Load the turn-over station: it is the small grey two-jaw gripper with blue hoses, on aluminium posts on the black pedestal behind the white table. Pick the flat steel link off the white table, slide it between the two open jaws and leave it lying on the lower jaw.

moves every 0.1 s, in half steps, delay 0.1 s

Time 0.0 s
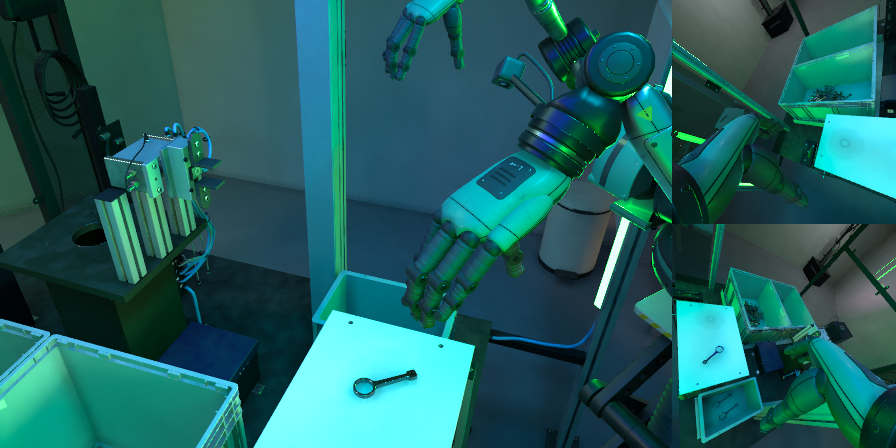C533 R540566468501600500409500459096t515488623i521606624m504606625r487607622l472604602e616572512 L533582348500600500591500541096t515512623i521394624m504394625r487393622l472396602e605587315

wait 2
Ri501500500r500489501l500498501
Ri502500500m501500500r500458494l502476507
Rm502500500r502436467l506446496
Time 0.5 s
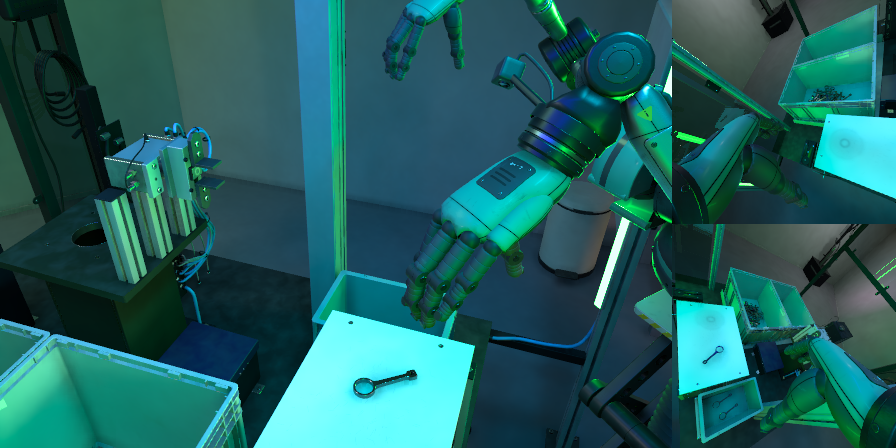C533 R540566468501600500409500459096t515488623i521606624m504606625r487605622l472604603e616572512 L533582348500600500591500541096t515512623i521394624m504394625r487393622l472396602e605587315

Rm502500500r503448447l507438468
Ri501500500r502475456l504461454
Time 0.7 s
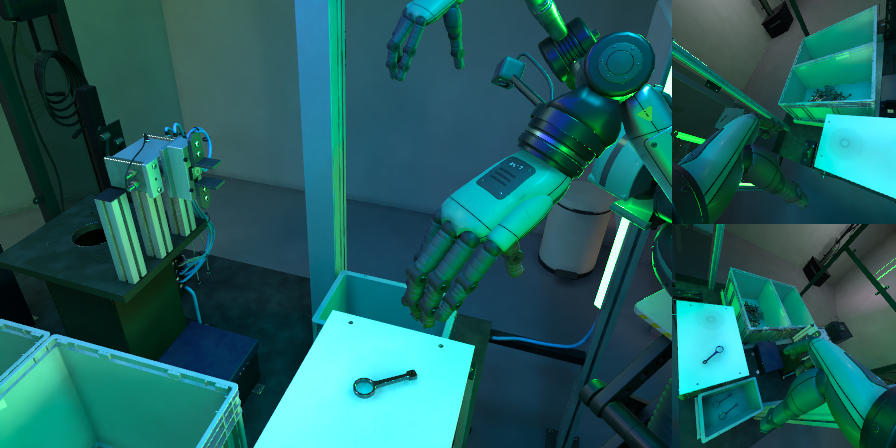C533 R540566468501600500409500459096t515488623i523605624m505606625r488564614l474578609e616572512 L533582348500600500591500541096t515512623i521394624m504394625r487393622l472396602e605587315

Rl502488462
hold
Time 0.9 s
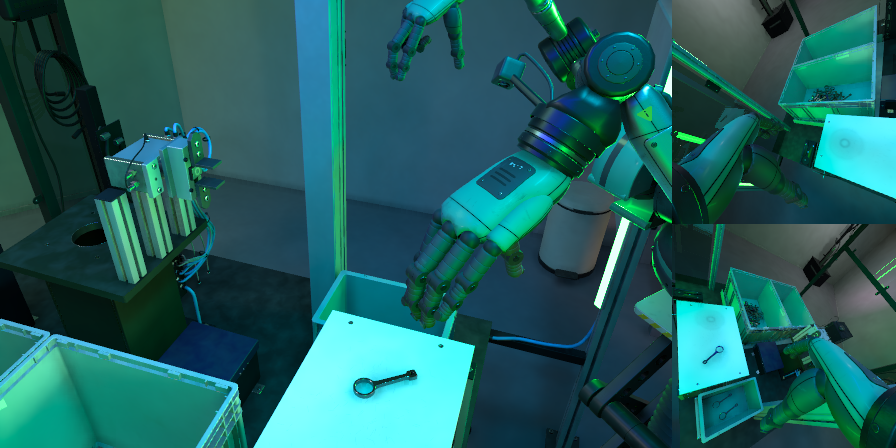C533 R540566468501600500409500459096t515488623i523606624m506606625r490539575l478538577e616572512 L533582348500600500591500541096t515512623i521394624m504394625r487393622l472396602e605587315

Ri500498501r500501495l501501494
R498508495t500506501i500491501m500494500
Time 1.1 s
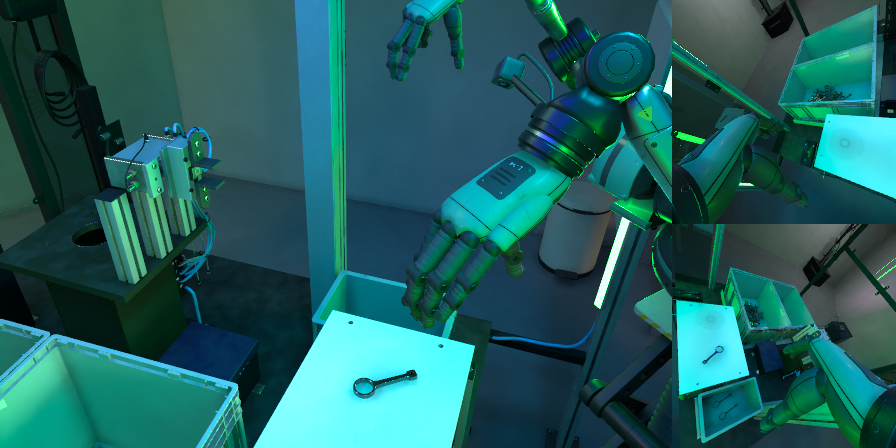C533 R540566468501600500409500459096t515488623i524605624m506606625r490539571l479539562e616572512 L533582348500600500591500541096t515512623i521394624m504394625r487393622l472396602e605587315

R493520484500498500500t500511501i500486501m500488500l500500499
R489536474500494500500t500511501i500488500m500488500
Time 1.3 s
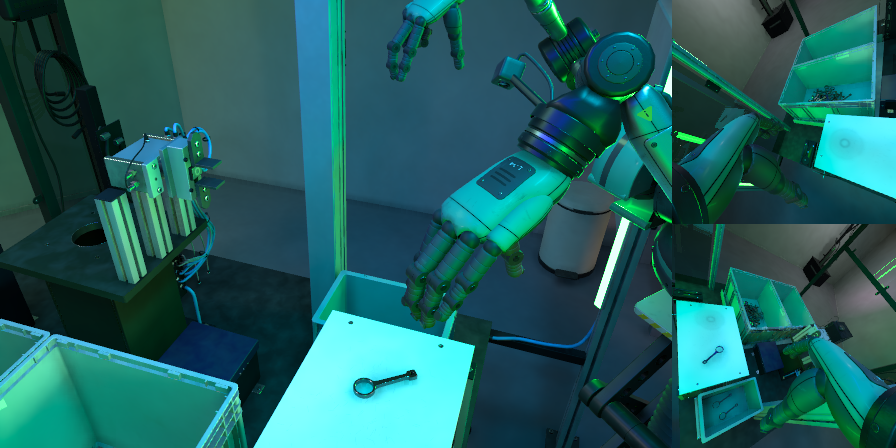C533 R540567467501600500409500459096t515489623i524602625m506605625r490540567l479539560e615573513 L533582348500600500591500541096t515512623i521394624m504394625r487393622l472396602e605587315

R483550466500490500500t500513500i500490499m500488500
R480562458500480500500t500513500i500489500m500488500
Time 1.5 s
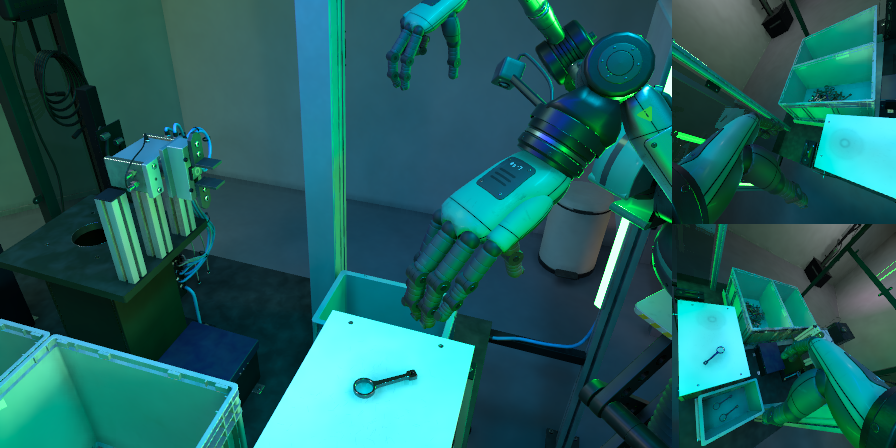C533 R539570465501600500410500457082t515497624i524592626m506596625r490540567l479539560e614574513 L533582348500600500591500541096t515512623i521394624m504394625r487393622l472396602e605587315

R478570453500472500500t500512500i500495500m500488500
R477574450500466500500t500506500i500495500m500495500
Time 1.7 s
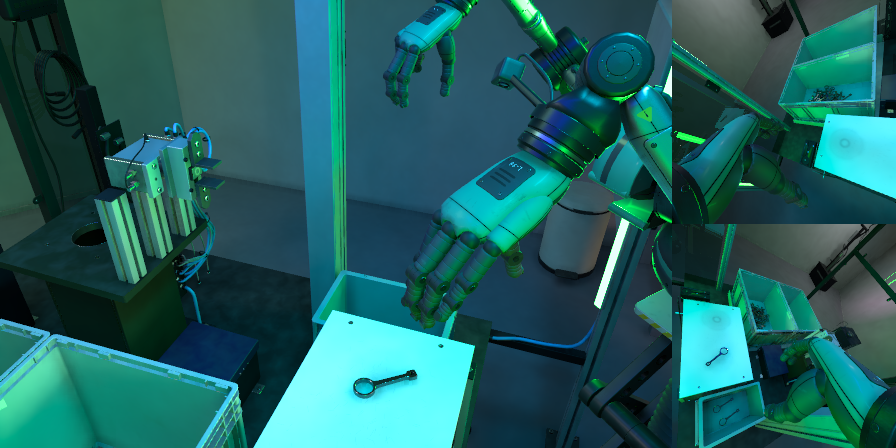C533 R537577460501600500412501452068t515505624i523586625m506589625r490540566l479539560e611578514 L533582348500600500591500541096t515512623i521394624m504394625r487393622l472396602e605587315

R477574450500464500500t500501500i500499500
R479574451499462502500t500509500i500494500m500496500r500500498l500500499
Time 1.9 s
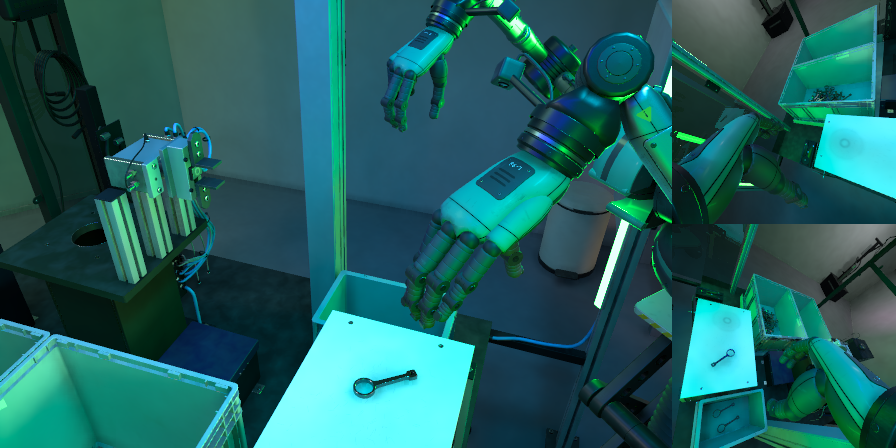C533 R534585455501600500419501441058t515511624i523583625m506583625r490540566l479539560e608582514 L533582348500600500591500541096t515512623i521394624m504394625r487393622l472396602e605587315

R479574451499462502500t500501500i500499500m500498500r500500499l501500500
R478574453500464500500t500508499i500495499m500495499l500500499
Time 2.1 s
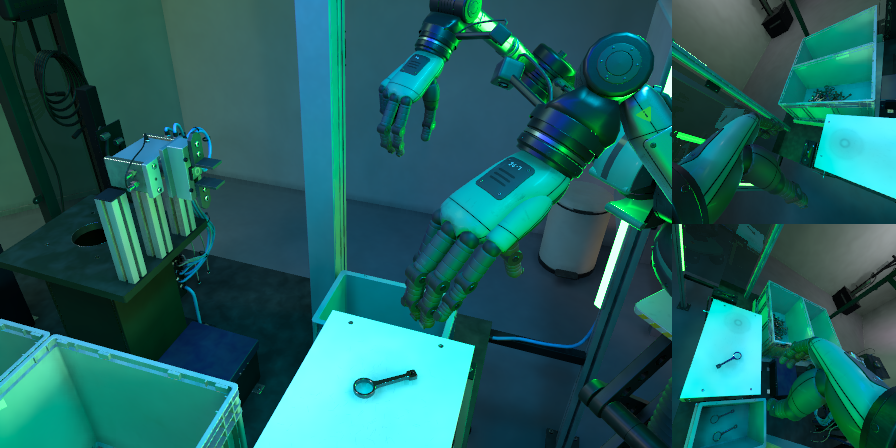C533 R532593450501600500428500430056t515512624i523581625m506583625r490540566l479539559e605585514 L533582348500600500591500541096t515512623i521394624m504394625r487393622l472396602e605587315

R478574453500464500500t500497500i500502500m500501500r500500501l500500501
R478574453500464500500m500501500
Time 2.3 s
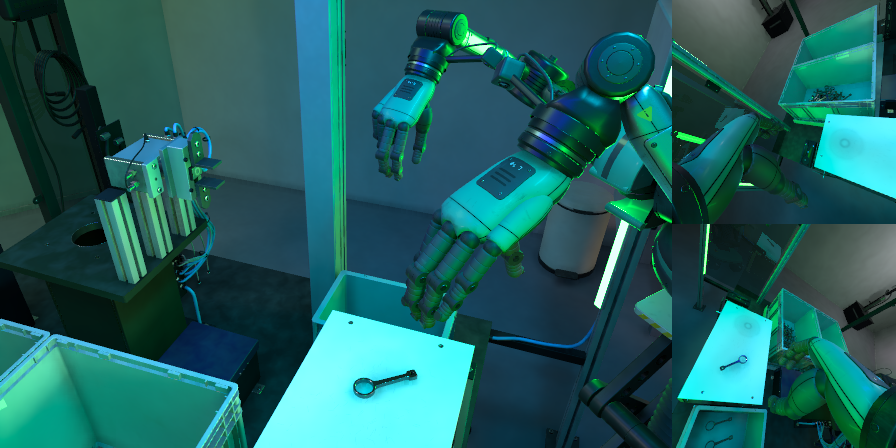C533 R529601445501600500439500421050t515515624i523580625m506581625r490540565l479539559e601588513 L533582348500600500591500541096t515512623i521394624m504394625r487393622l472396602e605587315

R478574453500464500500
R480574453500464500500
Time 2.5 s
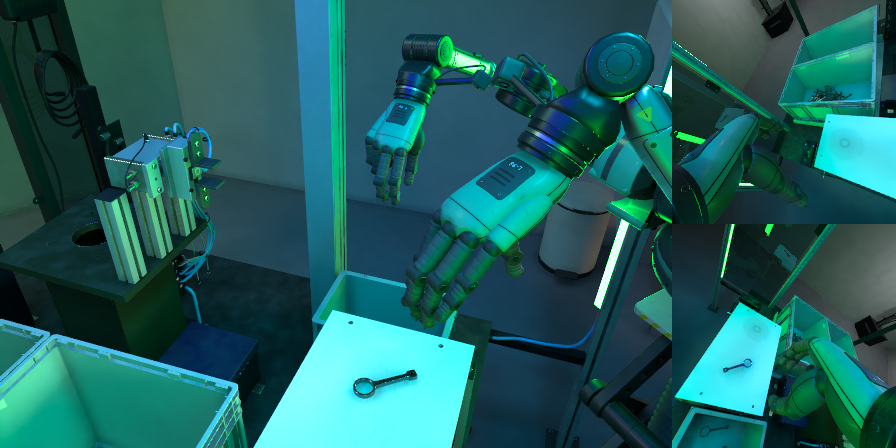C533 R527609439501600500450501414052t515514624i524580625m506581625r490540566l478539560e596592511 L533582348500600500591500541096t515512623i521394624m504394625r487393622l472396602e605587315

R480576453499464502500
R479576455499464502500
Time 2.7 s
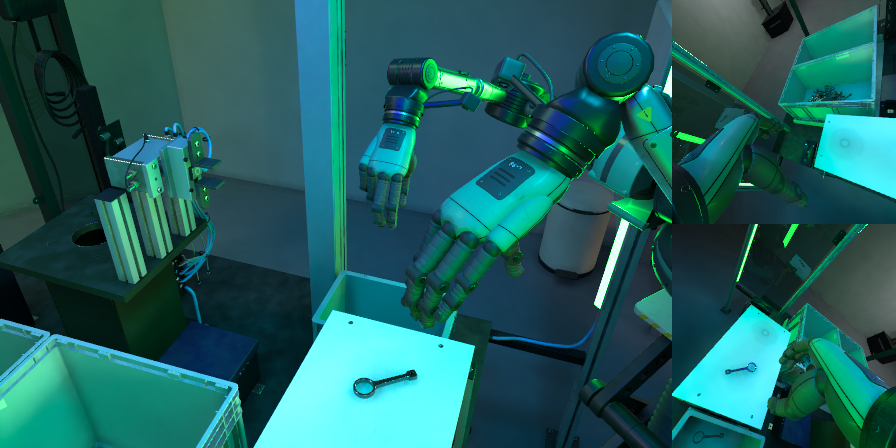C533 R525617434501600500462501408054t515513624i524581625m506581625r490540566l478539560e590597509 L533582348500600500591500541096t515512623i521394624m504394625r487393622l472396602e605587315

R479576455500464500500
R480578458500462500500
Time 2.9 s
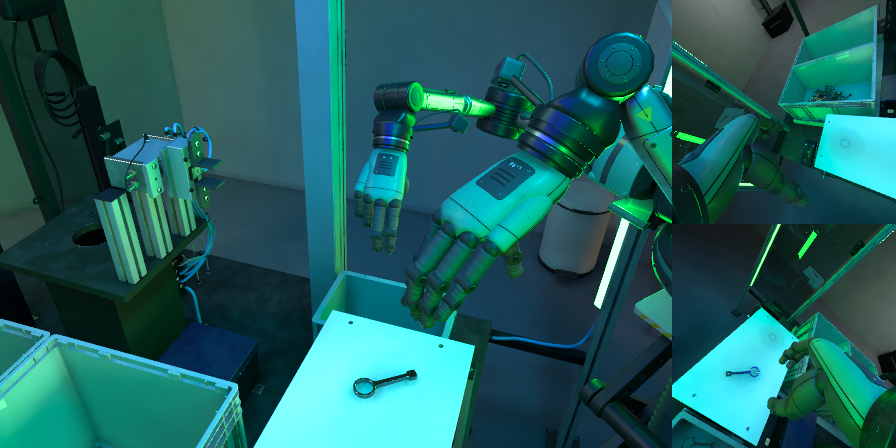C533 R522626430500600500475500403054t515513624i524581625m506581625r490540566l478539560e585603506 L533582348500600500591500541096t515512623i521394624m504394625r487393622l472396602e605587315

R480578458500462500500
R482580459500464500500
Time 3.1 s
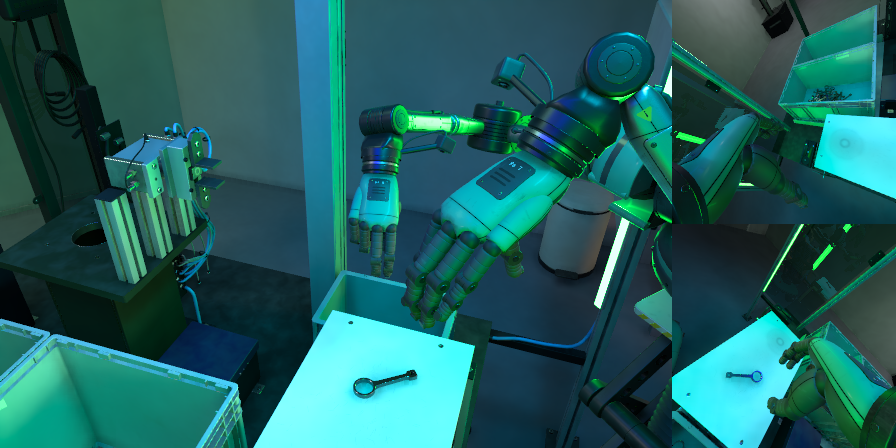C533 R520634425500600500489500401054t515513624i524581625m506581625r490540566l478539560e580610501 L533582348500600500591500541096t515512623i521394624m504394625r487393622l472396602e605587315

R482580459499464502500
R483586461499468502500
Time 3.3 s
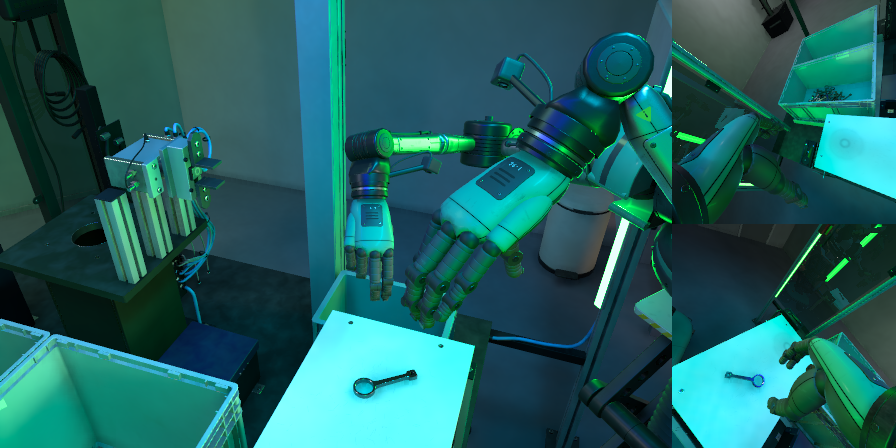C533 R518643420501600500503500400054t515513624i524581625m506581625r490540566l478539560e576616496 L533582348500600500591500541096t515512623i521394624m504394625r487393622l472396602e605587315

R483592461502476501500
R484594464502486501500
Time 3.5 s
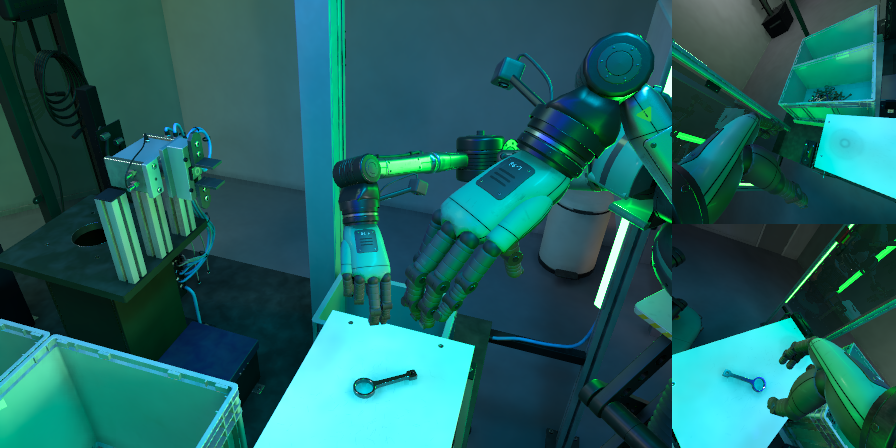C533 R516652416500600500515499401054t515513624i524581625m506581625r490540566l478539560e572621490 L533582348500600500591500541096t515512623i521394624m504394625r487393622l472396602e605587315

R485594466499494502500
R490588477
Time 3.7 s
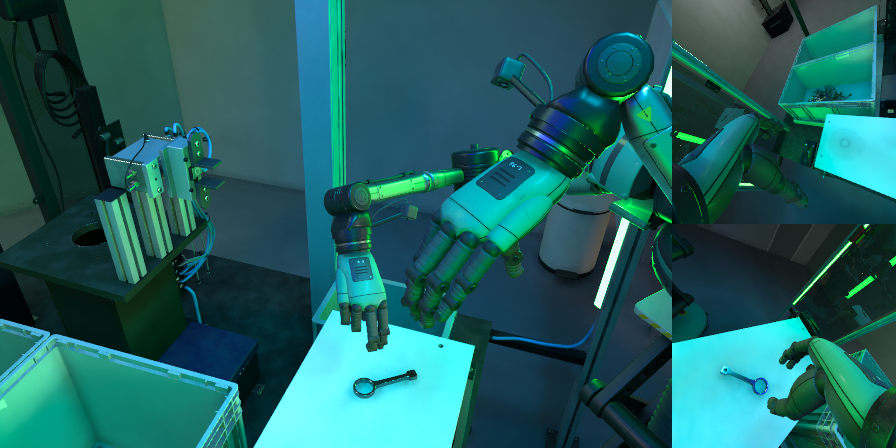C533 R514662412501600500521500402054t515513624i523581625m506581625r490540566l478539560e570625485 L533582348500600500591500541096t515512623i521394624m504394625r487393622l472396602e605587315

R493576484 L502498501
R495560490e500514489
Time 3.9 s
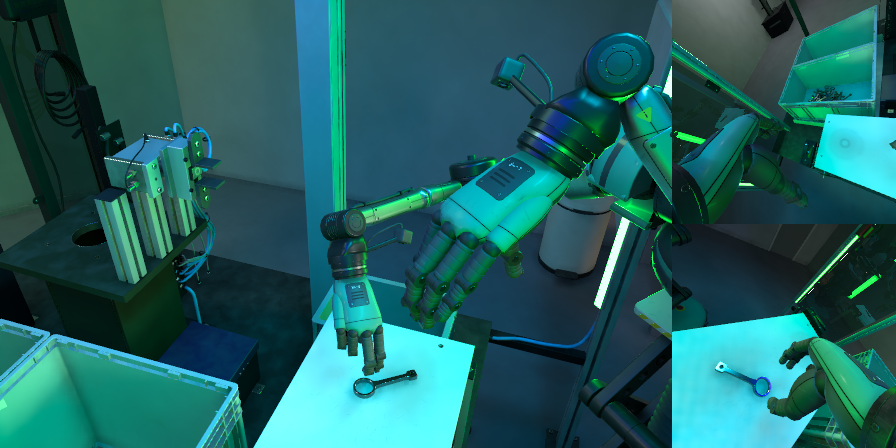C533 R513672409501600500522500402054t515513624i523581625m506581625r490540566l478539560e570629482 L533582348500600500591500541096t515512623i521394624m504394625r487393622l472396602e605587315

R498546495
R500526500
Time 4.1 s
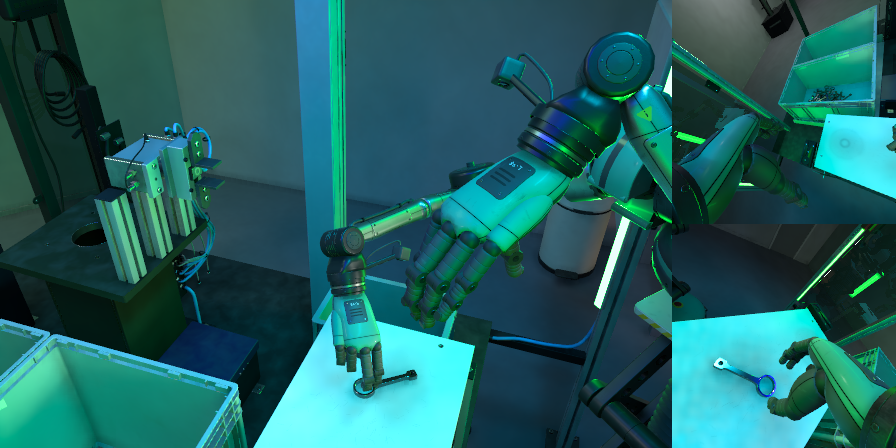C533 R512679408500600500522500402054t515513624i523581625m506581625r490540566l478539560e570631480 L533582348500600500591500541096t515512623i521394624m504394625r487393622l472396602e605587315

R502510501
R500500500
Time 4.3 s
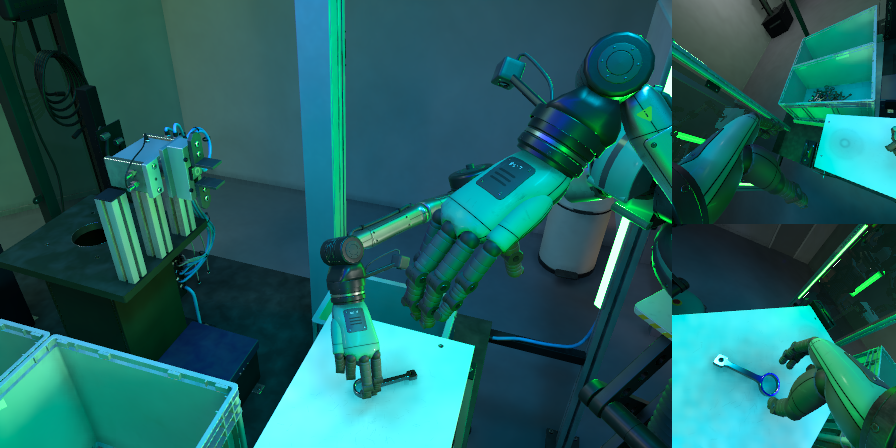C533 R512683408500600500521500402054t515513624i523581625m506581625r490540566l478539560e570632480 L533582348500600500591500541096t515512623i521394624m504394625r487393622l472396602e605587315

hold
hold
hold
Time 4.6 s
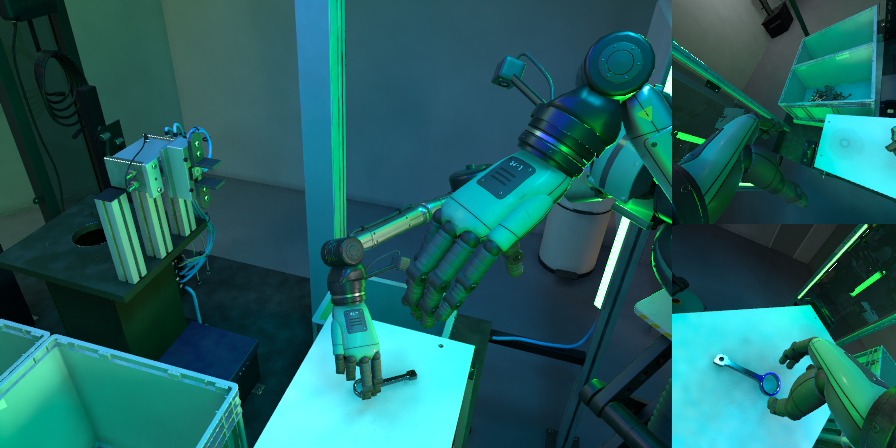C533 R512683408500600500521500402054t515513624i523581625m506581625r490540566l478539560e570632480 L533582348500600500591500541096t515512623i521394624m504394625r487393622l472396602e605587315

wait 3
R502508501
R502516501
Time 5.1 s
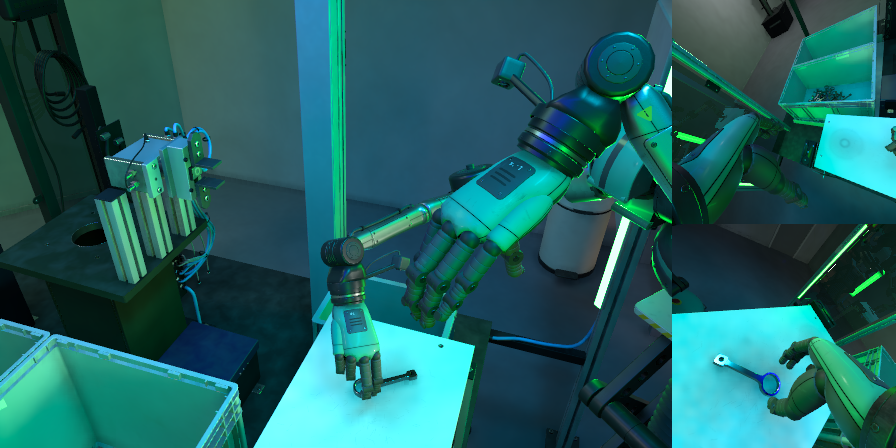C533 R512683408500600500521500402054t515513624i523581625m506581625r490540566l478539560e570632480 L533582348500600500591500541096t515512623i521394624m504394625r487393622l472396602e605587315

R502522501
R500522500
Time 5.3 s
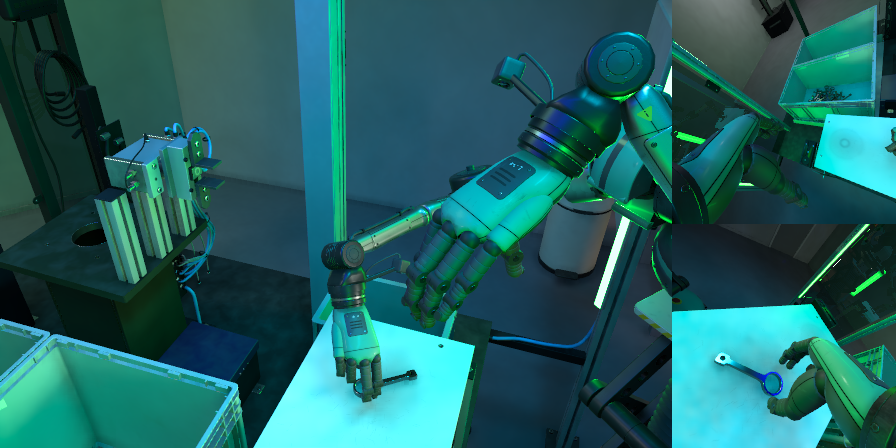C533 R512685408500600500521500402054t515513624i523581625m506581625r490540566l478539560e571632480 L533582348500600500591500541096t515512623i521394624m504394625r487393622l472396602e605587315

R500520500
R502516501
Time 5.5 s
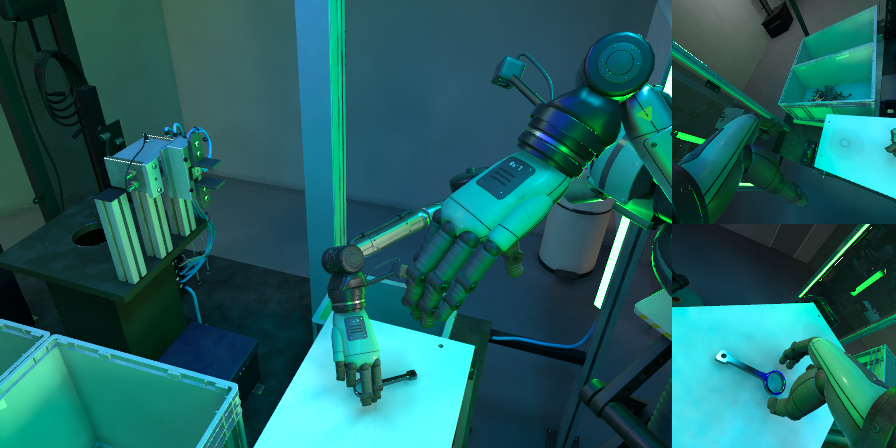C533 R512688408500600500521500402054t515513624i523581625m506581625r490540566l478539560e571633479 L533582348500600500591500541096t515512623i521394624m504394625r487393622l472396602e605587315

R502512501
R500508500
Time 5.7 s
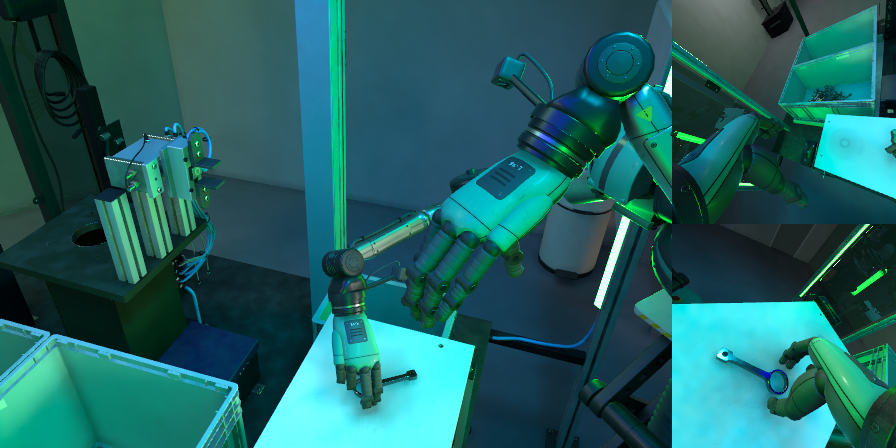C533 R513689408500600500521500402054t515513624i523581625m506581625r490540566l478539560e571634479 L533582348500600500591500541096t515512623i521394624m504394625r487393622l472396602e605587315

R500504500
hold
hold
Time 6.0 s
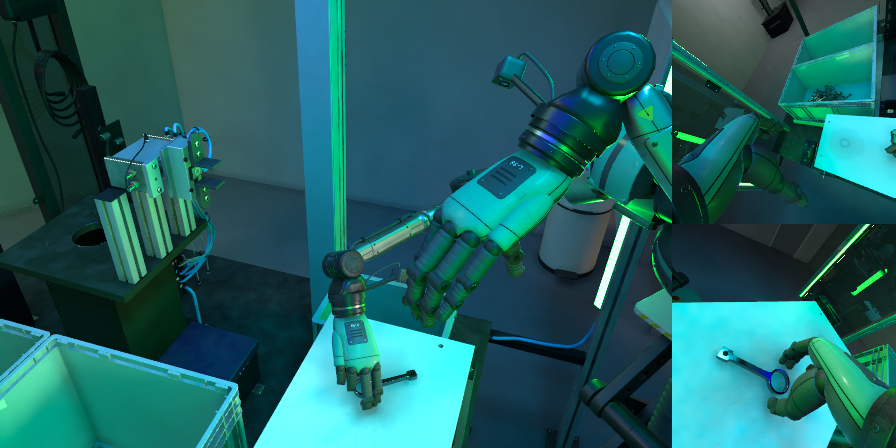C533 R513690408500600499521499402054t515513624i524581625m506581625r490540566l478539560e571634479 L533582348500600500591500541096t515512623i521394624m504394625r487393622l472396602e605587315

Rt500505500i500495500m500495500
hold
Rt500505500
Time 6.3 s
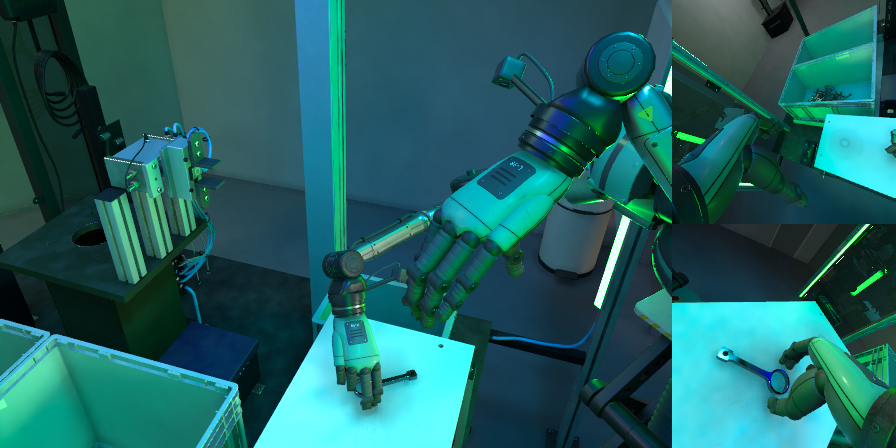C533 R513690408500600499521499402051t515514624i524580625m506579625r490540566l478539560e571634479 L533582348500600500591500541096t515512623i521394624m504394625r487393622l472396602e605587315

Rt500505500i500495500m500495500
Ri500495500m500495500
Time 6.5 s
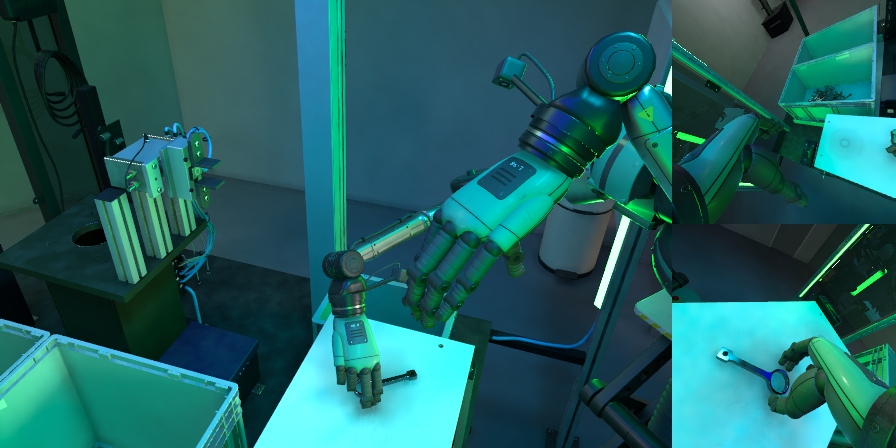C533 R513690408500600499521499402047t515516624i524579625m506576625r490540566l478539560e571634479 L533582348500600500591500541096t515512623i521394624m504394625r487393622l472396602e605587315

Rt500504500i500495500
Rt500504500i500495500m500495500
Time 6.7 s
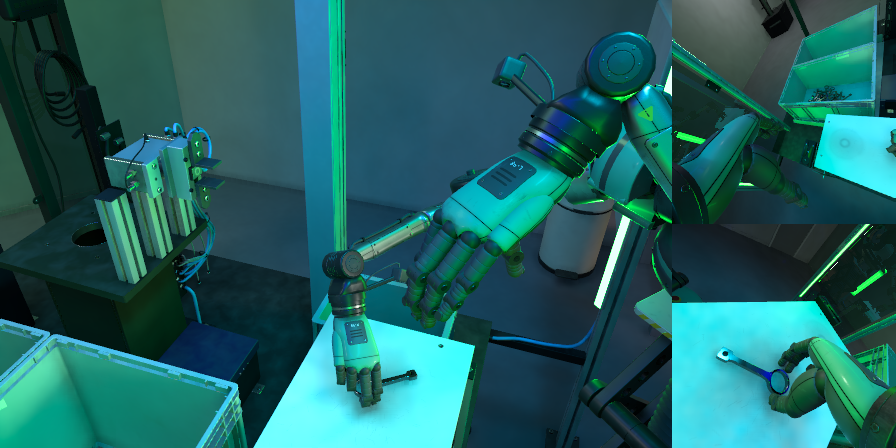C533 R513690408500600499521499402042t515518625i524576625m506573625r490540566l478539560e571634479 L533582348500600500591500541096t515512623i521394624m504394625r487393622l472396602e605587315

Rt500505500i500495500m500496500
Rt500505500i500495500m500496500
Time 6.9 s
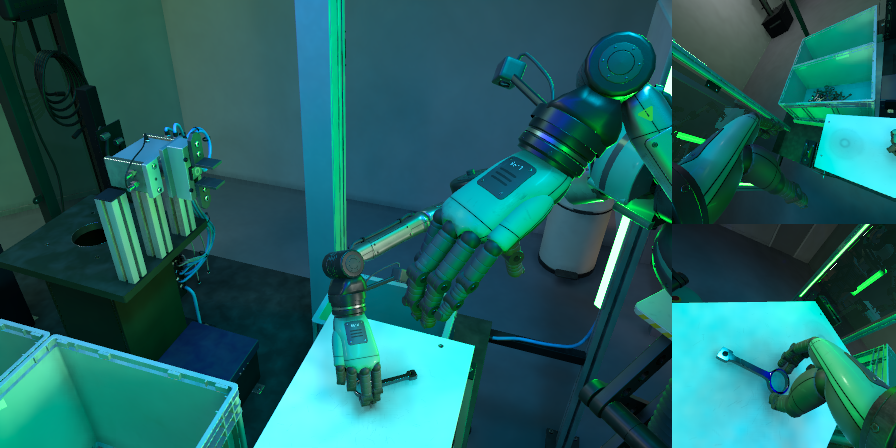C533 R513690408500600499521500402039t515519625i524575626m506571625r490540566l478539560e571634479 L533582348500600500591500541096t515512623i521394624m504394625r487393622l472396602e605587315

Rt500501500i500494500m500501500
Ri500494500
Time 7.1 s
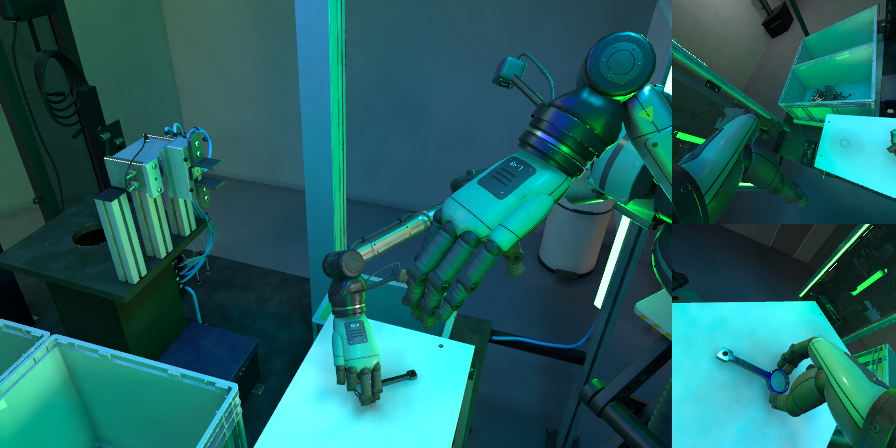C533 R513689408500600500521500402037t515520625i524572626m506570625r490540566l478539560e571634479 L533582348500600500591500541096t515512623i521394624m504394625r487393622l472396602e605587315

Ri500494500
Rt500503499i500498499m500499499
Rt501515497i499493498m500493498r500500498l501500498
Rt502527493i498488496m500488496r500500497
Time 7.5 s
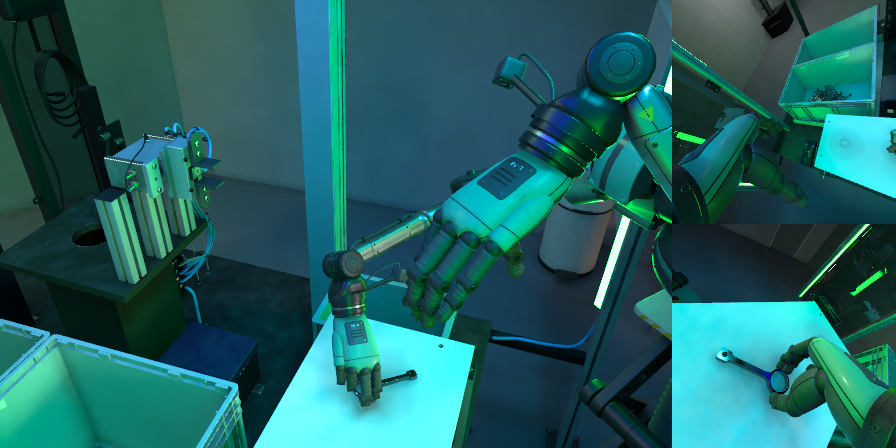C533 R513689408500600499521499402036t515520625i524570626m506571625r490540566l478539560e571634479 L533582348500600500591500541096t515512623i521394624m504394625r487393622l472396602e605587315

Rt503533490i498483496m500485495l501500497
R500500500i498483495r500500497l501500497
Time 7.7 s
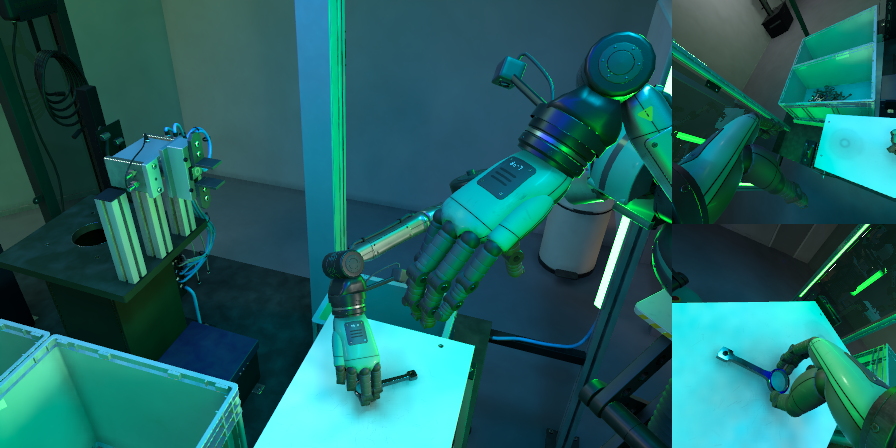C533 R513690408500600499521499402033t515522624i524570625m506569625r490540564l479539558e571634479 L533582348500600500591500541096t515512623i521394624m504394625r487393622l472396602e605587315

R500494500r500500497
R500486500r500500497l501500498
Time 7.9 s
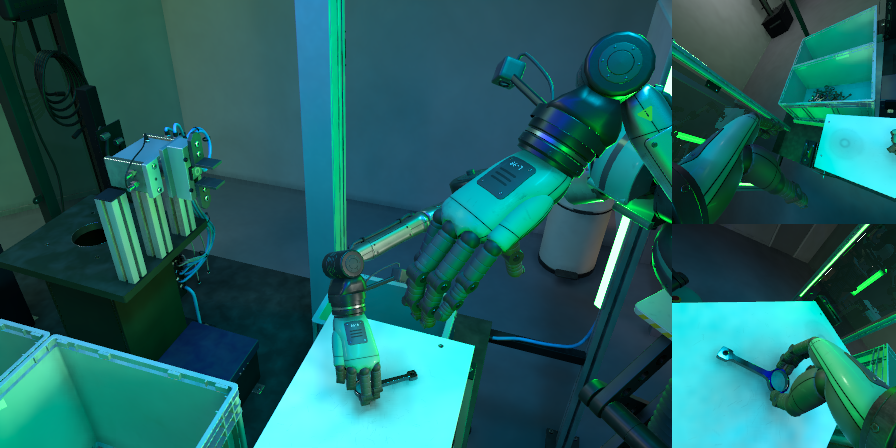C533 R513690408500600500521500402032t515522624i525569625m506569625r490540563l479539556e571634479 L533582348500600500591500541096t515512623i521394624m504394625r487393622l472396602e605587315

R500476500r500500497l500500498
R502468501
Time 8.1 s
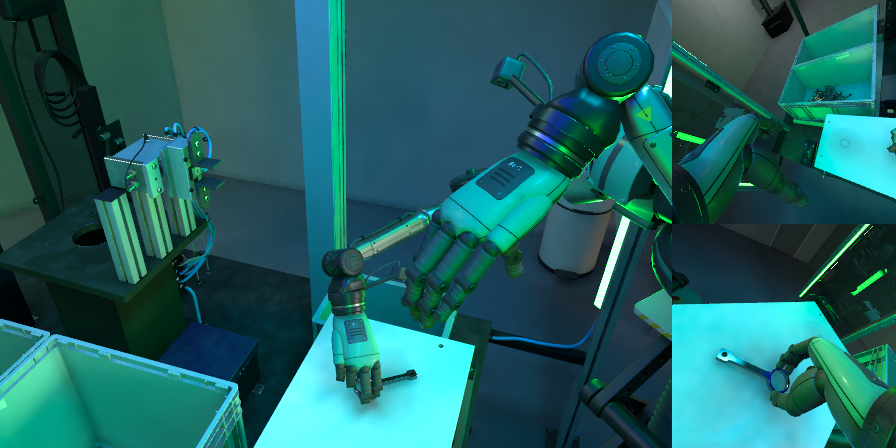C533 R512688408500600500521500402032t515522624i525569625m506569625r490540561l479539555e571634479 L533582348500600500591500541096t515512623i521394624m504394625r487393622l472396602e605587315

R502462501r500501497l500500498
R500464500
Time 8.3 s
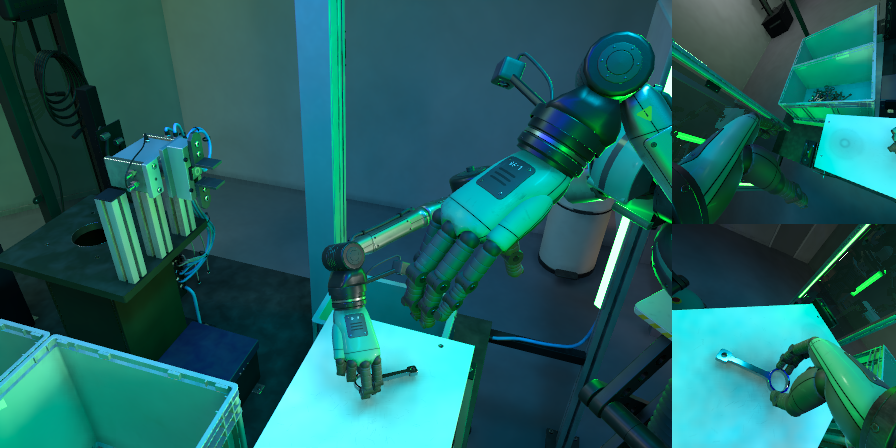C533 R513684408500600500521500402032t515522624i525569625m506569625r490540560l479539554e571633480 L533582348500600500591500541096t515512623i521394624m504394625r487393622l472396602e605587315

R500468500r500501498l500501498
R500478500
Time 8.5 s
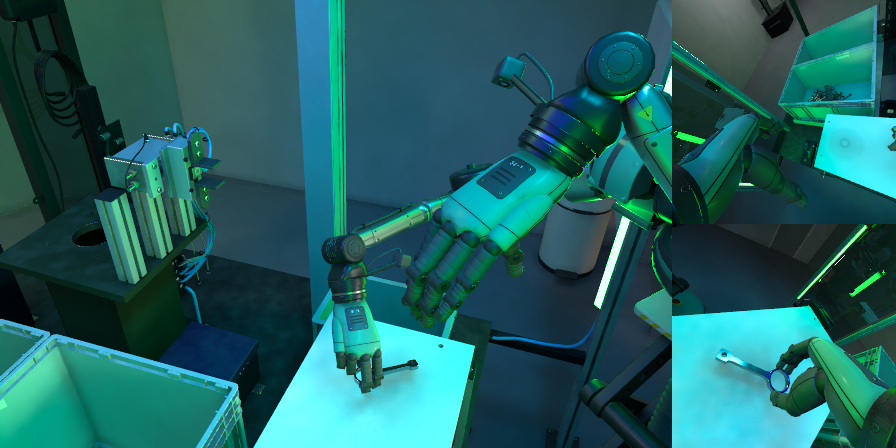C533 R513681408500600500521500402032t515522624i525569625m506569625r490540558l479539553e571632480 L533582348500600500591500541096t515512623i521394624m504394625r487393622l472396602e605587315

hold
Rr500501499l500501499
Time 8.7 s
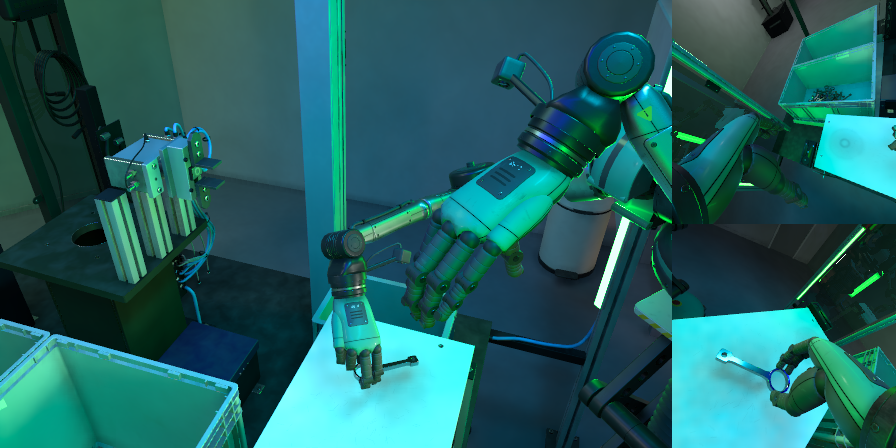C533 R513679408500600500521500402032t515522624i525569625m506569625r490541557l478540552e570631481 L533582348500600500591500541096t515512623i521394624m504394625r487393622l472396602e605587315

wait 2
R499482502t504531490r499501499l500501499
R499462504500504500500
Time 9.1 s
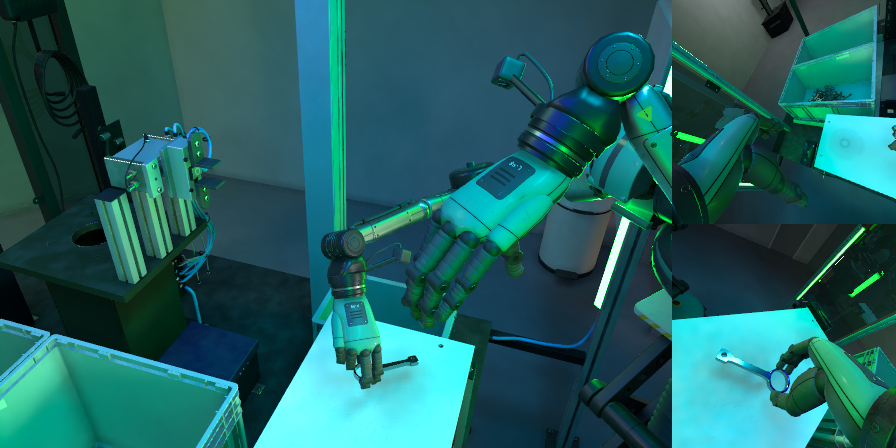C533 R512679408500600500521500402032t515522624i525569625m506569625r490541557l478541551e570631481 L533582348500600500591500541096t515512623i521394624m504394625r487393622l472396602e605587315

R496442511500512500500
R495434517498518499500
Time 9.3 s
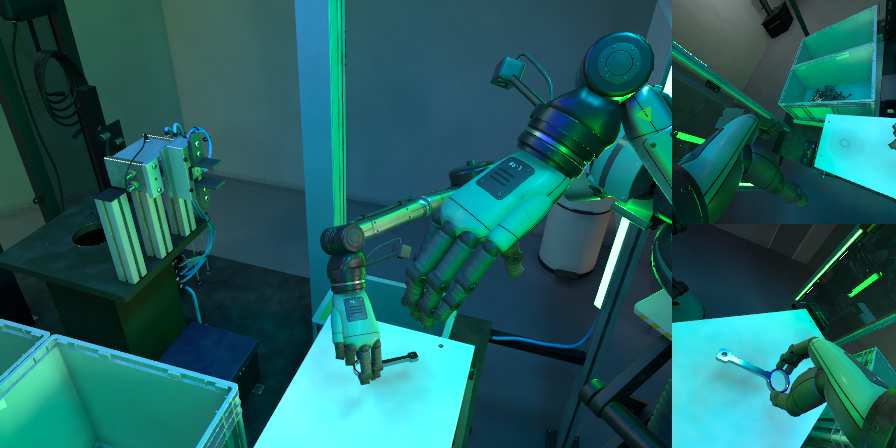C533 R512675408500600500520500402032t515522624i525569625m506569625r490542556l478542551e570630481 L533582348500600500591500541096t515512623i521394624m504394625r487393622l472396602e605587315

R492436520497528501500
R491446522497534501500
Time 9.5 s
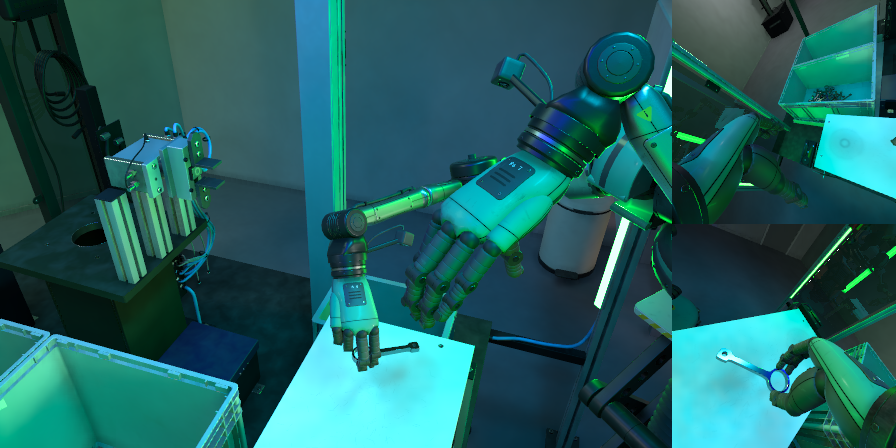C533 R512668410500600499514499401032t516522624i525569625m506569625r490542556l478542551e571627484 L533582348500600500591500541096t515512623i521394624m504394625r487393622l472396602e605587315

R491454524496538500500e519470540
R491458524496538500500e521468540
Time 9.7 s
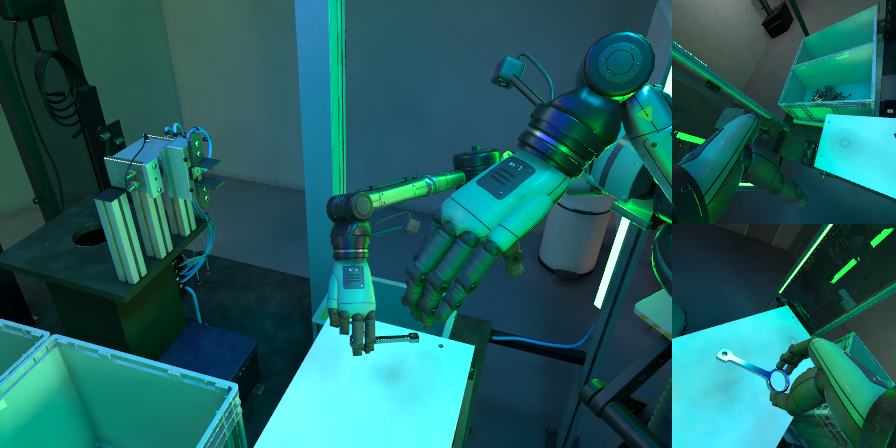C533 R511662412499600499501499400032t516522624i525569625m506569625r490542556l478542551e572625488 L533582348500600500591500541096t515512623i521394624m504394625r487393622l472396602e605587315

R490460526496538500500
R490462526496536500500
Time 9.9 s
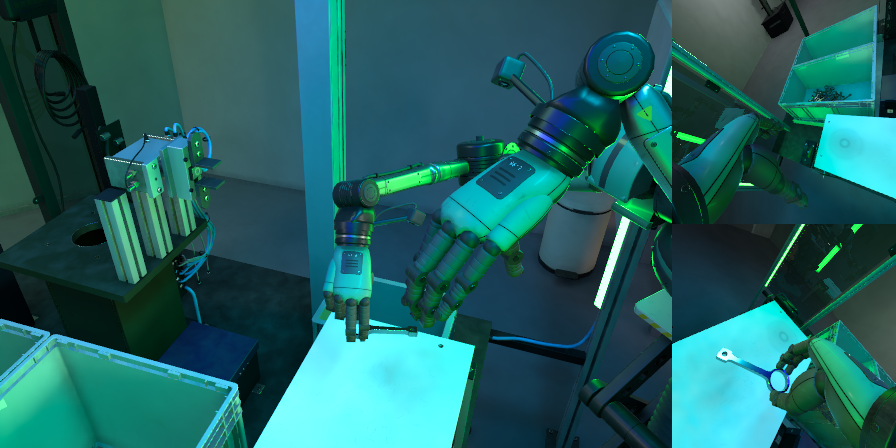C533 R509658415498600497487497401032t516522624i525569625m506569625r490542556l478542551e575621492 L533582348500600500591500541096t515512623i521394624m504394625r487393622l472396602e605587315

R489462528496536500500
R489464528496538500500
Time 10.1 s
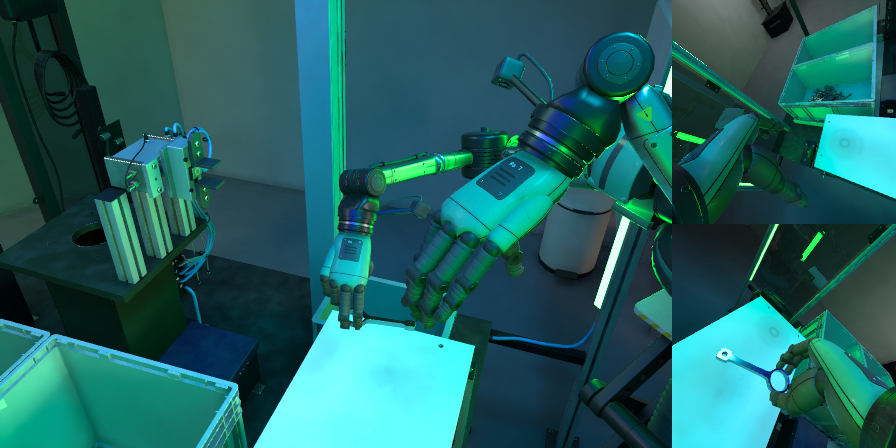C533 R508654418498600496473495404032t516522624i525569625m506569625r490542556l478542551e577618496 L533582348500600500591500541096t515512623i521394624m504394625r487393622l472396602e605587315

R486466529496538500500
R486466529497538503500
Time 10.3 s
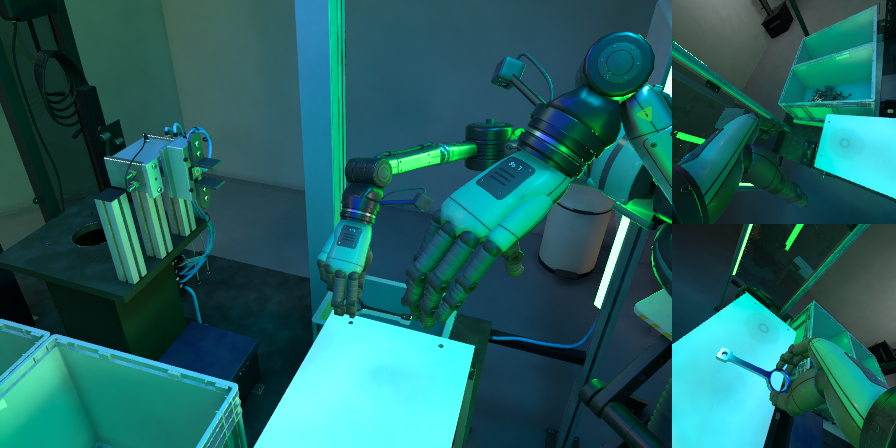C533 R507650421497600495460494409032t516522624i525569625m506569625r490542556l478542551e579615499 L533582348500600500591500541096t515512623i521394624m504394625r487393622l472396602e605587315

R486466529497536503500
R486466531496536500500
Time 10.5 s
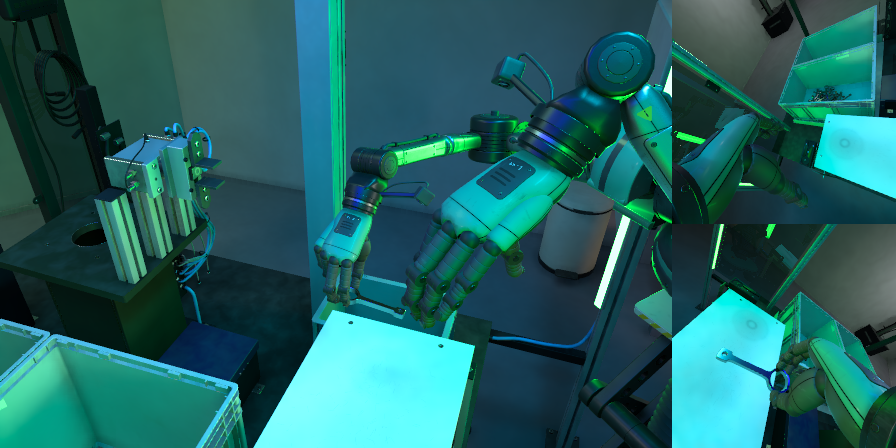C533 R505647424496600494447492415032t516522624i525569625m506569625r490542556l478542551e582612502 L533582348500600500591500541096t515512623i521394624m504394625r487393622l472396602e605587315

R485468533496538500500
R485468533497538501500
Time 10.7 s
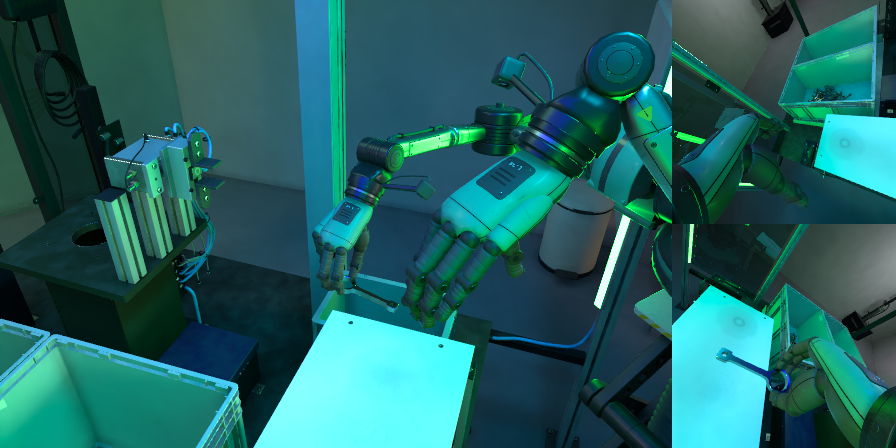C533 R504643427494600493437491423032t516522624i525569625m506569625r490542556l478542551e584609504 L533582348500600500591500541096t515512623i521394624m504394625r487393622l472396602e605587315

R486468531497538501500
R483468532496538500500
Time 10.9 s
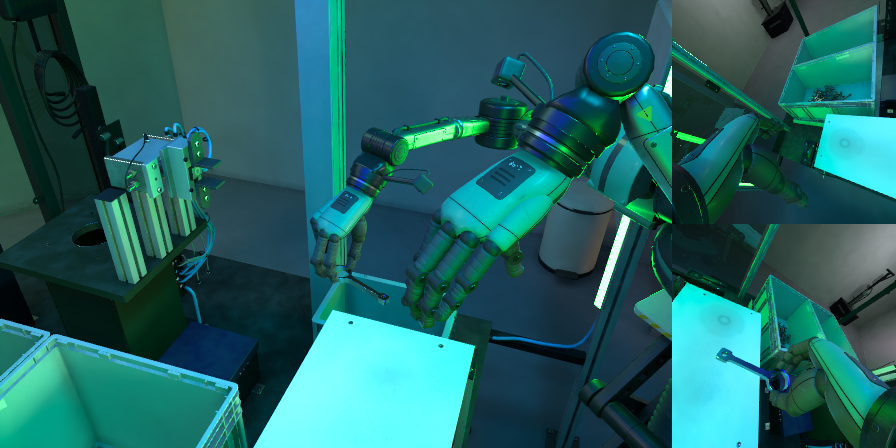C533 R502640431493600493426490433032t516522624i525569625m506569625r490542556l478542551e585606506 L533582348500600500591500541096t515512623i521394624m504394625r487393622l472396602e605587315

R483470532496538500500
R482472534497536501500
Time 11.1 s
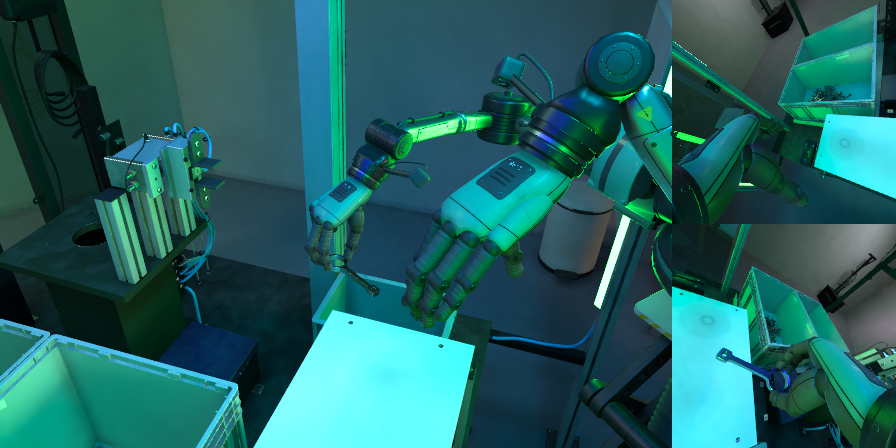C533 R500637434492599492418489444032t516522624i525569625m506569625r490542556l478542551e587604507 L533582348500600500591500541096t515512623i521394624m504394625r487393622l472396602e605587315

R482474534497536501500
R482474534495538502500
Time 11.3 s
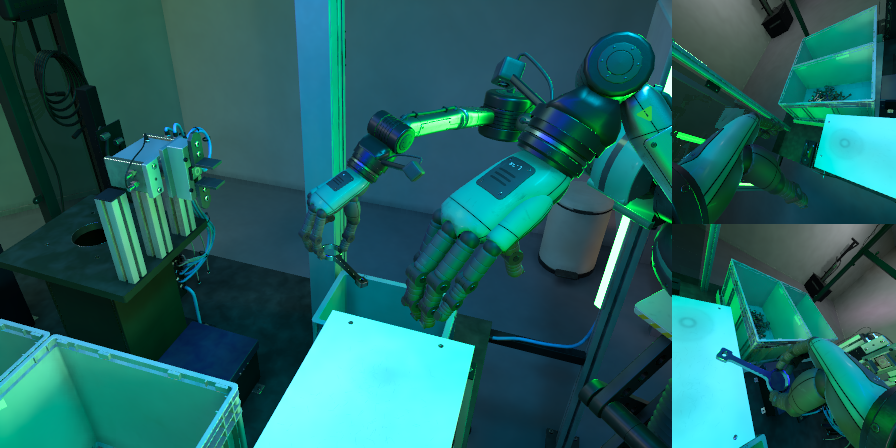C533 R498634438491599492411488456032t516522624i525569625m506569625r490542556l478542551e587603507 L533582348500600500591500541096t515512623i521394624m504394625r487393622l472396602e605587315

R483472532495538502500
R481472531497538501500
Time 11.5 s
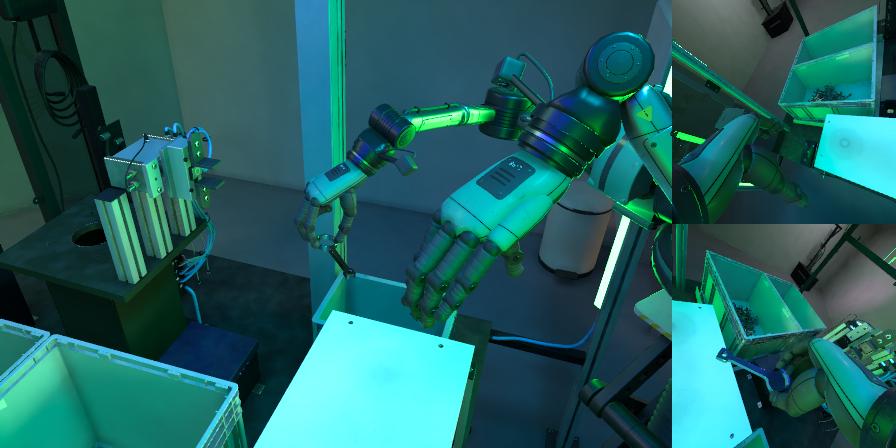C533 R496631441489599492406487470032t516522624i525569625m506569625r490542556l478542551e588602507 L533582348500600500591500541096t515512623i521394624m504394625r487393622l472396602e605587315

R481474533497538501500
R480478535497538501500
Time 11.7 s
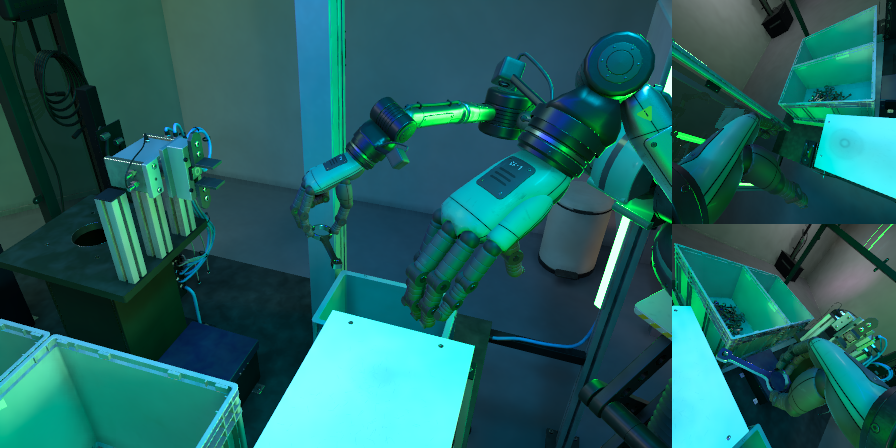C533 R494628445487599492402486483032t516522624i525569625m506569625r490542556l478542551e587602507 L533582348500600500591500541096t515512623i521394624m504394625r487393622l472396602e605587315

R478476534497538501500
R479476532496536500500
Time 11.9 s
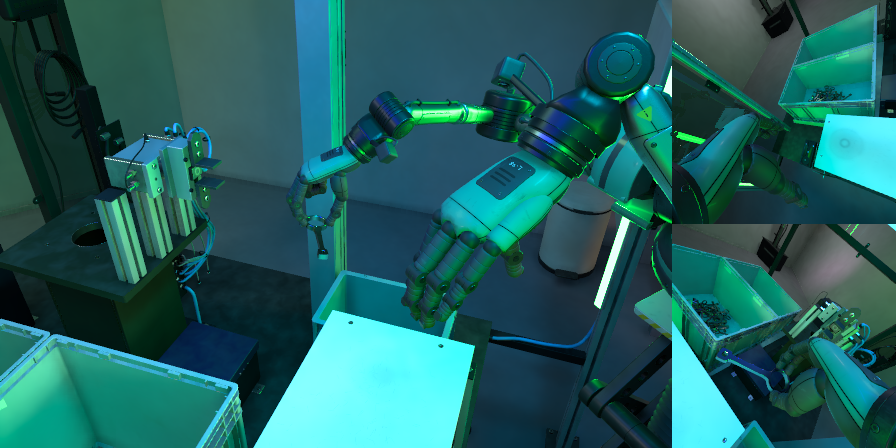C533 R491626449486599493401486498032t516522624i525569625m506569625r490542556l478542551e586603506 L533582348500600500591500541096t515512623i521394624m504394625r487393622l472396602e605587315

R477478532496536500500
R477480532497538501500
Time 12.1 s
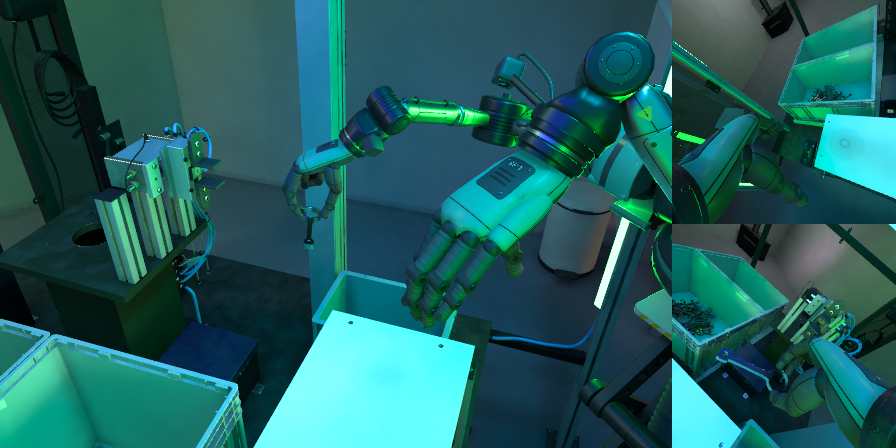C533 R489623452485599493402486511032t516522624i525569625m506569625r490542556l478542551e584605504 L533582348500600500591500541096t515512623i521394624m504394625r487393622l472396602e605587315

R474478533497538501500
R470478538497536501500
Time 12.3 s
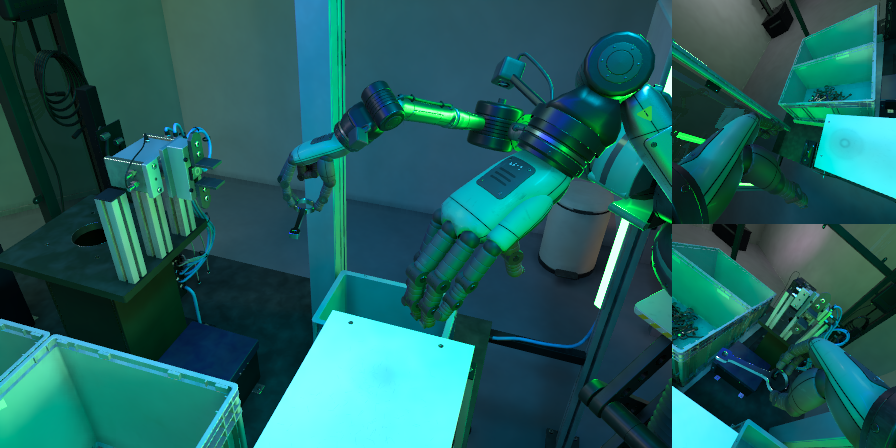C533 R486621456484599494404486525032t516522624i525569625m506569625r490542556l478542551e581608502 L533582348500600500591500541096t515512623i521394624m504394625r487393622l472396602e605587315

R460474547497534501500e466506467
R448472555497530501500e464500465
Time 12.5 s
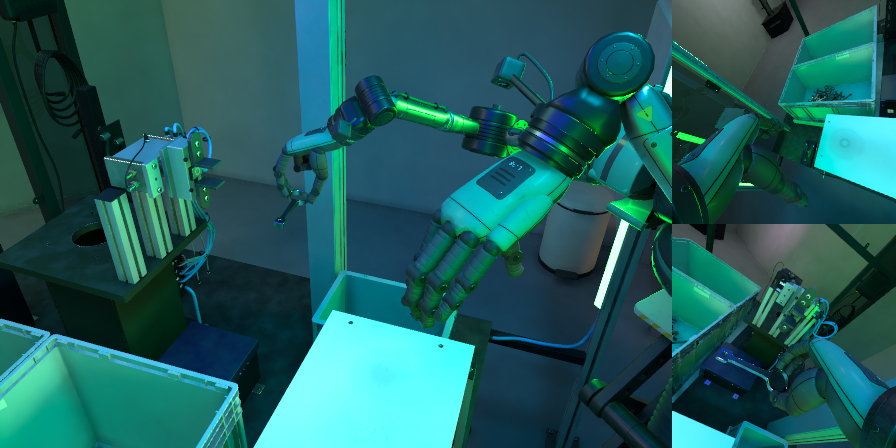C533 R483619460483598495409486538032t516522624i525569625m506569625r490542556l478542551e578609499 L533582348500600500591500541096t515512623i521394624m504394625r487393622l472396602e605587315

R443476553499518502500
R444484545
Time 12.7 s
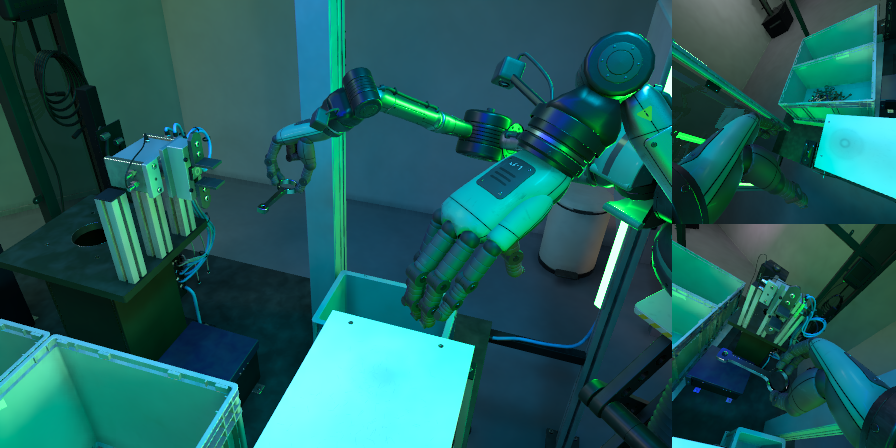C533 R477616466483598496414487549032t516522624i525569625m506569625r490542556l478542551e574609495 L533582348500600500591500541096t515512623i521394624m504394625r487393622l472396602e605587315

R452488530
R465492518
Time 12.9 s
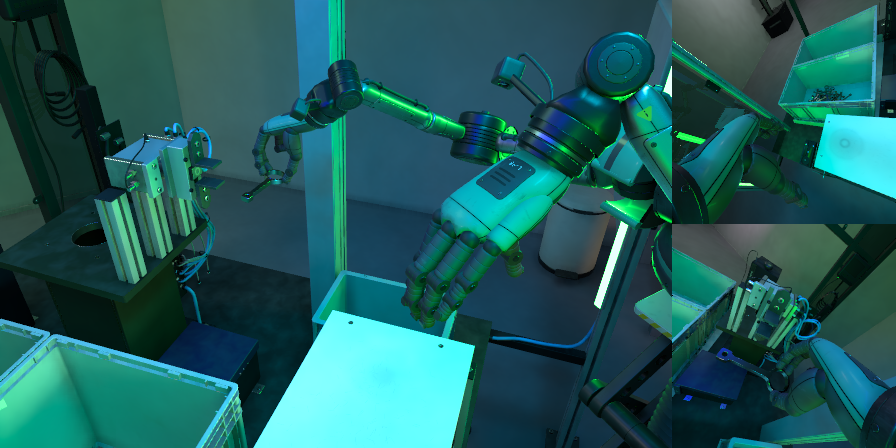C533 R471614471482598496415487551032t516522624i525569625m506569625r490542556l478542551e570609491 L533582348500600500591500541096t515512623i521394624m504394625r487393622l472396602e605587315

R482496508
R495498502
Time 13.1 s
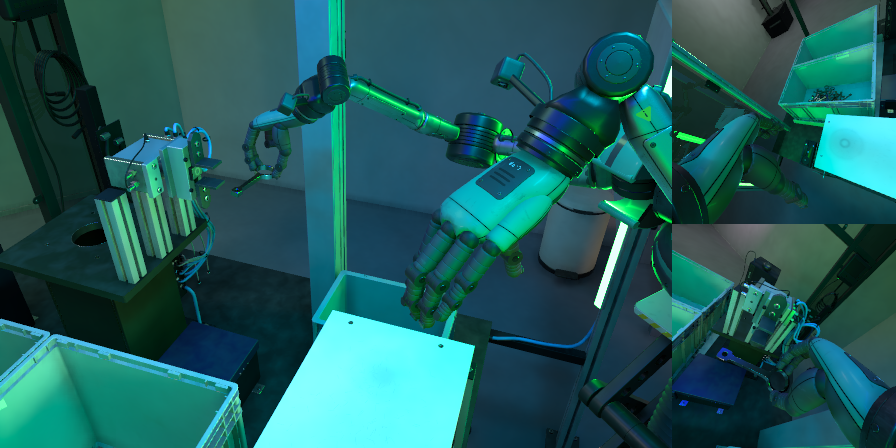C533 R467614473482598496415487551032t516522624i525569625m506569625r490542556l478542551e568609489 L533582348500600500591500541096t515512623i521394624m504394625r487393622l472396602e605587315

hold
R500500500
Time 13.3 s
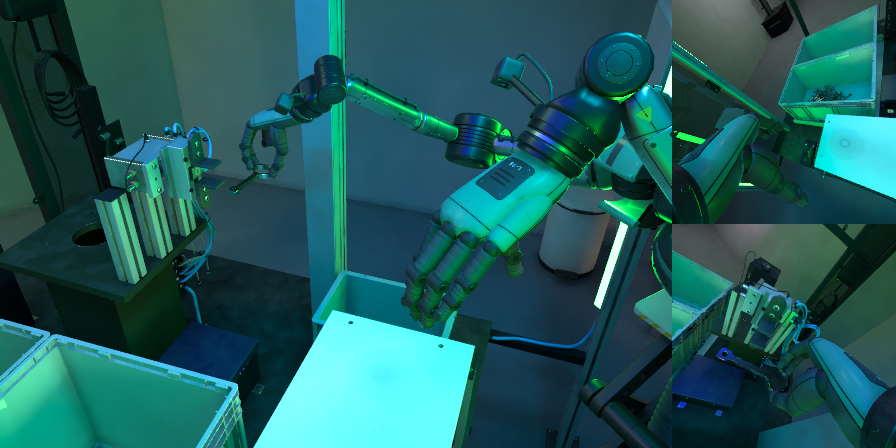C533 R466614473482598497415486551032t516522624i525569625m506569625r490542556l478542551e568609488 L533582348500600500591500541096t515512623i521394624m504394625r487393622l472396602e605587315

R498500499
R488498502
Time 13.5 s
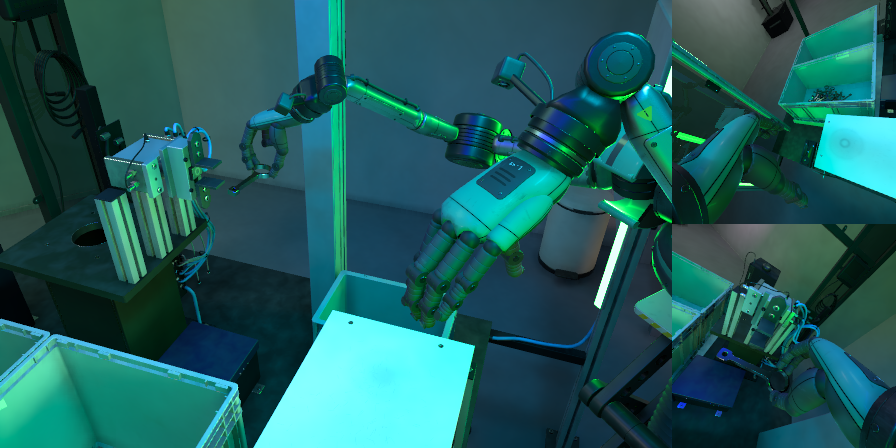C533 R466614473482598497415486551032t516522624i525569625m506569625r490542556l478542551e568609488 L533582348500600500591500541096t515512623i521394624m504394625r487393622l472396602e605587315

R480494503
R473494504
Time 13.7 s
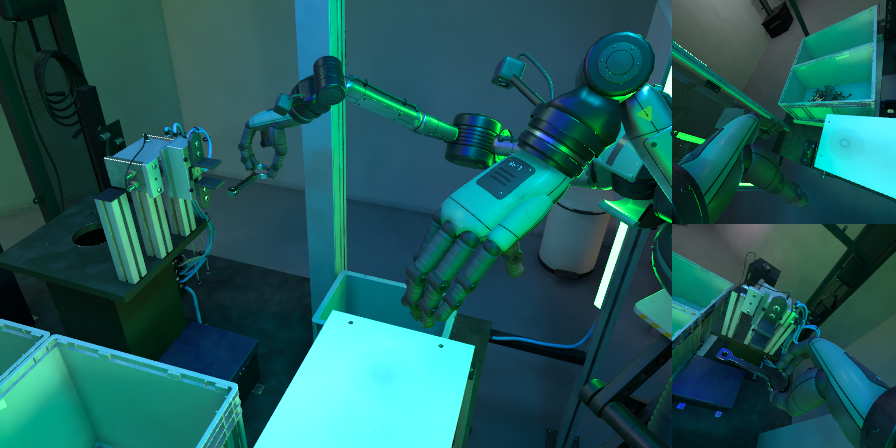C533 R465614473482598497415486551032t516522624i525569625m506569625r490542556l478542551e567609487 L533582348500600500591500541096t515512623i521394624m504394625r487393622l472396602e605587315

R468496505
R464496510
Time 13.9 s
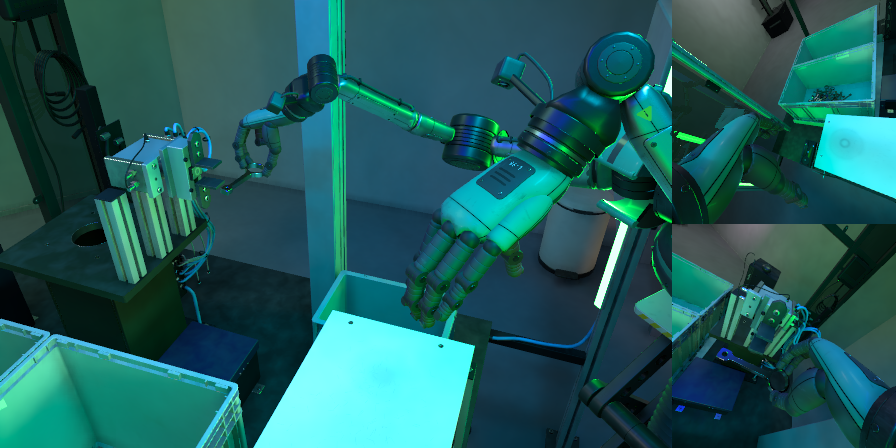C533 R462613474482598497415486551032t516522624i525569625m506569625r490542556l478542551e565608485 L533582348500600500591500541096t515512623i521394624m504394625r487393622l472396602e605587315

R461496511
R461496511
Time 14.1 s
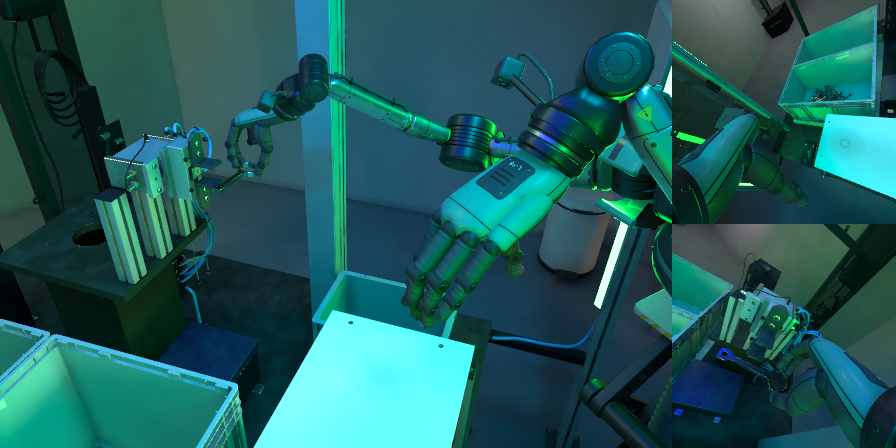C533 R458613475482598497415486551032t516522624i525569625m506569625r490542556l478542551e563606481 L533582348500600500591500541096t515512623i521394624m504394625r487393622l472396602e605587315

R463500511
R470502512
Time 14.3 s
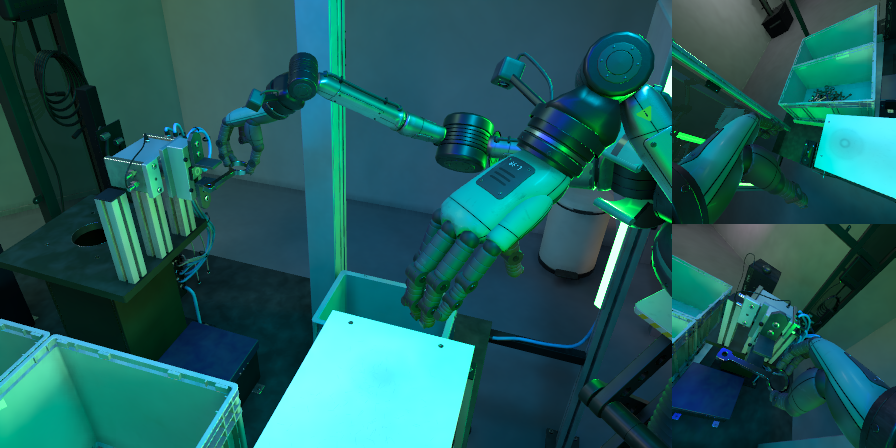C533 R454613476482598497415486551032t516522624i525569625m506569625r490542556l478542551e561604477 L533582348500600500591500541096t515512623i521394624m504394625r487393622l472396602e605587315

R475504509
R482506508
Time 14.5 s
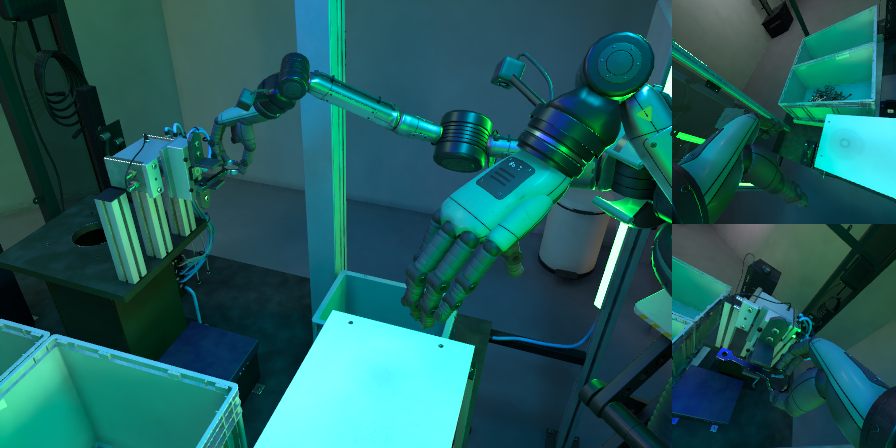C533 R450613477482598496415486551032t516522624i525569625m506569625r490542556l478542551e559602473 L533582348500600500591500541096t515512623i521394624m504394625r487393622l472396602e605587315

R488510504
R493510502
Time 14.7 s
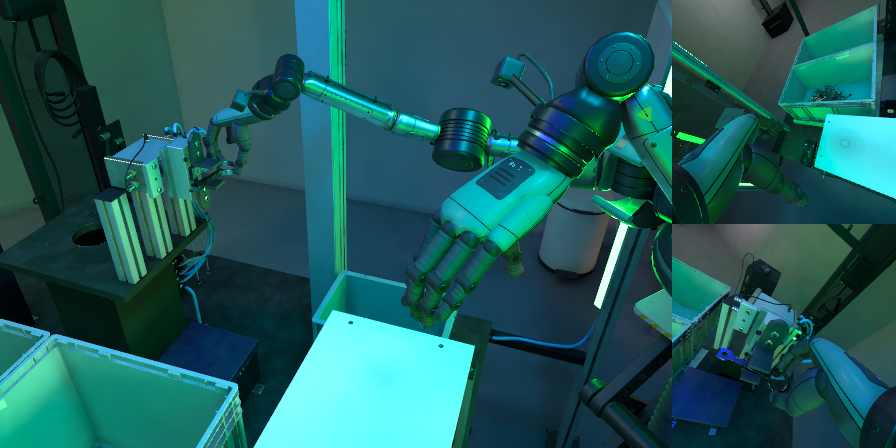C533 R448614478482598497415486551032t516522624i525569625m506569625r490542556l478542551e558600471 L533582348500600500591500541096t515512623i521394624m504394625r487393622l472396602e605587315

R497508501500500500500
hold
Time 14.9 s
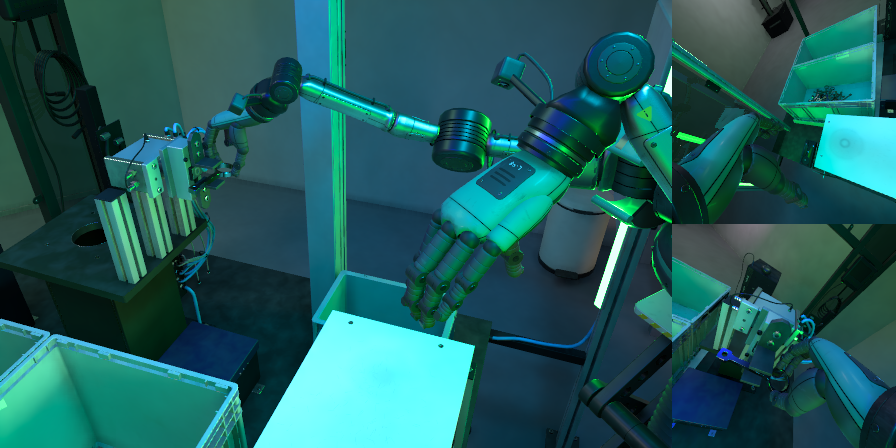C533 R447615478482598497415486551032t516522624i525569625m506569625r490542556l478542551e558600470 L533582348500600500591500541096t515512623i521394624m504394625r487393622l472396602e605587315

hold
hold
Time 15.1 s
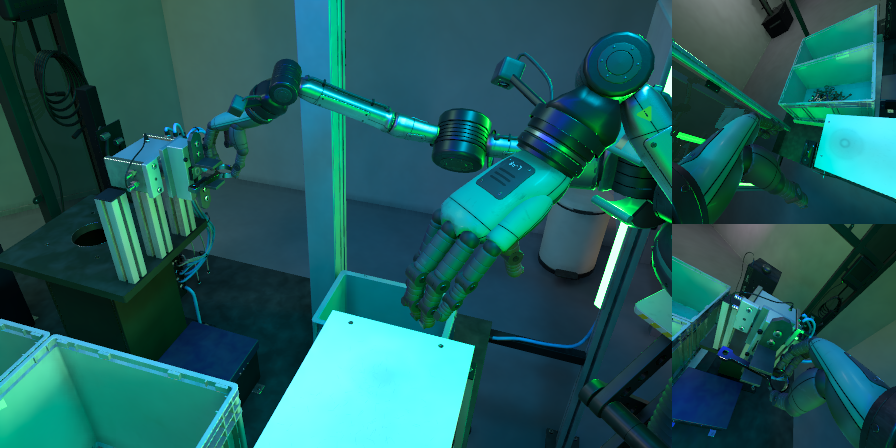C533 R447616478482598497415486551032t516522624i525569625m506569625r490542556l478542551e557600470 L533582348500600500591500541096t515512623i521394624m504394625r487393622l472396602e605587315

hold
hold
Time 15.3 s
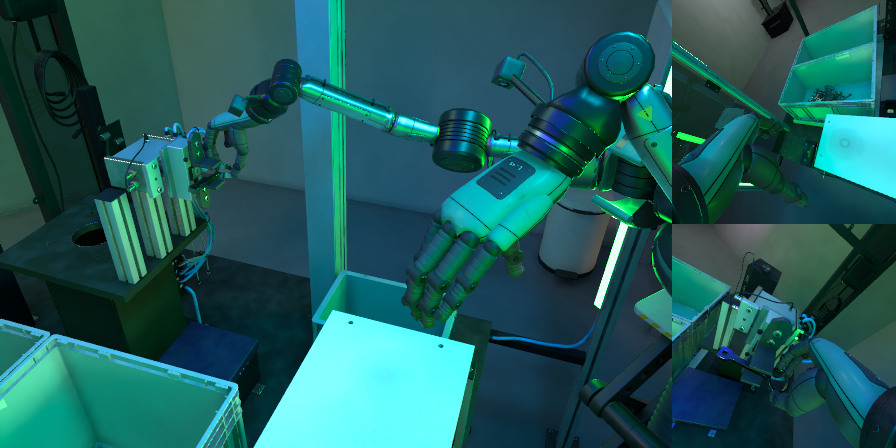C533 R447616478482598497415486551032t516522624i525569625m506569625r490542556l478542551e557600470 L533582348500600500591500541096t515512623i521394624m504394625r487393622l472396602e605587315

R502500501t502524493i497488497m500489496r500501500
Rt501508498i499496499m500496499
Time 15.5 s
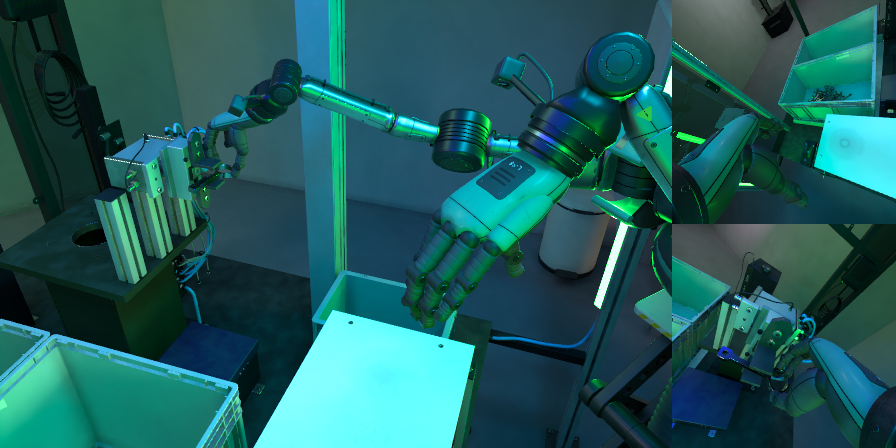C533 R447616478482598497415486551032t516522624i525569625m506569625r490542556l478542551e557600470 L533582348500600500591500541096t515512623i521394624m504394625r487393622l472396602e605587315

R500500500t500499500i500501500m500501500r500499500
Rt500499500i501501500r500499500
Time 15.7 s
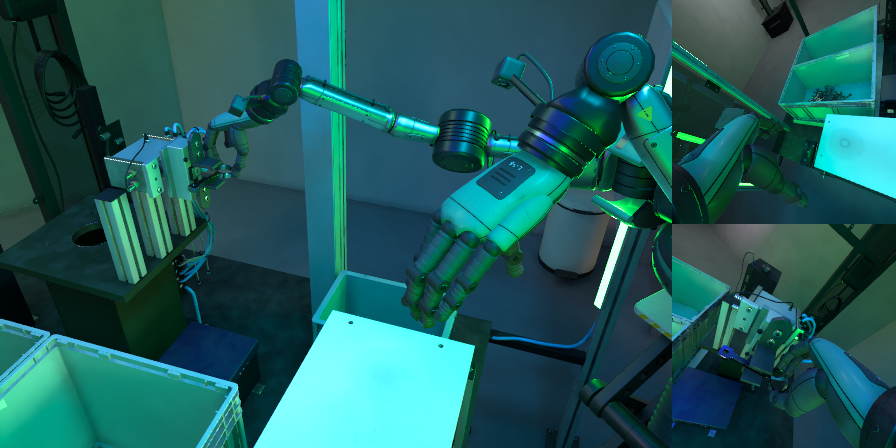C533 R447616478482598497415486551033t516522624i524570625m506569625r490543556l478542550e558600470 L533582348500600500591500541096t515512623i521394624m504394625r487393622l472396602e605587315

Rt500499500i500502500m500502500
Rt500498500i500502500m500502500
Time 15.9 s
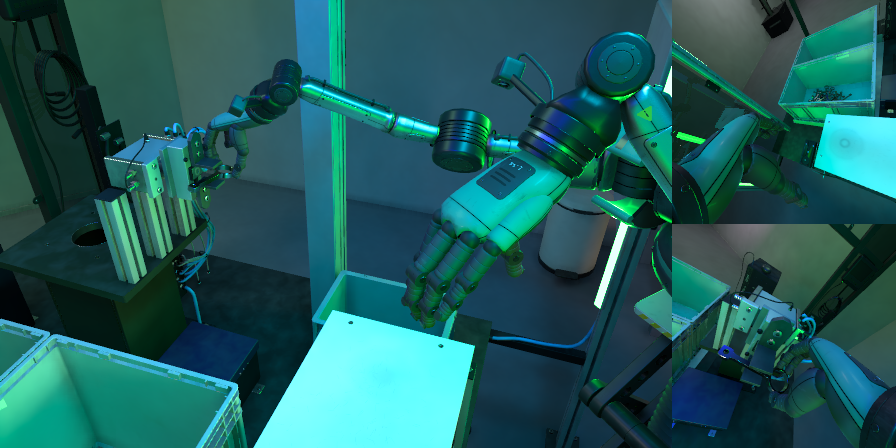C533 R447616478482598497415486551036t516520625i525571625m506570625r490542556l478542550e557600470 L533582348500600500591500541096t515512623i521394624m504394625r487393622l472396602e605587315

Rt500495500i500505500m500506500r500500501l500499501
Rt499494500i500507500m500507500r500499504l500499503
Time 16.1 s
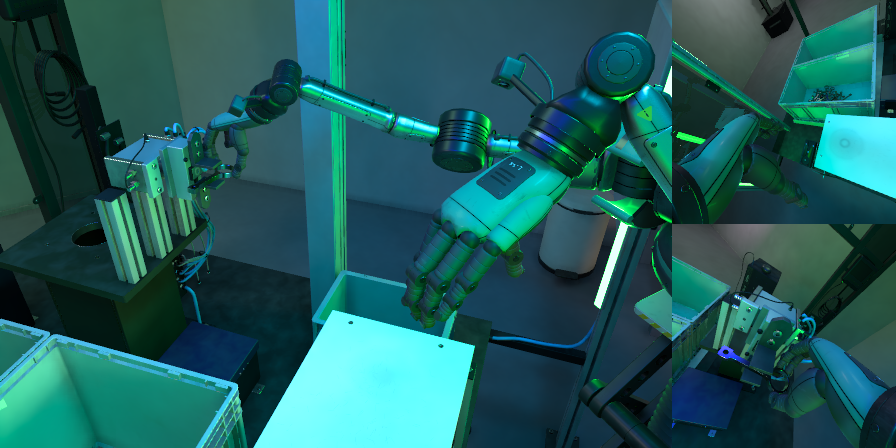C533 R447616478482598497415486551038t516519625i525572625m506571625r490542556l478542550e557600470 L533582348500600500591500541096t515512623i521394624m504394625r487393622l472396602e605587315

Rt499496500i499505500l501497504
Rt499499500r500499507l501498505
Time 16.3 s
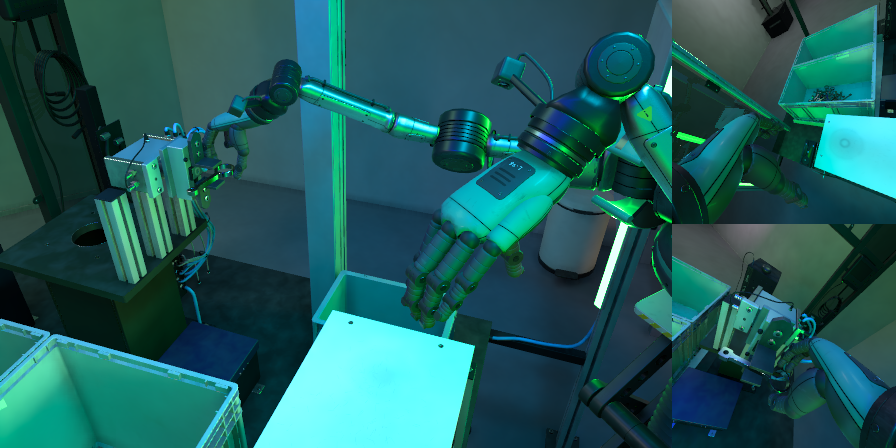C533 R447616478482598497415486551045t516516625i525576625m506576625r490541557l478541552e557600470 L533582348500600500591500541096t515512623i521394624m504394625r487393622l472396602e605587315

R502498501l501499503
R507488505t500501500r500500504
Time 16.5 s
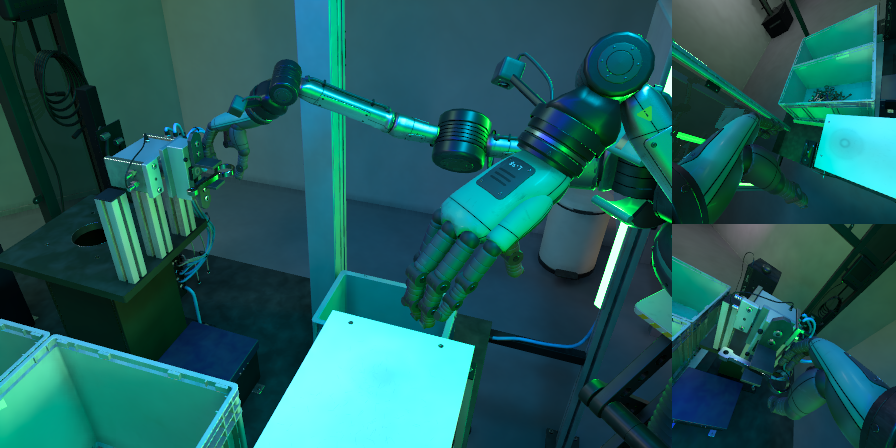C533 R447616478482598497415486551049t515514625i524578625m506578625r490540561l478539555e557600470 L533582348500600500591500541096t515512623i521394624m504394625r487393622l472396602e605587315

R511478511r500500502l500500502
R521468512r500500502
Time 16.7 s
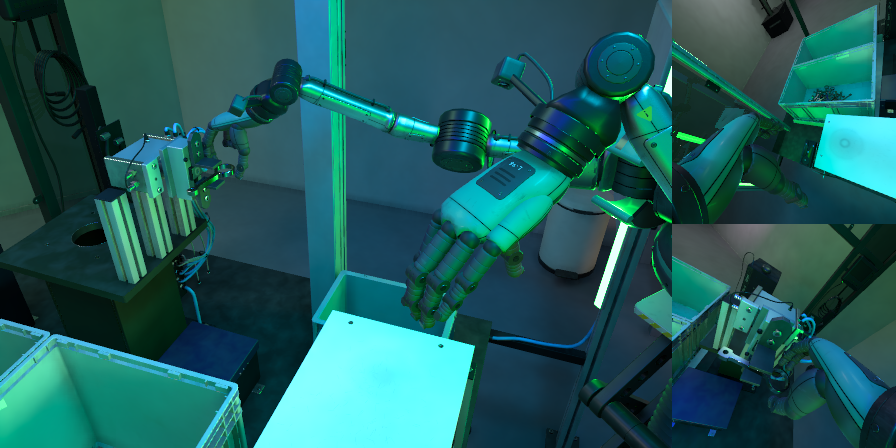C533 R448615479482598497415486551049t515515625i524578625m506578625r490540564l478539556e558600471 L533582348500600500591500541096t515512623i521394624m504394625r487393622l472396602e605587315

R535464509
R553466502l501500502
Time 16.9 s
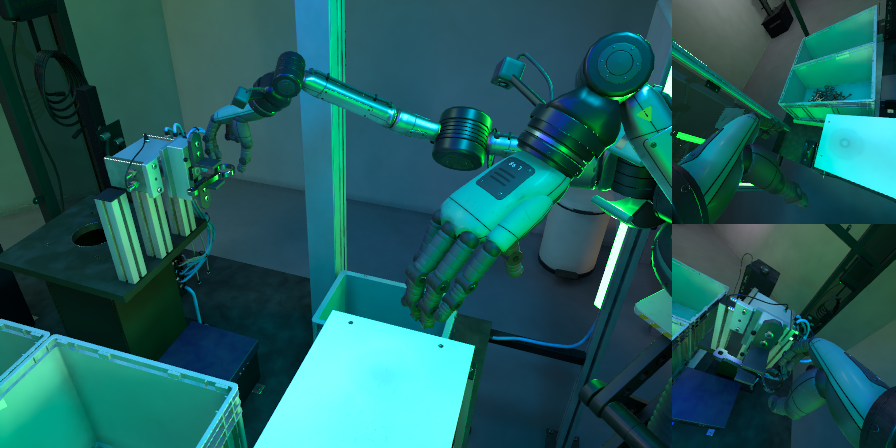C533 R449612480482598497415486551048t515515625i524578625m506578625r490540565l478539557e558600473 L533582348500600500591500541096t515512623i521394624m504394625r487393622l472396602e605587315

R566470496
R574476486
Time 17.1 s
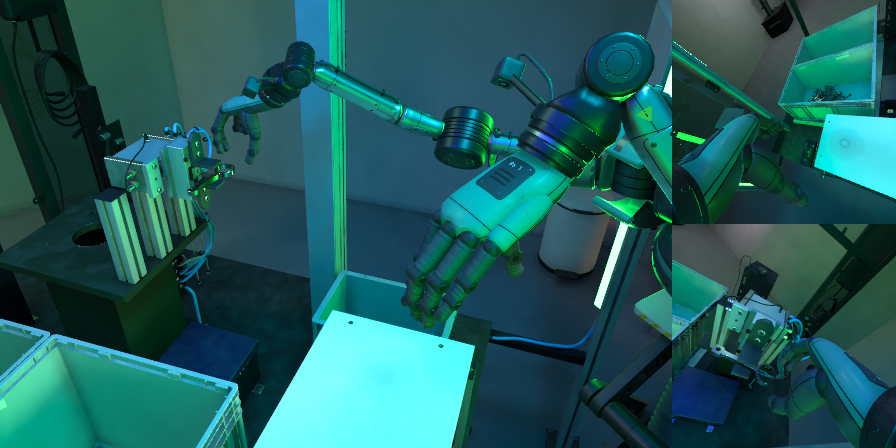C533 R455608480481598497415486551048t515515625i524578625m506578625r490540566l478539558e561602478 L533582348500600500591500541096t515512623i521394624m504394625r487393622l472396602e605587315

R575482480e538510558
R566488479
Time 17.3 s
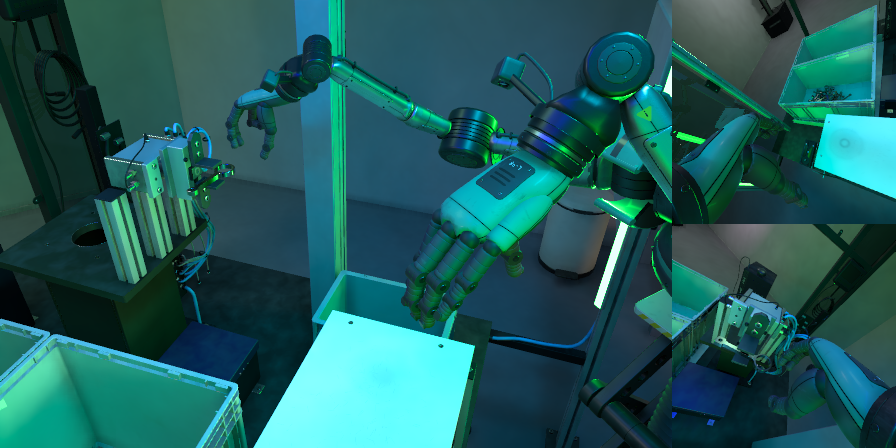C533 R462606479481598497415485551048t515515625i524578625m506578625r490540566l479539559e565605484 L533582348500600500591500541096t515512623i521394624m504394625r487393622l472396602e605587315

R557492481
R543494484
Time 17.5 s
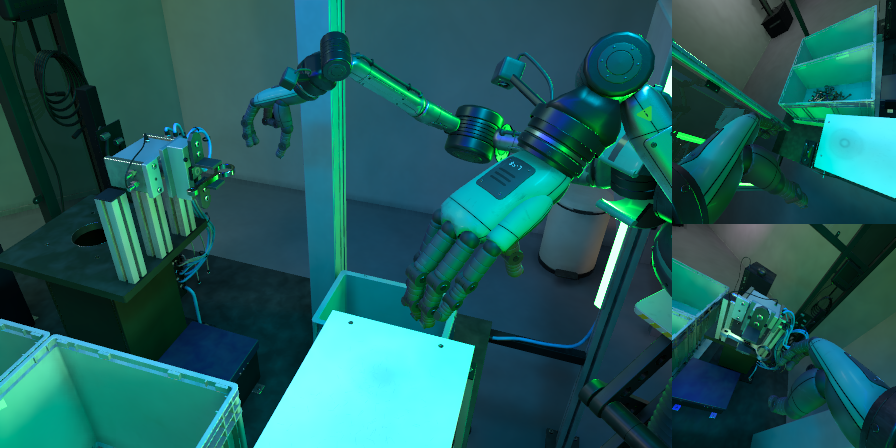C533 R470604477481598497415485551048t515515625i524578625m506578625r490540566l479539559e569606490 L533582348500600500591500541096t515512623i521394624m504394625r487393622l472396602e605587315

R530496488
R516498493
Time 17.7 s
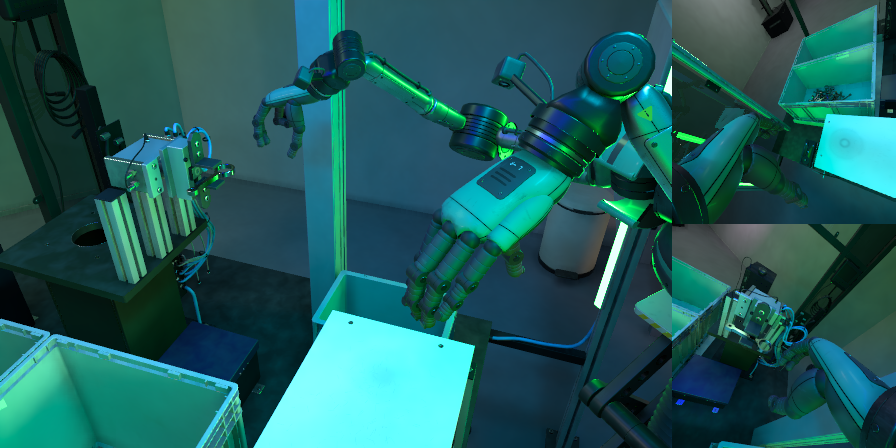C533 R475604475481598497415485551048t515515625i524578625m506578625r490540566l479539559e571606493 L533582348500600500591500541096t515512623i521394624m504394625r487393622l472396602e605587315

hold
hold
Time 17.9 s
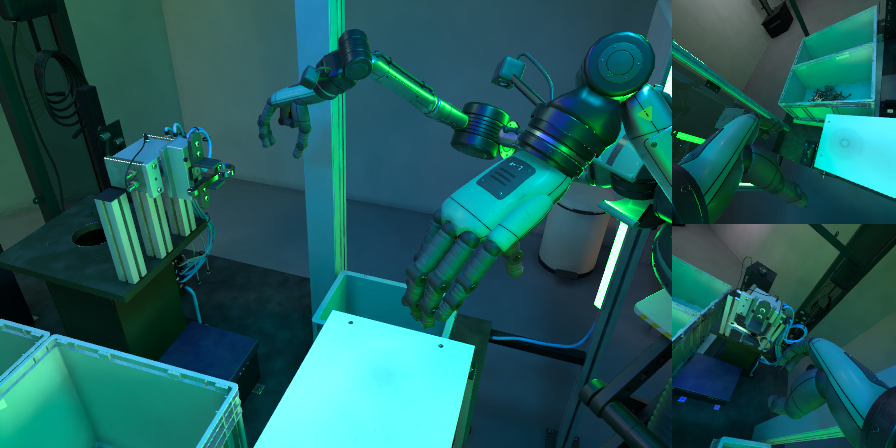C533 R476604474482598497415486551048t515515625i524578625m506578625r490540566l479539559e572606494 L533582348500600500591500541096t515512623i521394624m504394625r487393622l472396602e605587315

hold
hold
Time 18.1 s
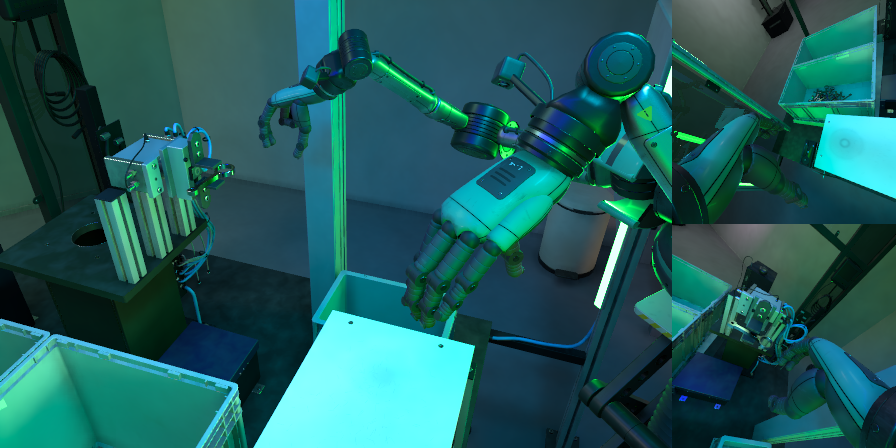C533 R476604474482598497415486551048t515515625i524578625m506578625r490540566l479539559e572606494 L533582348500600500591500541096t515512623i521394624m504394625r487393622l472396602e605587315

hold
hold
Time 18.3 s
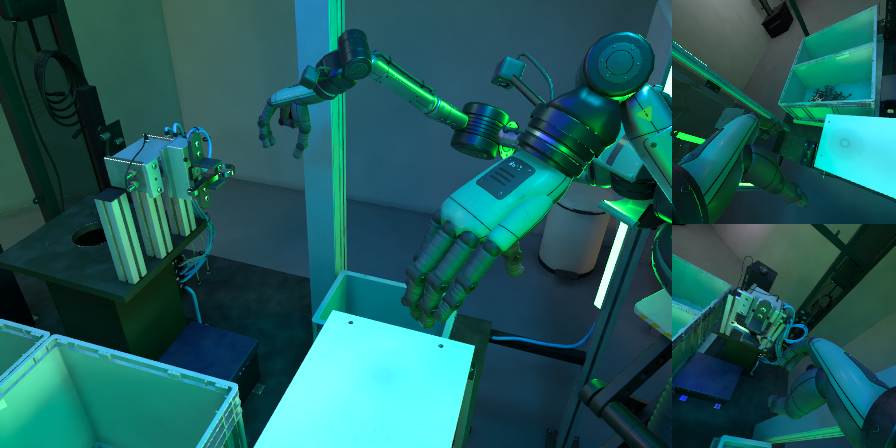C533 R476604474482598497415486551048t515515625i524578625m506578625r490540566l479539559e572606494 L533582348500600500591500541096t515512623i521394624m504394625r487393622l472396602e605587315

hold
hold
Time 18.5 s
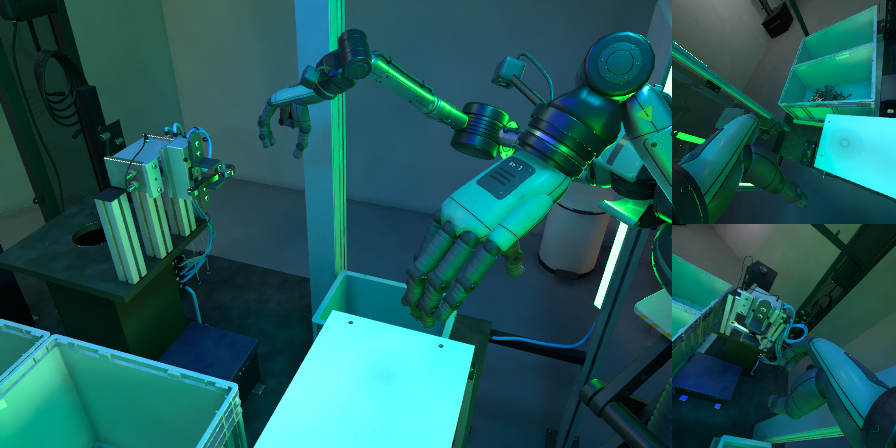C533 R476604474482598497415486551048t515515625i524578625m506578625r490540566l479539559e572606494 L533582348500600500591500541096t515512623i521394624m504394625r487393622l472396602e605587315

hold
hold
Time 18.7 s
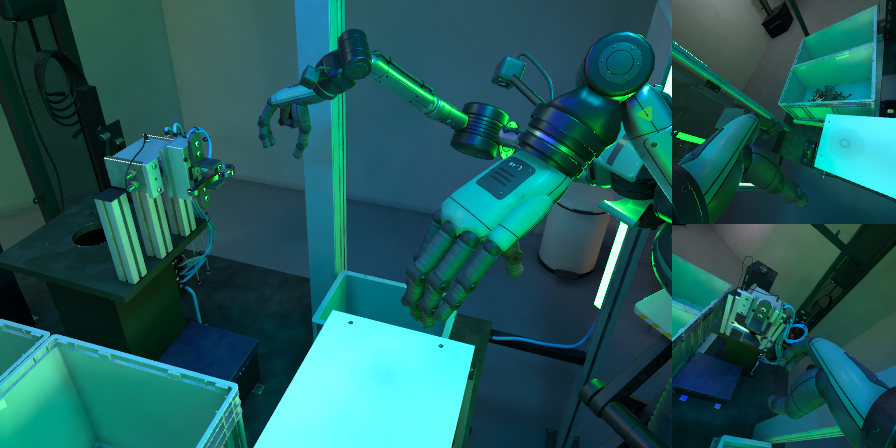C533 R476604474482598497415486551048t515515625i524578625m506578625r490540566l479539559e572606494 L533582348500600500591500541096t515512623i521394624m504394625r487393622l472396602e605587315

hold
hold
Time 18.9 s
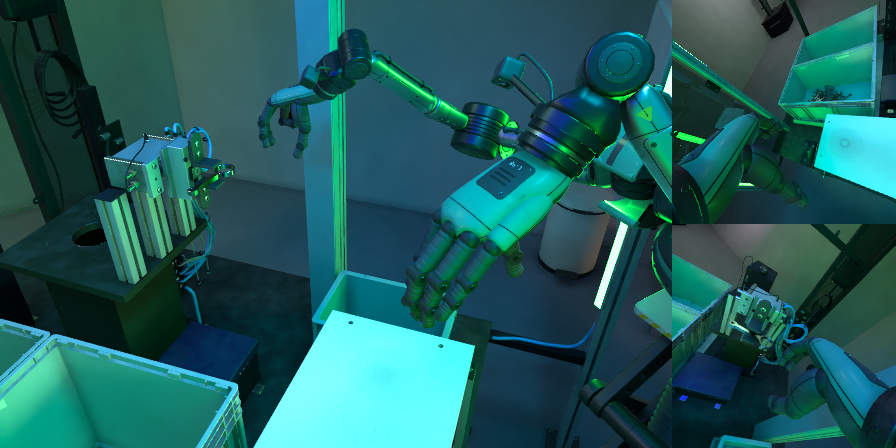C533 R476604474482598497415486551048t515515625i524578625m506578625r490540566l479539559e572606494 L533582348500600500591500541096t515512623i521394624m504394625r487393622l472396602e605587315

done
